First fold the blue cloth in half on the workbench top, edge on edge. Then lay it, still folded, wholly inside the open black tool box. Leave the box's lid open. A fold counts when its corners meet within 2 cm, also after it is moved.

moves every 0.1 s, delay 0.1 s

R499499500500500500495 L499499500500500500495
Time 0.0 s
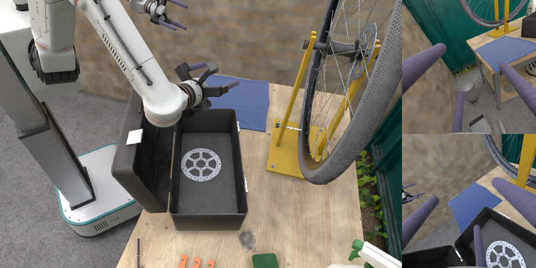C549 R514626414552536577584465460116e425538413 L481650560587517455453509412116e350582616

R501501505499498499500e508502507 L501501498500500501500
R505504514497496498485e517505518 L504505494499500503485
R511509525495493498500e522507524 L509510491498499507500
R516512534493490497490e523509524 L513514488497498510489
R519514539491488495500e523510525 L515517485497498511500
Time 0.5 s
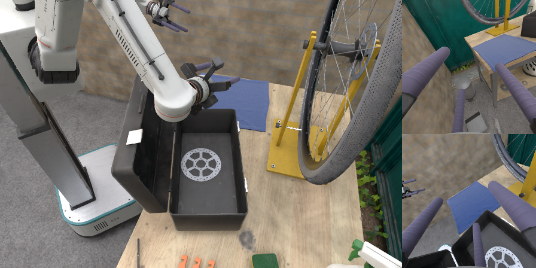C549 R519630424545540580587459472090e433540421 L485655556586524455453502412090e357580613

R519516541490487495489e523512526 L515517484497498511490
R519516542490486495500e523514528 L515517484497498512500
R519516543490486495489e523516529 L515517483496498513489
R520517543490487494500e522517530 L515516483496499513500
R521517541491487493489e521519529 L515516483497499513488
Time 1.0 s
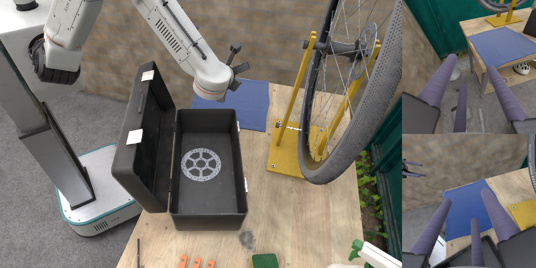C549 R531640448528552581585448504068e445548437 L495665547580540455457485411069e371580607

R519516537492489494500e518519526 L513514482497499513500e517523502
R516513530493491494500e515517522 L510510483497500512500
R513511527494492494500e513516519 L508507488498500511500
R515512529494492493489e514518520 L508506490498499511489
R519516532493491492500e516522522 L510507484497500514500
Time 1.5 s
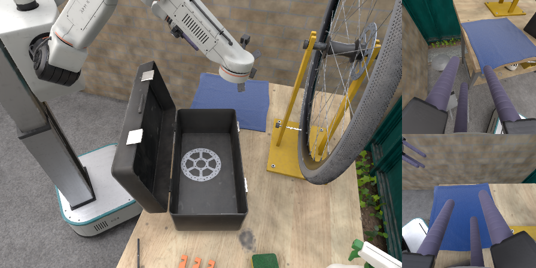C549 R541648465519560578576441527046e453556449 L502671539569556454464471411045e378597611

R521519533493490491500e516525523 L512507480497501517500
R522520531494490491500e515527521 L511506480496501518500
R521519529494491490500e514526519 L509503480496501517500
R519517528495492489500e513525518 L507501481497502517500
R517516527496492489500e512526517 L507500482497502517500
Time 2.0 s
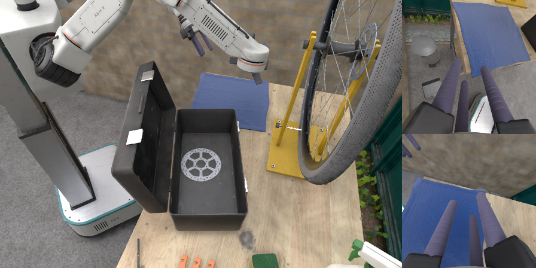C549 R554659483516566573558433547046e460569460 L508674529546572448474455415045e392604602

R518517526496492490500e512527515 L507500482497502517500
R519519525495492490500e512529513 L507502482497502517500
R519520526495492489500e511529512 L507502482497501517500
R517521526496492490500e510531512 L506505482497501517500
R516521525496493490500 L505507483497502516500
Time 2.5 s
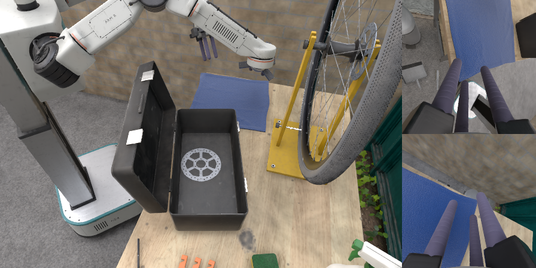C549 R564671497517569570536429561046e465583467 L513676519519579442488443419045e408607585

R514525522496494491500 L503512483497502514500
R510531520497495492500 L501520483498501512500
R507533516498496494500 L499527485498501510500
R503525510499497496500e506528504 L498524490499501506500
R500514505499498497500 L497515495500500503500
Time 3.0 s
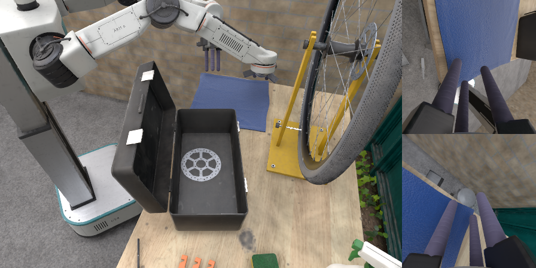C549 R571687507519570568520429567046e469598471 L515688510500579438499438421045e418619566

R498504503 L496505498
hold
R498498500
hold
hold
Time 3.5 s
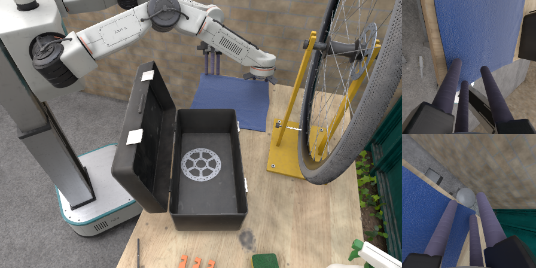C549 R571689507519571568519429568046e469600471 L514689510500579438500438421045e419620565

hold
R497497501 L496498501
hold
hold
hold
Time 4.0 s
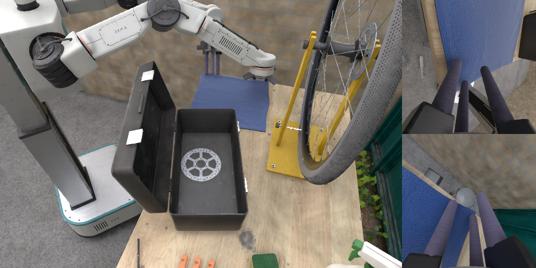C549 R570688508519571568519429568046e469599471 L514689510500579439500438421045e418619566

hold
R498500500 L497500500
R498502500 L497502500
R498504500 L497504500
R498504500 L498505500
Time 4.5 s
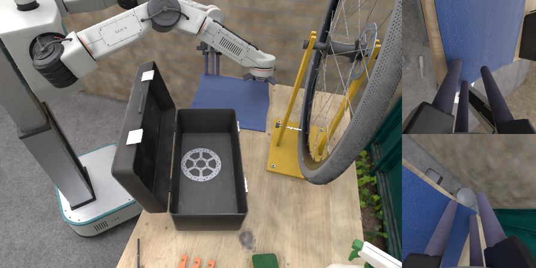C549 R570690507519571568519429568046e470600471 L514690510500579438500438421045e418620566

R498504500 L498505500
R499504500 L497505500
R499503500 L497504501
R498504500 L498505501
R499499500 L498499500
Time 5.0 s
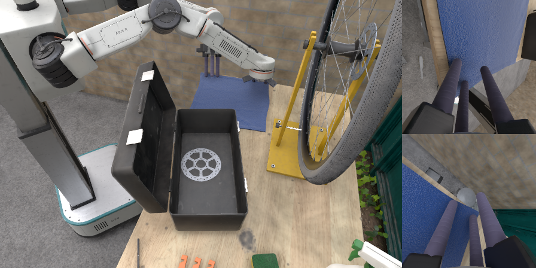C549 R570692507519570568519429568046e470601471 L514692510500579438499438421045e418621565

hold
hold
R498499500
hold
hold
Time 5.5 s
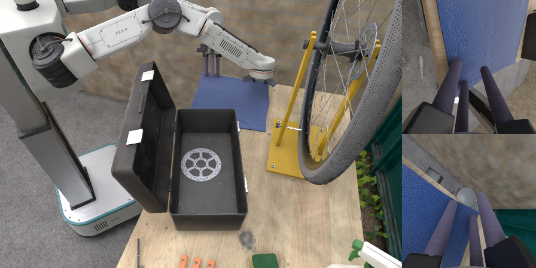C549 R570691507519571568519429568046e470601471 L514692510500579438500438421045e419621565

R497502500500501500490 L499502502500500500491
R495504500500501500481 L500504502500500500482
R493505500 L500504502
R492506500500500500473 L500503502500500500489
R493504500 L500503503
R492503500499499500491 L500502502500500500492
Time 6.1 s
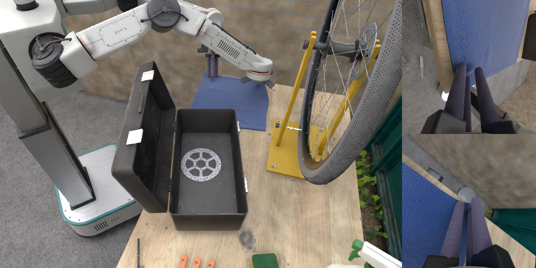C549 R568693507520570569520429567018e469599472 L515693511499579438500438421018e419623563

R491503500 L500503502
R493502500 L499502501
R495503500 L499502502500500499497
hold
L499502501501500500495
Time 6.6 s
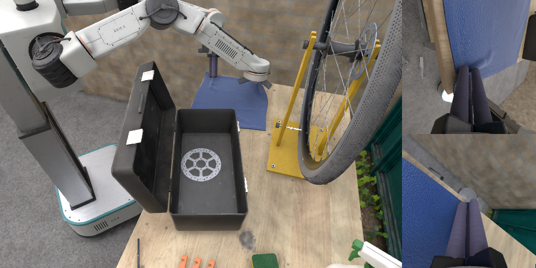C549 R566693507520570568519429568010e468598473 L516694511500578438499438422009e420624562

R497503500500500501495
R497503500500500501495 L498502501
R497503500499500500495
R497503500499500500500
R497501501 L498501501
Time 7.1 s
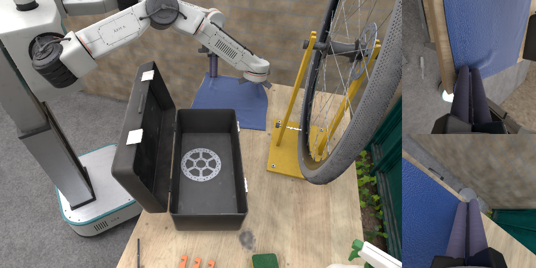C549 R566693507520570568519429568009e468598473 L516694511499579438499438421009e420624561

R498494501 L498494501500499499500
R499485501 L499485502
R499474501e496492502 L500475502499499498500
R499468501499501500500 L499470502499498498500
R499472501 L498474503500498498500
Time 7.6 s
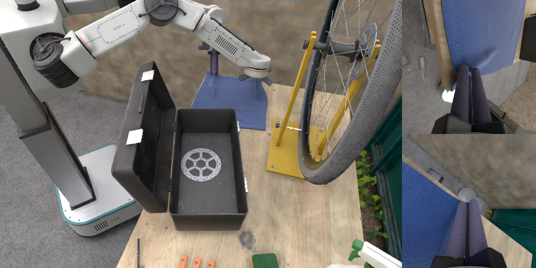C549 R566686507520571568520429568009e465592474 L517687512502578438499438422009e418618566

R500481500 L498481502500499498490
R500491500 L499491500
L499497499
hold
hold
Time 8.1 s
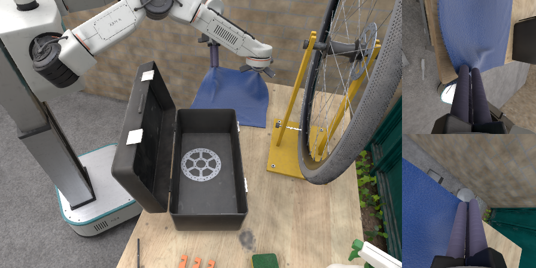C549 R567680507520571567520430568009e465590474 L517680512504578438499438422009e417616567

hold
hold
hold
L498499500
hold
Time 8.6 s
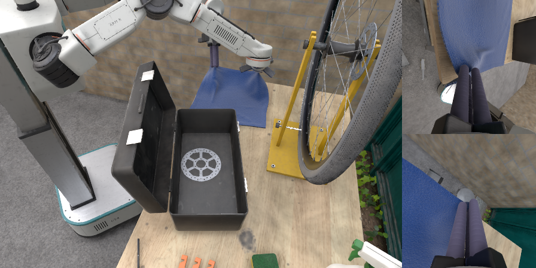C549 R566679507520571567520430568009e465590474 L517680512504578438499438422009e417616567

hold
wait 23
R499489500 L498490501500499499500
R500478500 L499479502500499498500
R500465501499501499500 L500467503499499497500
R500457502e492487502 L500459504499498497500
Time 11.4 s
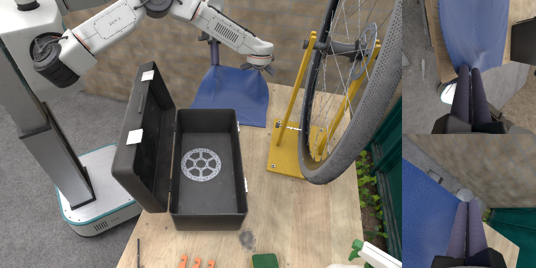C549 R567674507521571567520430568009e463585473 L518674513506578438499438422009e416611570

R501451504499501500500e492487501 L501453507499497496500
R502450507499501500500e493488499 L503451508499497496500
R504449509499501499500e495489497 L504451511499497496500
R505449511499502499500e496491497 L505451512499497496500
R506449514499502499500e499495497 L506450516499497496500
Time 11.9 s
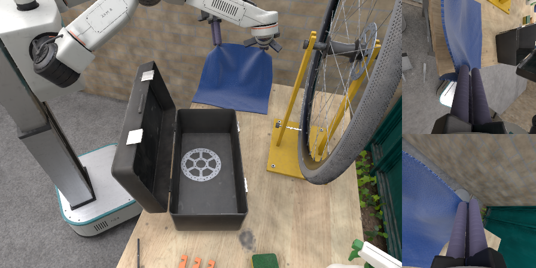C549 R569647511523572565521431569009e457576473 L520649517515576437499437423009e412599573

R506451517e502500496 L506451520499497495500
R507452520499501499500 L507453522499497495500
R507455521499502499500 L508456523499497495500
R507461519 L507462520499497496500
R505470516500501499500 L505470517499497497500
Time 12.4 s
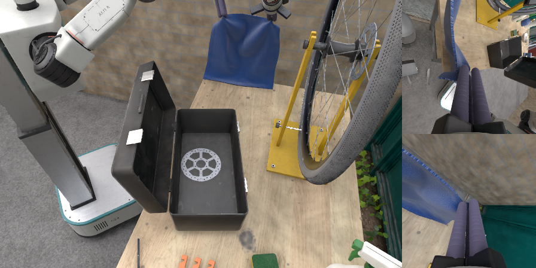C549 R574622520526574563523432570009e459575470 L525624529525574437498436424009e411591569

R503491511 L503492512499499498500
R502511509 L501512509
R501525508 L500525507
R499528505e503515509 L498529505500500501500
R496528497501501500500 L495529497
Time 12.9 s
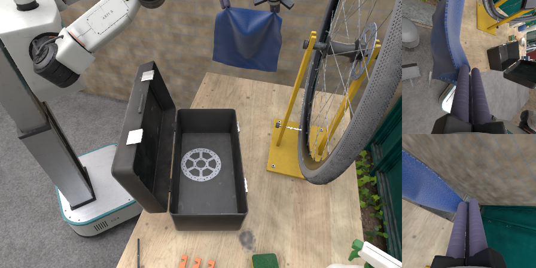C549 R576624526526573563523432570009e461580472 L528626534527572437497435424009e412596570

R493525488 L493526489500501501500
R490515476 L489516477500501501500
R488507466 L487508466500501501500
R487501460 L486501459500501501500
R486499457e498489491 L485499457499501501500
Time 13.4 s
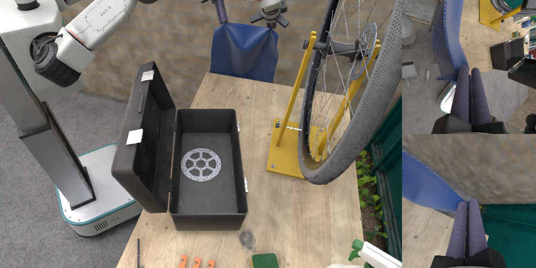C549 R573634515527573563523431569009e456573472 L524636523525573436498435424009e410596575

R486498455500499501500e499490489 L485498456499501501500e501493493
R486498455e500489487 L485497456499501502500e502493489
R486497456e500489485 L486497457
R486498460500500500500e500491486 L487498459500501501500
R489498469e502494488 L488497468
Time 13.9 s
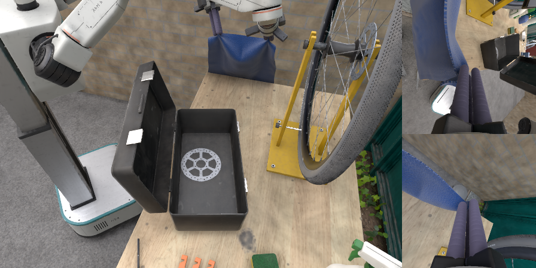C549 R566634490527572564523431569009e453565465 L518636498522573435499434425009e410592572

R492498478e503497491 L491498479
R495498490e504501495 L495499490499500500500
R497498498500500500500e504503498
Re505504499 L498499501
hold
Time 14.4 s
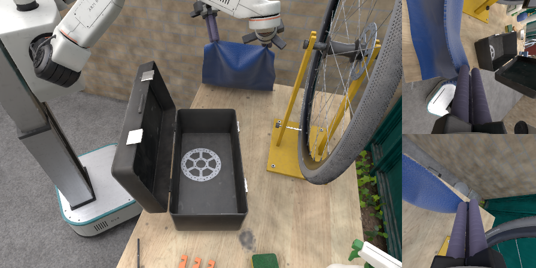C549 R564633482526572564523431568009e453563463 L515635490521573435499434425009e411591571

hold
hold
hold
hold
hold
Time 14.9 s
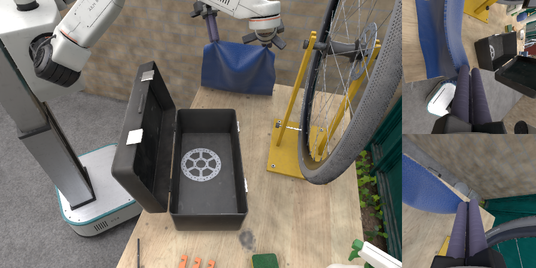C549 R564633482526572564523431568009e453563463 L515635490521573435498434425009e411591571

hold
hold
hold
hold
hold
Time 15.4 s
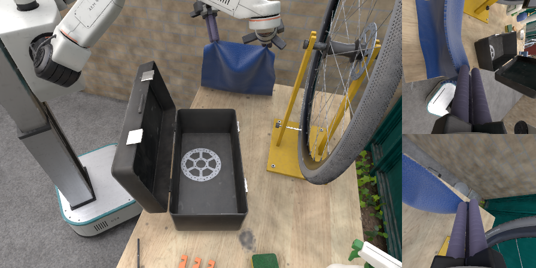C549 R564633482526572564523431568009e453563463 L515635490521573435498434425009e411591571

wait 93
R498500500 L498500500
R498505496499500501500 L497505496500501501500
R498512491498500501500 L497512490500501502500
R497521485497501501500 L497521483500501503500
R496528480496501502500e511513502 L496527479500501503500
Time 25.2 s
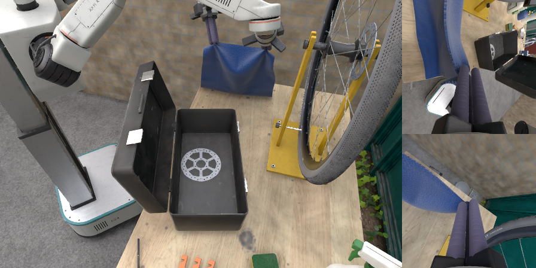C549 R563637479526574563524432570008e454564463 L515640487518573435499434425009e413594568

R496531478495501503500e513516502 L495530477499502503500
R496532478495501503500e513517500 L495531477499502504500
R496533477495502503500e513517499 L494532476500502505500
R495533477495502503500e513518499 L494532476500502504500
R496534479495501502500e514520500 L495534477500502504500
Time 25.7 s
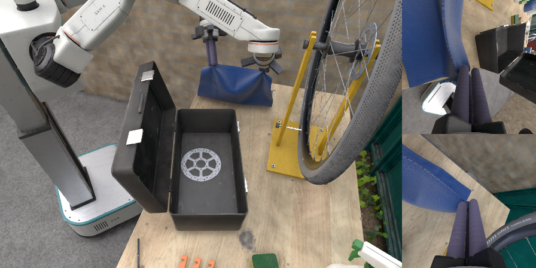C549 R562656466523580555530440574008e460571463 L513657474510574434502433426009e419603559

R498534485495501502500e514521501 L497533483500502504500
R502528504498500501500e511520503 L501526502501502503500
R505520524501499500500e508519506 L504518521502502502500
R507513536502499498500e506517508 L506511533503502501500
R507510540504499498500e505516508 L506508537503502500500
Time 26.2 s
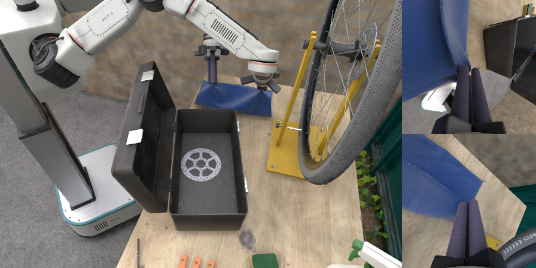C549 R564672468521582553531443576008e464580466 L514672474502576435503435424009e421612553

R507513537505499498500e507519505 L505512535503502500500
R506517532506498497500e509521502 L505518531503501500500
R505520525506499497500 L504521524503501500500
R504518519505499498500 L502519519503501500500
R501513513503499499500 L500514513
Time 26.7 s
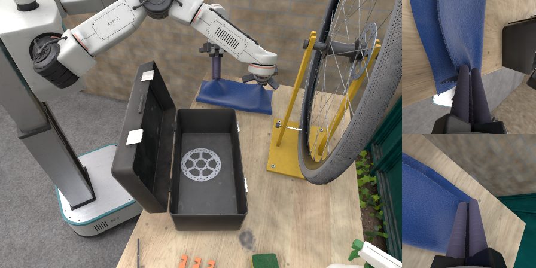C549 R568681485523576561527435572008e467588467 L518681491500579439501439421009e422618551

R500508509502499499536 L499508509501500499536
R500499508 L497501502
R500492507 L497493496
R499490505 L497491495
R499493501 L497494498
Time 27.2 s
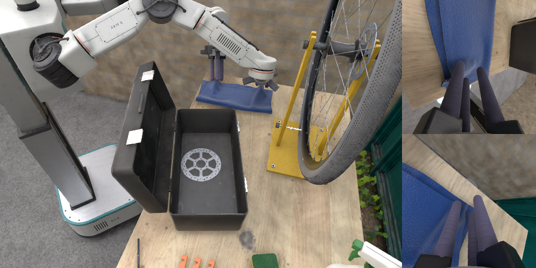C549 R569683490522575563525433570045e468589467 L519683492501580440500440420045e422619551

hold
hold
hold
R498498501
hold
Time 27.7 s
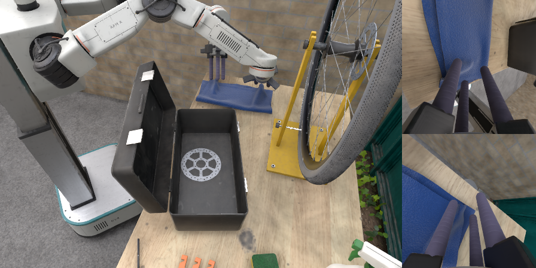C549 R569682490523575563525433570045e468589467 L519683492501580440500440420045e422619550

hold
L496498501
hold
R498498501
hold
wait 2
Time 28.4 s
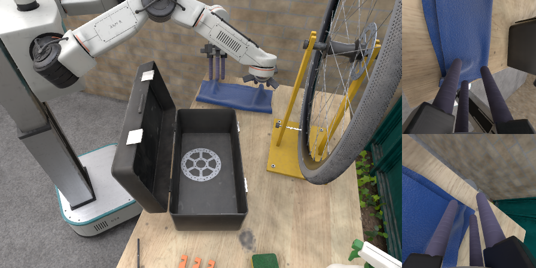C549 R569682490523575563525433570045e468589467 L519682492501580440500440420045e422618551

R499495499500504500500 L496495501499498500500
R500492498499508500500 L496492501498496500500
R500489497498511500500e491496514 L495489502497494500500
R500489496498514501497e489497517 L495488502497493500496
R501492496499517501500 L496491502498491499500
R502495495499518500500 L496495501498490499492
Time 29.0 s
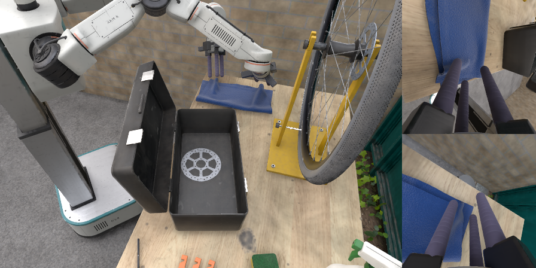C549 R570678489533576556539435565045e461584475 L518678493507577437508437423045e419614562

R501497494499518499495 L495496501498490500500
R501497493500518499494 L495497502498491500497
R501497493500518499500 L496498503499491499500
R501498493500518500497 L496498503499490499496
R501499494500518500500e491499510 L495499502499490500500
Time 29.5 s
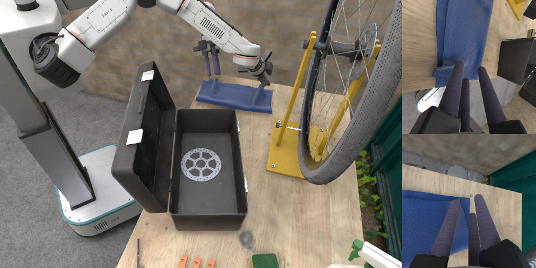C549 R571677485551576541559435548033e454582483 L517677493519576438521435427030e415610573

R500499494500518499497e492496507 L496499502499491500496
R500499494500518499500e493496506 L496500502500491500500
R500500493499518500497e494498505 L496500502500491500497
R500500494500518500500e495500505 L496500503499491499500
R499501494500518500497e496502506 L496501503499490499496
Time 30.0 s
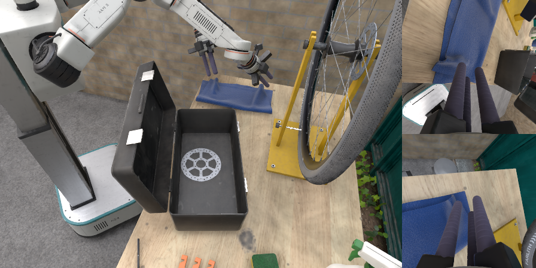C549 R573677481562576521572435525027e449578486 L515678494530575441534434433023e411605578

R499503494499518500500e496505508 L497502502500490500500
R499502495499517499500e497508509 L497503502500491500500
R498502497500511499500e501503501
Re506496490 L498500501500498500500
Re508493485 Le502500498
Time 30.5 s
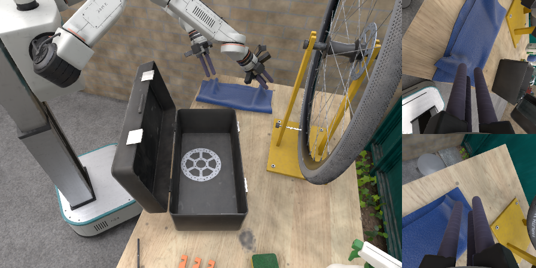C549 R573679479566575504575434505024e448577486 L514679496539574445543433439019e410600579

Re508494486
Re508495487 L499498500
Re508496488
Re507498490
R499498500e506500492
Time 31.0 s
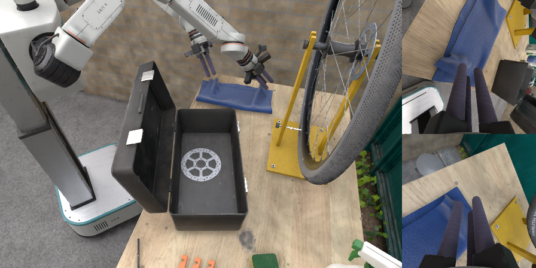C549 R573679479566575504575434505024e451571477 L515679495539574446543433440019e410600579

Re505501493
hold
Re505501495
hold
Re505502495
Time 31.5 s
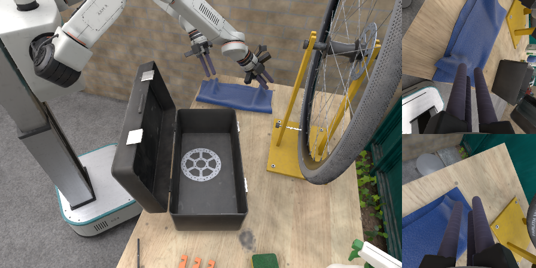C549 R573679479566575504575434505024e453569473 L515679496539574446543433439019e410600579

hold
Re504502497
hold
hold
Re504503496
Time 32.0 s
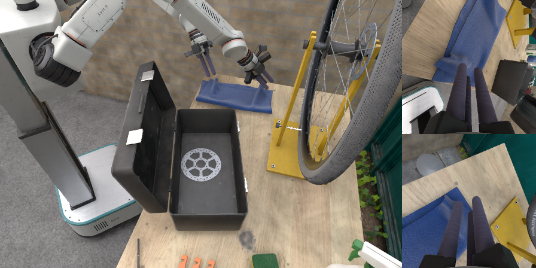C549 R573679479566575504575434505024e454568470 L515679495539574446543433439019e410600579

R498500500500501500497 L498499500500500500497
R498503498500507500500 L499502500500496500500
R498505498500512500500 L499506501500493500500
R498505500500512500500 L498506502500493499500
R498503501500509499500 L498504502500495499500
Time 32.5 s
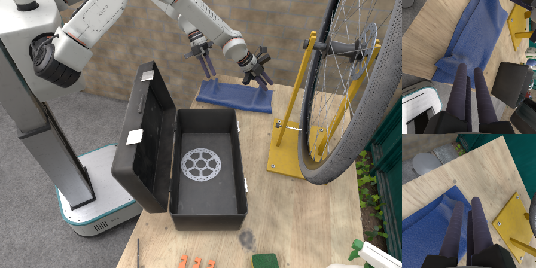C549 R573681478565576497576435496021e451574480 L515681496542574448547433443019e409597577

R498501500499505499500
hold
R499499499500501500500
hold
hold
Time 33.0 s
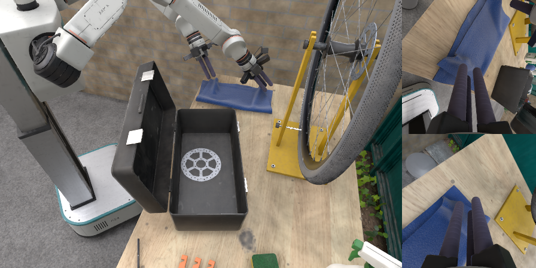C549 R573682478565575492575434491021e449578485 L515682496544574450549433444016e409596577

hold
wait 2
L500499500
hold
hold
L499499500
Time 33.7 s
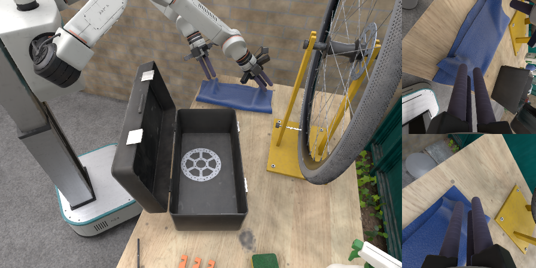C549 R573682478565575492575434491021e449578485 L515682496544574450549433444016e410596577

hold
R498499500500499500500 L498500500
R499503500500496500500 L497503502
R500507500500494500500 L497508503
R500511500500493500500 L498512503
R500514500500493500500 L498513503
R500513500 L498512503
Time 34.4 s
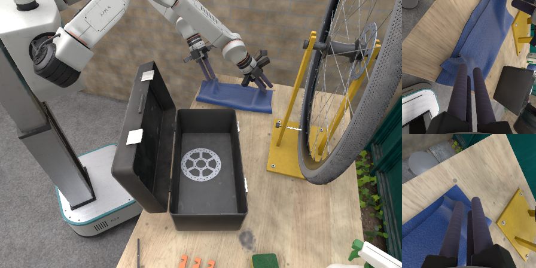C549 R573686478565576498576435498021e455576477 L515687497544574450549433444016e410599577

R499511500500498500500 L497511502
R498508501 L498508501
R498505500 L498505500
R500502500501501499500 L496503500
R501499500501502500500 L494500500
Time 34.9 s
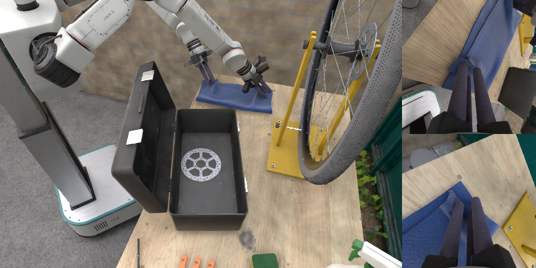C549 R573692478566576499576434500021e457578475 L514692497544574450549433444016e411602578

R502499499500504500500 L492499500
R504499498500506500500 L490499501
R504499498500506500500 L490499501
R505498498499506499500 L490499501
R505499498499507500500 L489499500
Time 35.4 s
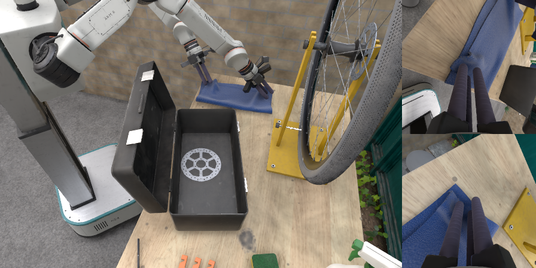C549 R576692477565576494575435493021e455584483 L510692498544574450548433444016e409599579

R505498499500506500500e499519514 L490499500
R503498499500505499500e501515509 L492499500
R502499498500504499500 L493499500
R501499499
hold
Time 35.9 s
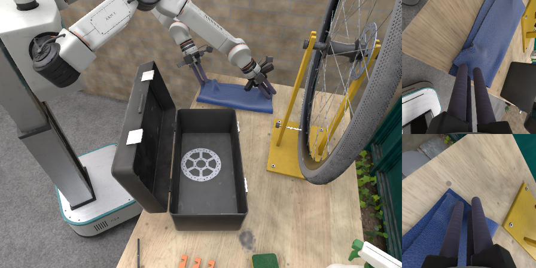C549 R578692477564575488574434486021e454589487 L506692498544574450549433444016e408596580

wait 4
R499499499
hold
hold
hold
R499500500 L499496500
L501493500
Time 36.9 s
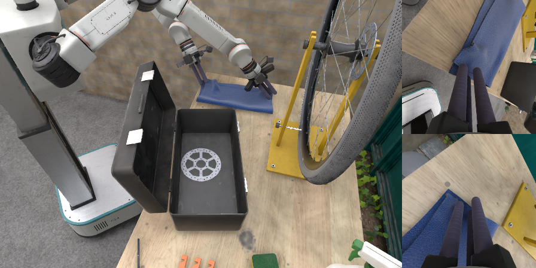C549 R579692477565575488574434486021e454589487 L506692498544574450549433444016e408597580

R499500500 L506493499
R499500500 L510495498
L511499498
R499500499 L510502499
L506504499
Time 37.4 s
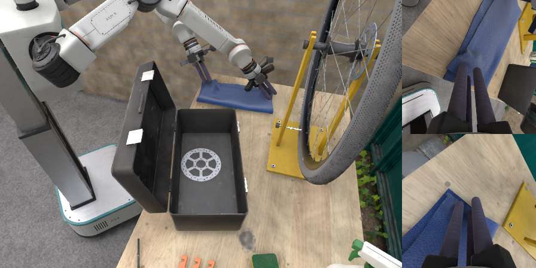C549 R579692477565575488574434486020e455589487 L512690497544574450549433444016e410600578

L501505499
L499504500
L498503500
R499500500 L497502501
R499500501 L495501501
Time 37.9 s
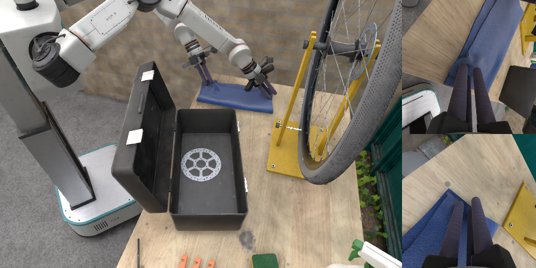C549 R579692477565575488574434486020e455589487 L512692497544574450548433444015e410601578

R499500502 L492500501e499497500
R500500502 L491501502
R500500502 L490501502
R500500503 L491501502
L492501502
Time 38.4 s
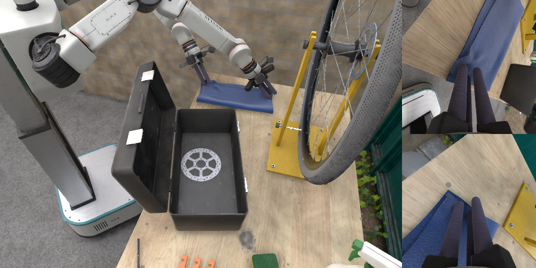C549 R579692478565575488574434486020e454590488 L509692498545574450548433444015e409598579

L493500501
hold
hold
hold
R499496501 L498494500
R499493500500500500505 L497486501500500501504
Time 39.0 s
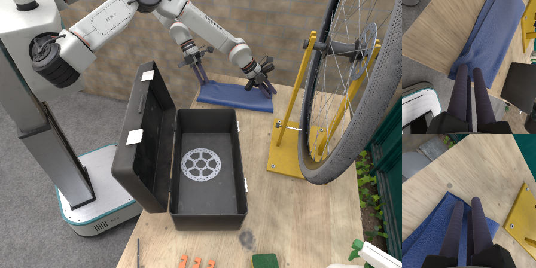C549 R579692478565575488574434486020e454590488 L508692498545574450548433444015e408597580

R499491499 L493478506500499500500
R498490498500501499511 L488473512500497500511
R496491499 L483470519499496500500
R496493499500501499506 L479470523499496499506
R497494499 L475471527500495499500
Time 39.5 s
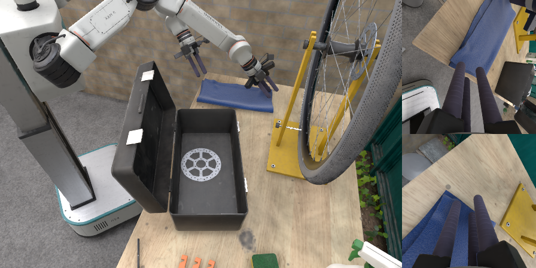C549 R578689477565575487574434485036e452588489 L502679505547574451551432447031e399584586

R497495498500501499503 L471472529500494500505
R497496498 L468473530499493500500
R497497499 L465474531499492499503e460465509
R498498499499501500500 L462476532499491499500e457464504
R498499498500501500504 L461478531500490499503e456468503
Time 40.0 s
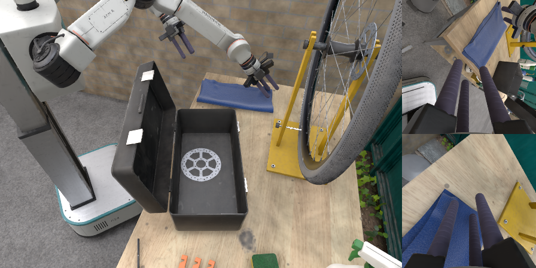C549 R578687477565574486573433484041e451588490 L485665521555572457556430455041e376563591

L463481530500491500500e457474502
R498499498 L466483528499492500500
R498500498500501500500 L472486523499493500500
L480490516500495500500
L490495508
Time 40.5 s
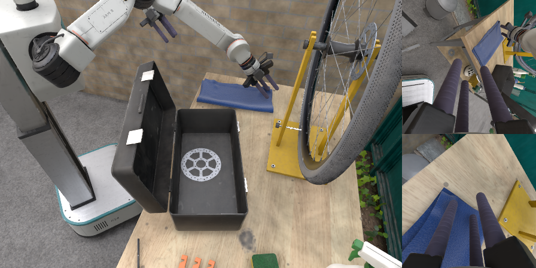C549 R577687476565574485573433483045e451588490 L468655536562570465561429466044e355551590

L497499502
hold
hold
hold
hold
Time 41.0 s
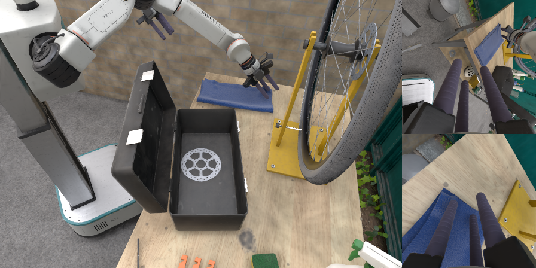C549 R577687476565574485573433483045e451588490 L466655537562571466562429466044e354551591

R498498499
L499499499
hold
hold
R499504499
R499508499 L499499499
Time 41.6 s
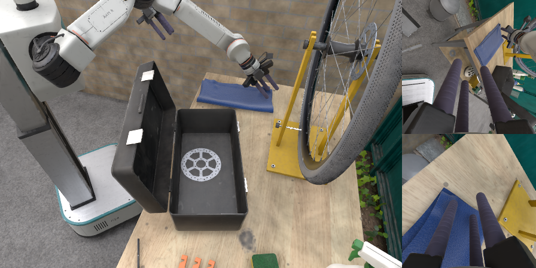C549 R577688476565574485573433483045e451588490 L466655537562571466562429466044e354551590

R499509499
R499508499
R499505499
R499502499500500500491
R498503499
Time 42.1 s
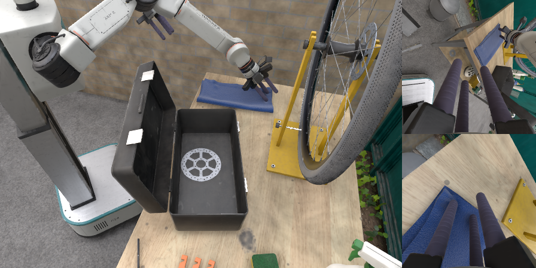C549 R577691476565574485572433483044e452591490 L466655537562571466562429466044e354551590

R497503500500500500483
R497504500
R496504500500500500474
R496505500
R496506500500500501465
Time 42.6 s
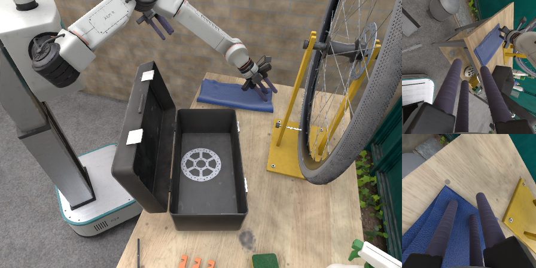C549 R576692477566574485572432483033e452591491 L466655537562571466562429466044e354551590

R496505499
R497502499
R497502500500500501495
R498502500500500501495
R498502499500499500495
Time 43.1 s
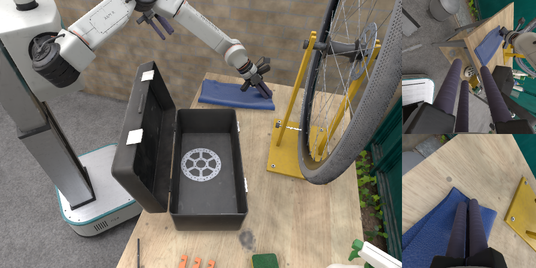C549 R575693477565574485572433483009e451591491 L466655537562571466562429466044e354551590

R498502499500499500495
R498502500500500501495
hold
hold
R499501499
R499498499e502501501 L499495499e503496500
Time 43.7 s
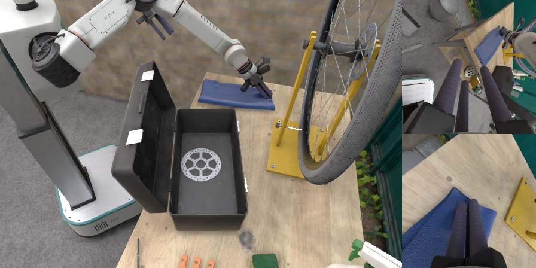C549 R575693477565574485572433484009e451591491 L466655537562571466562429466044e354551590

R498491499e502494501 L499488499e503489500
R498482499e501486501 L499480499e503483501
R499474500e501480500 L499475499e501481503
R499469500e500478500 L499471499e499482504
R499473500e501481500 L499475499e500483504
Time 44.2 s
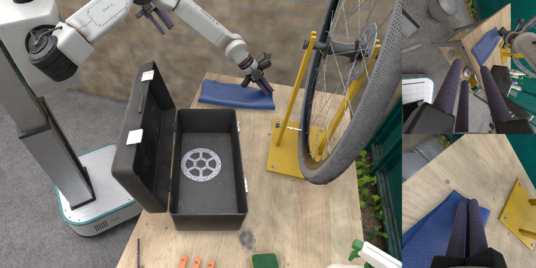C549 R575684477565574485573433484009e451581491 L466645537562571466562429466044e353541590

R499479499e502485500 L499480499e503483503
R500481499e502486501 L499481499e504483502
R500480499e502484501 L499480499e503483503
R499479499e502483500 L499480499e503482502
R498481499e502485500 L499482499e505483501
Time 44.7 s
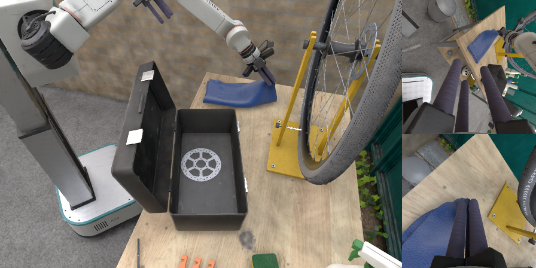C549 R575672477565575485573433484009e451569491 L466634537562571466562429466044e353530590

R498486499e503489501 L499487499e507484500
R499494499e503497501 L499494499e506492501
Re502503501 Le504500502
hold
hold
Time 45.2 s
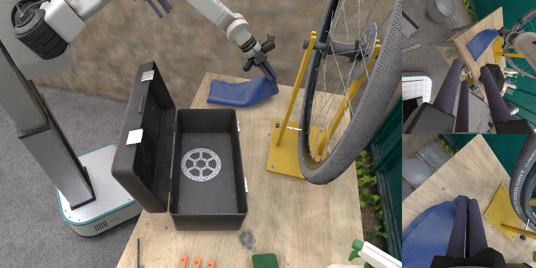C549 R575668476565575485573433484009e452566491 L466630537562571466562429466044e354525590

hold
hold
hold
R493490500501501500500
R488479499501502500500
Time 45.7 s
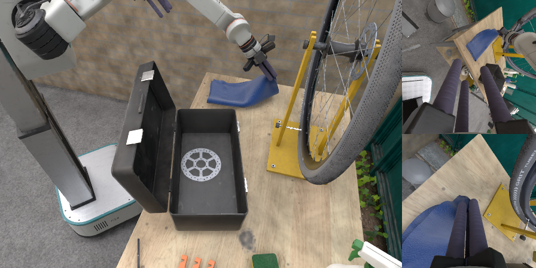C549 R575668476565575485573433483009e450564492 L466629537562571466562429466044e354525590

R491465496501504501500 L498499500
R496457493501506503500
R500452492501506503500e495480492
R501450490501506503500e498475485
R501449488502506503500e498478486
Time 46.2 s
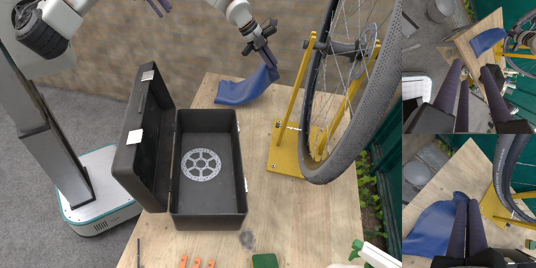C549 R572647474561577481573436476009e445552489 L466629537562571466562429466044e354525590

R500449488502507503500e499481486
R499450488502507503500e500482484
R498450486502507503500e501485485
R497451481501508503500e501487486
R495453478501508503500e502488486
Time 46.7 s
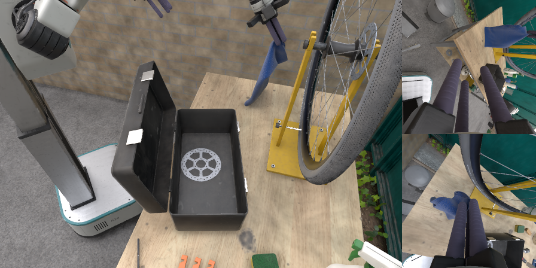C549 R573619467554581476573441464009e442540481 L466629537562571466562429466044e354525590

R494456474502509503500
R492459470502510504500
R489464465502510504500
R486467461502511504500
R483469460502511504500
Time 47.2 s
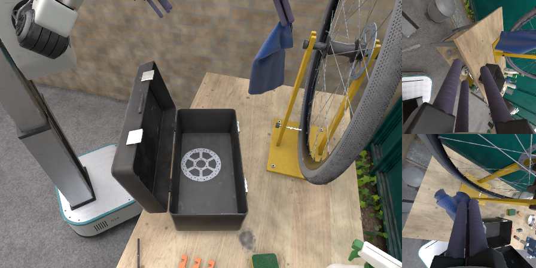C549 R568598451544585471569447450009e442533472 L466629537562571466562429466044e354525590

R480470461502511504500e501493488
R477471462502512504500
R475472464502512505500
R473472465503512505500
R471472464503512505500
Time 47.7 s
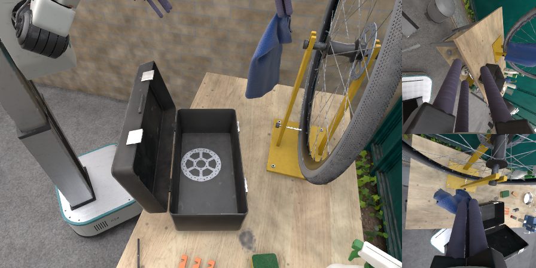C549 R557582430530589467560455434009e439526464 L466629537562571466562429466044e354525590

R469472465503512505500
R467473467503512505500
R465477468503513506500
R462482469504514507500e501497489
R461491472504515508500e503501497
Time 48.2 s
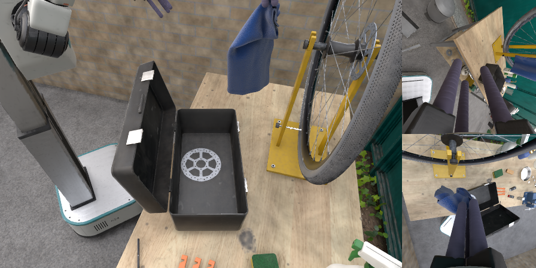C549 R540568412513594467546465419009e436520455 L466629537562571466562429466044e354525590

R460500477504516508500e505504504
R460512484504516508500e503504508
R461523490505515508500e504507513
R466528496504512508500e507511517
R472529499503510506500e508513517
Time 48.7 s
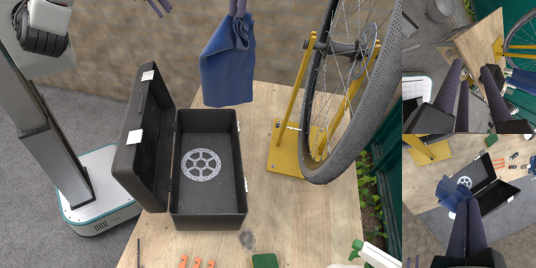C549 R519574402492597475525478406009e436522461 L466629537562571466562429466044e354525590

R481524501502507504500e506510513
R489516501501504502500
R494507500
hold
hold
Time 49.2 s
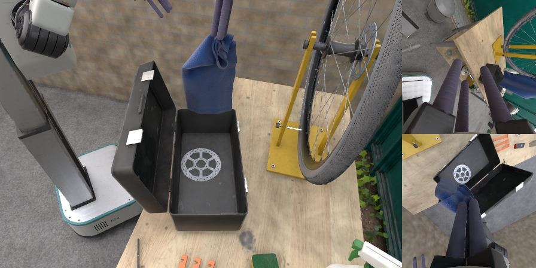C549 R512584402485596479518481403009e437525465 L466629537562571466562429466044e354525590

hold
hold
hold
R499500501
hold
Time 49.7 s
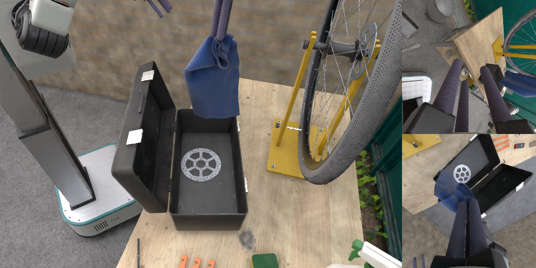C549 R512584402485596479518481403009e437525465 L466629537562571466562429466044e354525590

hold
hold
hold
hold
hold
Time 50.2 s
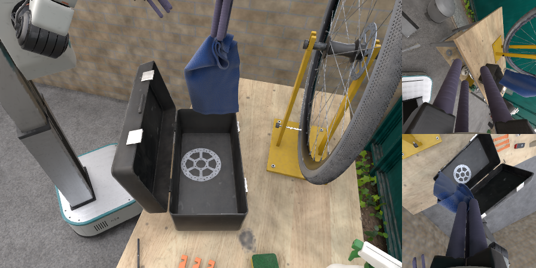C549 R513584402485596479518481403009e437525465 L466629537562571466562429466044e354525590

hold
hold
hold
hold
hold
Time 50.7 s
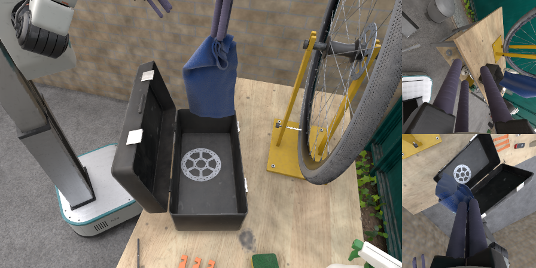C549 R513584402485596479518481403009e437525465 L466629537562571466562429466044e354525590

hold
hold
hold
hold
hold
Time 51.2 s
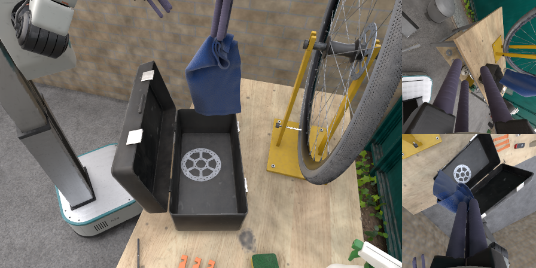C549 R513584402485596479518481403009e437525465 L466629537562571466562429466044e354525590

hold
hold
hold
hold
hold
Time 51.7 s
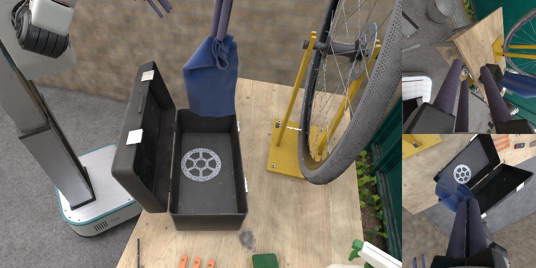C549 R513584402485596479518481403009e437525465 L466629537562571466562429466044e354525590

hold
hold
hold
hold
hold
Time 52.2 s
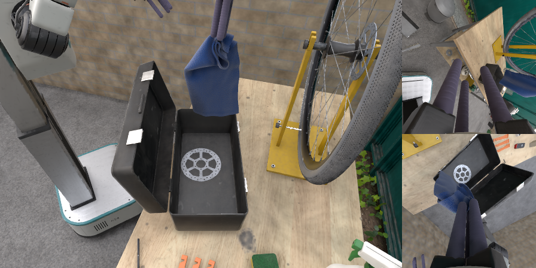C549 R513584402485596479518481403009e437525465 L466629537562571466562429466044e354525590

hold
hold
hold
hold
hold
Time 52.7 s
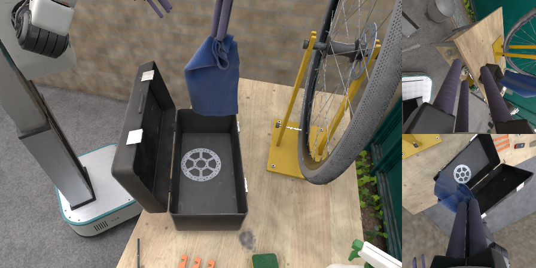C549 R513584402485596479518481403009e437525465 L466629537562571466562429466044e354525590

hold
hold
hold
hold
hold
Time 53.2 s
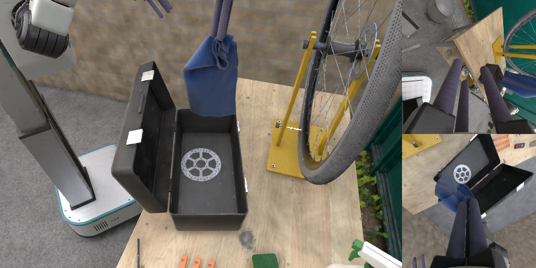C549 R513584402485596479518481403009e437525465 L466629537562571466562429466044e354525590

hold
hold
hold
hold
hold
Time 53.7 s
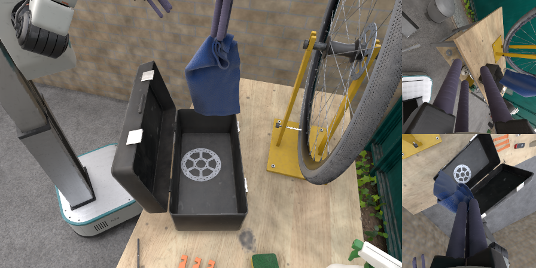C549 R513584402485596479518481403009e437525465 L466629537562571466562429466044e354525590

hold
hold
hold
hold
hold
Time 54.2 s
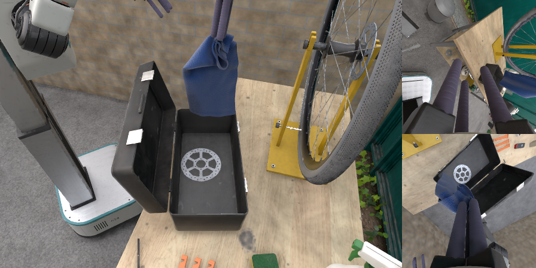C549 R513584402485596479518481403009e437525465 L466629537562571466562429466044e354525590

hold
hold
hold
R494504503500500501500
R489510505
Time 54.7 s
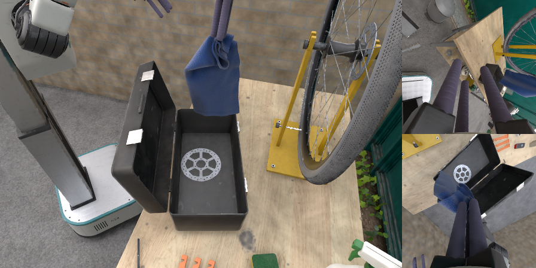C549 R512584402485596479518482403009e437525466 L466629537562571466562429466044e354525590

R485518508501499501500
R484525510501498502500
R486533508501498502500
R491538506501498502500
R495538504
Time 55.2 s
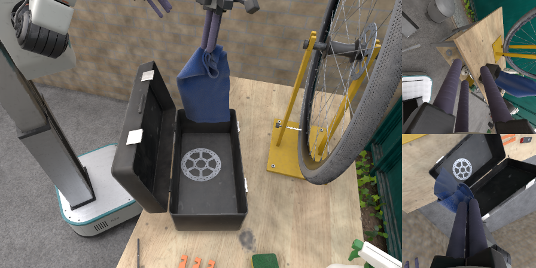C549 R506598406482596480522484404009e435527473 L466629537562571466562429466044e354525590

R497536502500499501500e510513509
R498533501e511514508
R498531500500499500500e511512505
R498529498e511511504
R499528494499499499500
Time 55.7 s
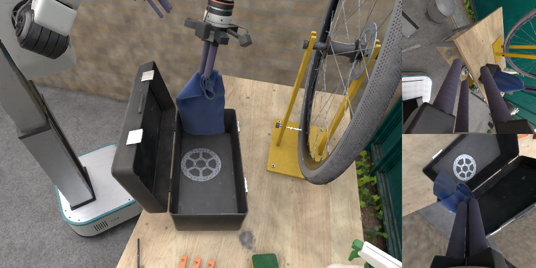C549 R505618407481596479524484404009e440534476 L466629537562571466562429466044e354525590

R500526486498500497500
R501523479496501495500
R502522475495501494500
R501523473495501493500
R502524471494502492500
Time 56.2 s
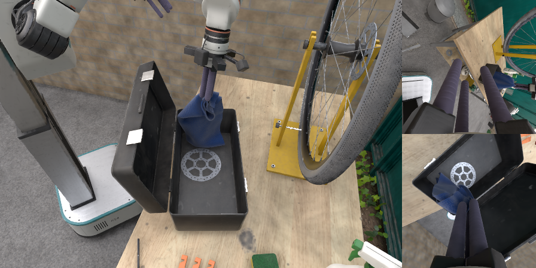C549 R506632398487596474522477405009e446539476 L466629537562571466562429466044e354525590

R502525470493502492500
R503527469493502492500e516518500
R505528469493502491500e518519498
R506528469493501492500e519518494
R507528469494501493500e520518490
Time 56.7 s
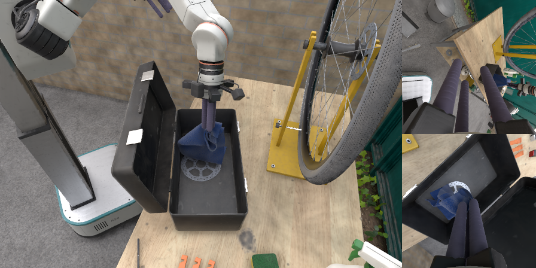C549 R508648381500593463514463408009e455547474 L466629537562571466562429466044e354525590

R508527470495502493500
R510526471495502493500
R512526471495502494500
R513525472496503495500
R512524473497502496500
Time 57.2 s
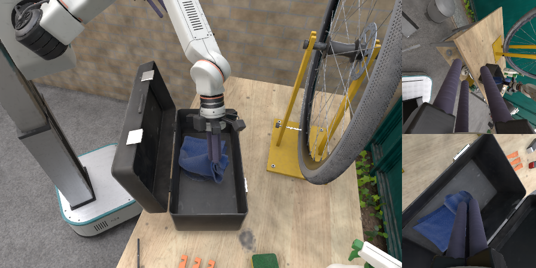C549 R514663364507589454506454412009e466557464 L466629537562571466562429466044e354525590

R510524474497502496500
R508522476497502496500
R505519479497501496500
R502514484498501497500
R500509490499501498500
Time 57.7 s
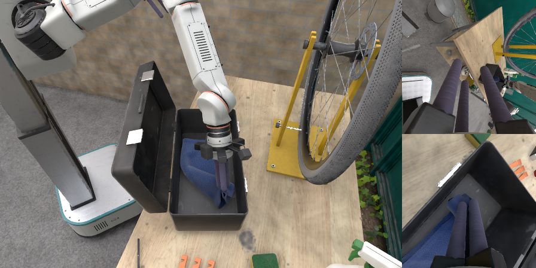C549 R519675352511586450501449414009e473565455 L466629537562571466562429466044e354525590

R500503496
hold
hold
hold
hold
R497499497
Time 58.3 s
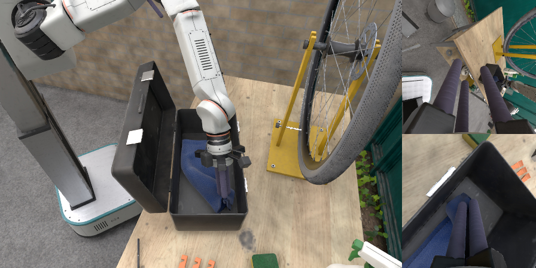C549 R519678349512585449499449414009e474566452 L466629537562571466562429466044e354525590

R496499494
R495499492
R494499490
R494499488
R493499487499501500500
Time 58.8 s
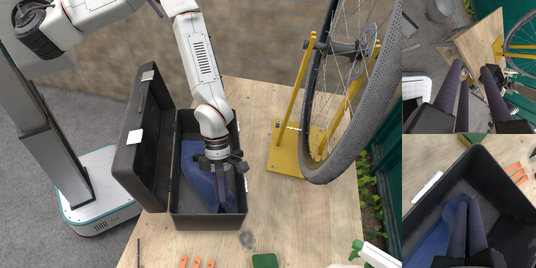C549 R518678345512585449499449414009e475565448 L466629537562571466562429466044e354525590

R492501487
R492503489499500500500e504509495
R491505491498500501500e504511499
R489506492498501502500
R488507495498501503500
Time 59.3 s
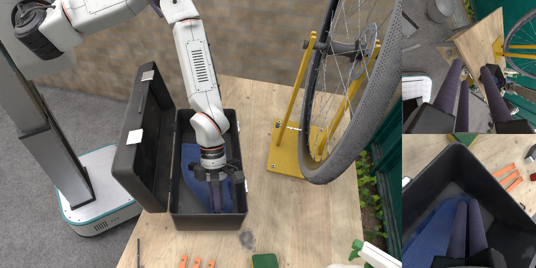C549 R513681338509584447499447416009e477568444 L466629537562571466562429466044e354525590

R489508497499501503500
R490509500499501502500
R490509501499501502500
R492507501500501502500
R493504501500501502500
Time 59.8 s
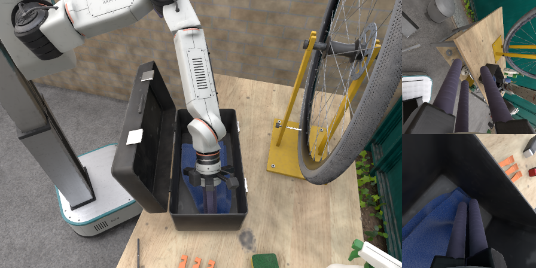C549 R509686337504584445500445416009e478573445 L466629537562571466562429466044e354525590

hold
R498499501
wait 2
R498499499
R498499497
R498498495
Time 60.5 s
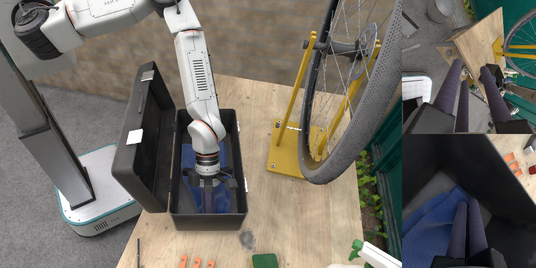C549 R508687337503584445501445416009e478574445 L466629537562571466562429466044e354525590

R498498493
R498498494
R498498496
R499498498
hold
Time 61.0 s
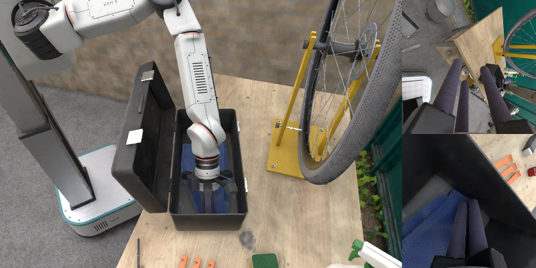C549 R508687334503584445501445416009e479574443 L466629537562571466562429466044e354525590

hold
hold
R498499501
R498501502
R498502503
R498503503
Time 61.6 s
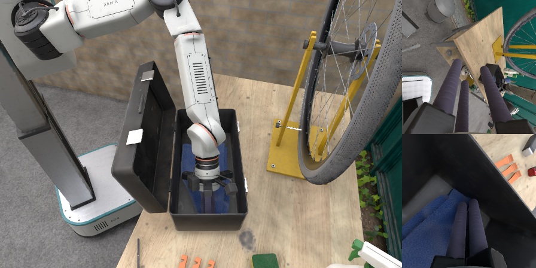C549 R508688335503584445501445416009e479575443 L466629537562571466562429466044e354525590

R499502502
R499501502500500500515
R498500502
R498499502
R498498503
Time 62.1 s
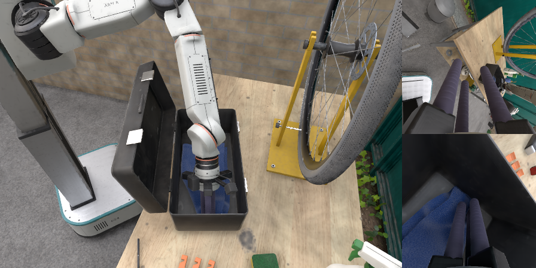C549 R508689336503584445501445416024e479575444 L466629537562571466562429466044e354525590

hold
R499498502
hold
R499495503
R499491505
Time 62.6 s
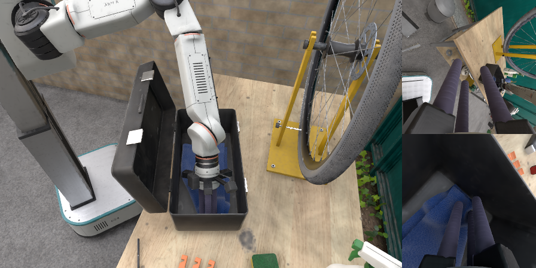C549 R508688337503584445501445416024e479575445 L466629537562571466562429466044e354525590

R499487509
R499485512500499500500
R500486516500497500500
R502489519500495500500
R503492521500494501500
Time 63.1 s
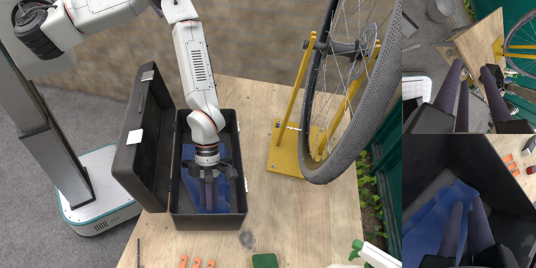C549 R509682344506584445505445417024e476569451 L466629537562571466562429466044e354525590

R504495522500493501500
R505496523500492501500
R504497522500492501500
R503497518500493500500
R502498513500495500500
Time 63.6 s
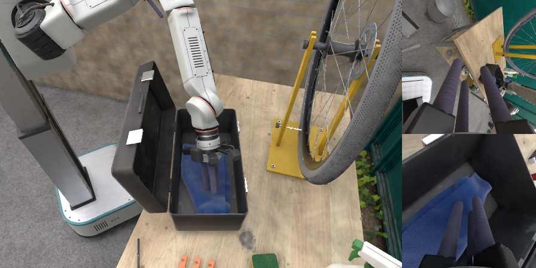C549 R512680356512583446517445418024e472562456 L466629537562571466562429466044e354525590

R500498507
hold
hold
R500500505500499500500
R501501511500497500500
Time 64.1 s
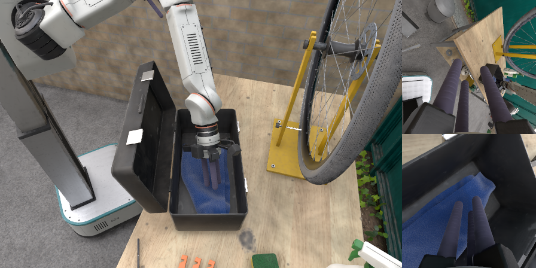C549 R512680358513584447520445419024e471561458 L466629537562571466562429466044e354525590

R501502518500495500500
R501503523500494500500
R502504527500494500500
R503504528500494500500
R503506527500494500500
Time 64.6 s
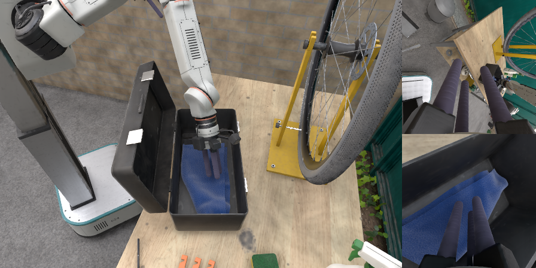C549 R514683371518583448528445421024e468558462 L466629537562571466562429466044e354525590

R503508526500494500500
R503510521
R501511515
R500510510501499500500
R500506506
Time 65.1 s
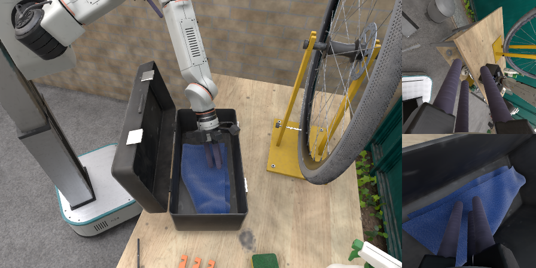C549 R516688381521584449533445423024e467560467 L466629537562571466562429466044e354525590

hold
hold
R498499500
hold
hold
R499501500
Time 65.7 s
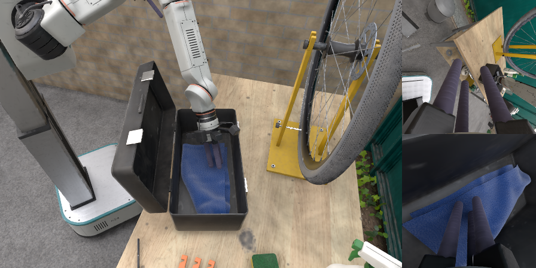C549 R516689382521584450533445423024e467560467 L466629537562571466562429466044e354525590

R499503499
R499503499
R498503500
R498503500
R498502500
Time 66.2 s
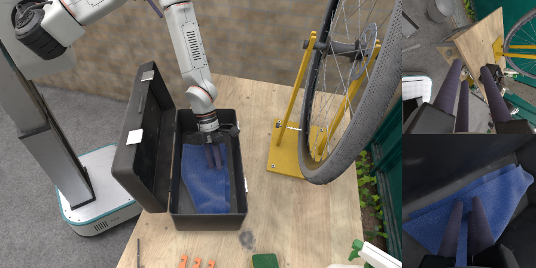C549 R516691382521584450533446423024e468561466 L466629537562571466562429466044e354525590

R498503500
R499504499
R499499500
hold
hold
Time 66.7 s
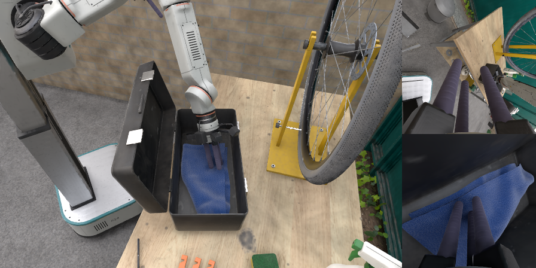C549 R516691382521584450533445423024e468562466 L466630537562571466562429466044e354525590

hold
hold
R498500499
hold
R498500498
R498499497
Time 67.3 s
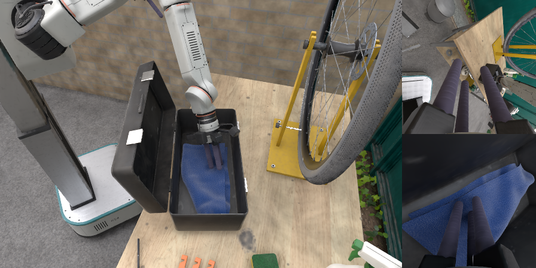C549 R516691382521584450533445423024e468562466 L466629537562571466562429466044e354525590

R499499496
R499500494
R499500493
R499499493
R500499494
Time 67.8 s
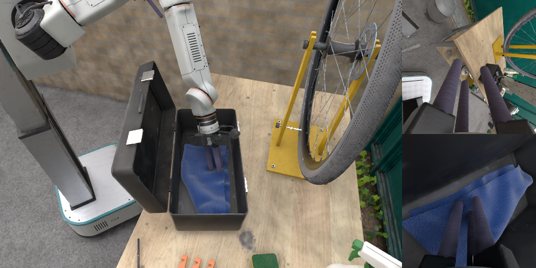C549 R516691380521584450533446423024e469561463 L466629537562571466562429466044e354525590

R500500495
hold
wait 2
R499499500
R499498500
R499499499
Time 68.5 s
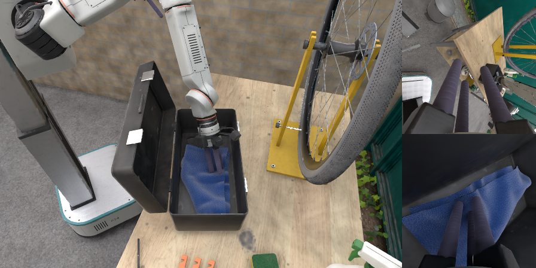C549 R516691378521584450533446423024e469561462 L466629537562571466562429466044e354525590

R499499497
R498499496
R498499496
R499499496
R499499496
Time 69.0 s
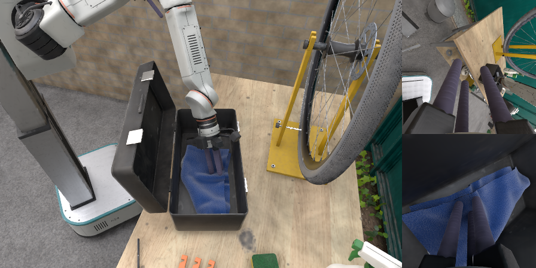C549 R516691377521584450533446423024e470560459 L466629537562571466562429466044e354525590

hold
hold
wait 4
R498500501
R497500504
R496500506
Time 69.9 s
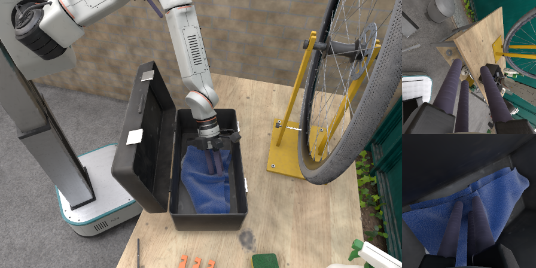C549 R516691376521584450533446423024e470560459 L466629537562571466562429466044e354525590

R496499506
R496499506
R496499505
R497499504
R498495502
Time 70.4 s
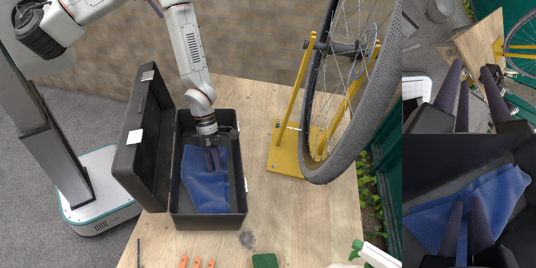C549 R515691379521584450533445423024e469560462 L466629537562571466562429466044e354525590

R498491501
R499492503502499499500
R500495508505498498496
R501496513509497496500
R502495517511496496493
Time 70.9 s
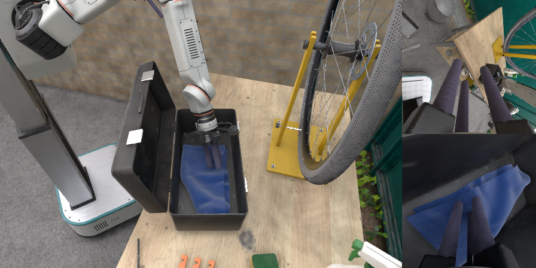C549 R515688383524586455534449421023e467549450 L466629537562571466562429466044e354525590

R503495520512495496500
R503495522513494495497
R504494523513494495500
R503494521512495495500
R502495517510496496500
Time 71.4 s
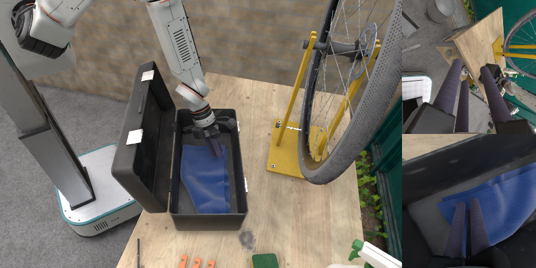C549 R518686394535591478538465414014e459536414 L466629537562571466562429466044e354525590

R501496513507497498500
R500498507504498499500
R499499503
hold
hold
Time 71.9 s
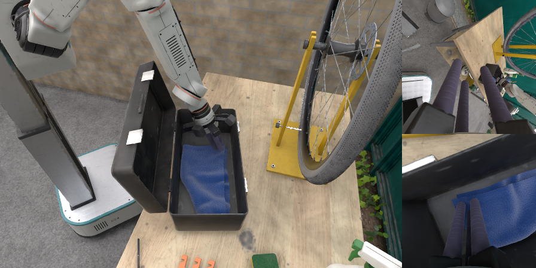C549 R519685399538592488540472413014e456536406 L466629537562571466562429466044e354525590

R498498500
hold
R499494500
R500487500
R500477500
R501467499
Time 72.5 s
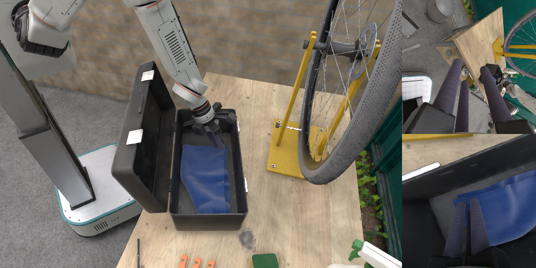C549 R519680398538592488541472413014e453531410 L466629537562571466562429466044e354525590

R502460498499500500503
R502458498498500500500
R503457498496499500510
R505457497493498500500
R507457496490497500510
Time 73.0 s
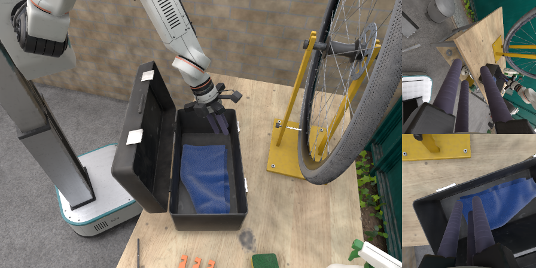C549 R521657397539590483542466416024e444521436 L466629537562571466562429466044e354525590

R508457496487495499500
R508458495485494499511
R509459494484494499500
R509461495484495499510
R509463496485495500500
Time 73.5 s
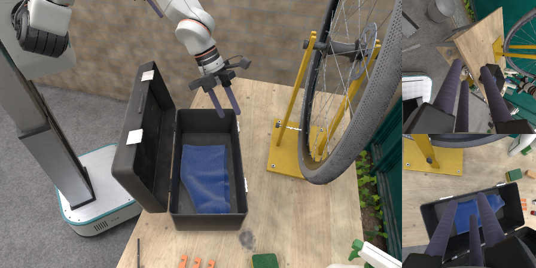C549 R527635394543582463549444433056e435524465 L466629537562571466562429466044e354525590

R508469496487495500504
R506476496489496499500
R503485497493498499500
R500493499
R499498499
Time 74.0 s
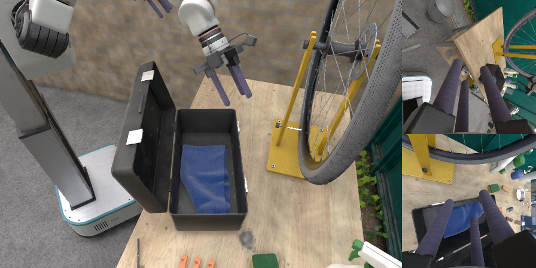C549 R530624393546575453552434446060e432528476 L466629537562571466562429466044e354525590

hold
hold
hold
hold
hold
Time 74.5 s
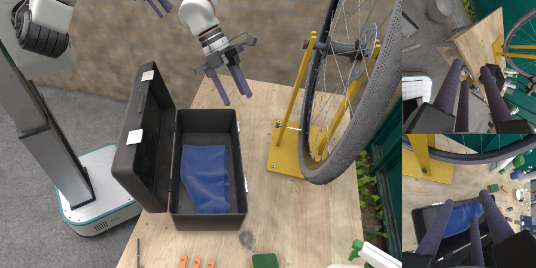C549 R530624393546575453552434446060e432528476 L466629537562571466562429466044e354525590

hold
hold
hold
hold
hold
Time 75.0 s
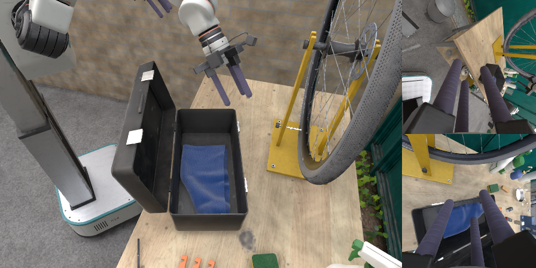C549 R530624393546575453552434446060e432528476 L466629537562571466562429466044e354525590

done
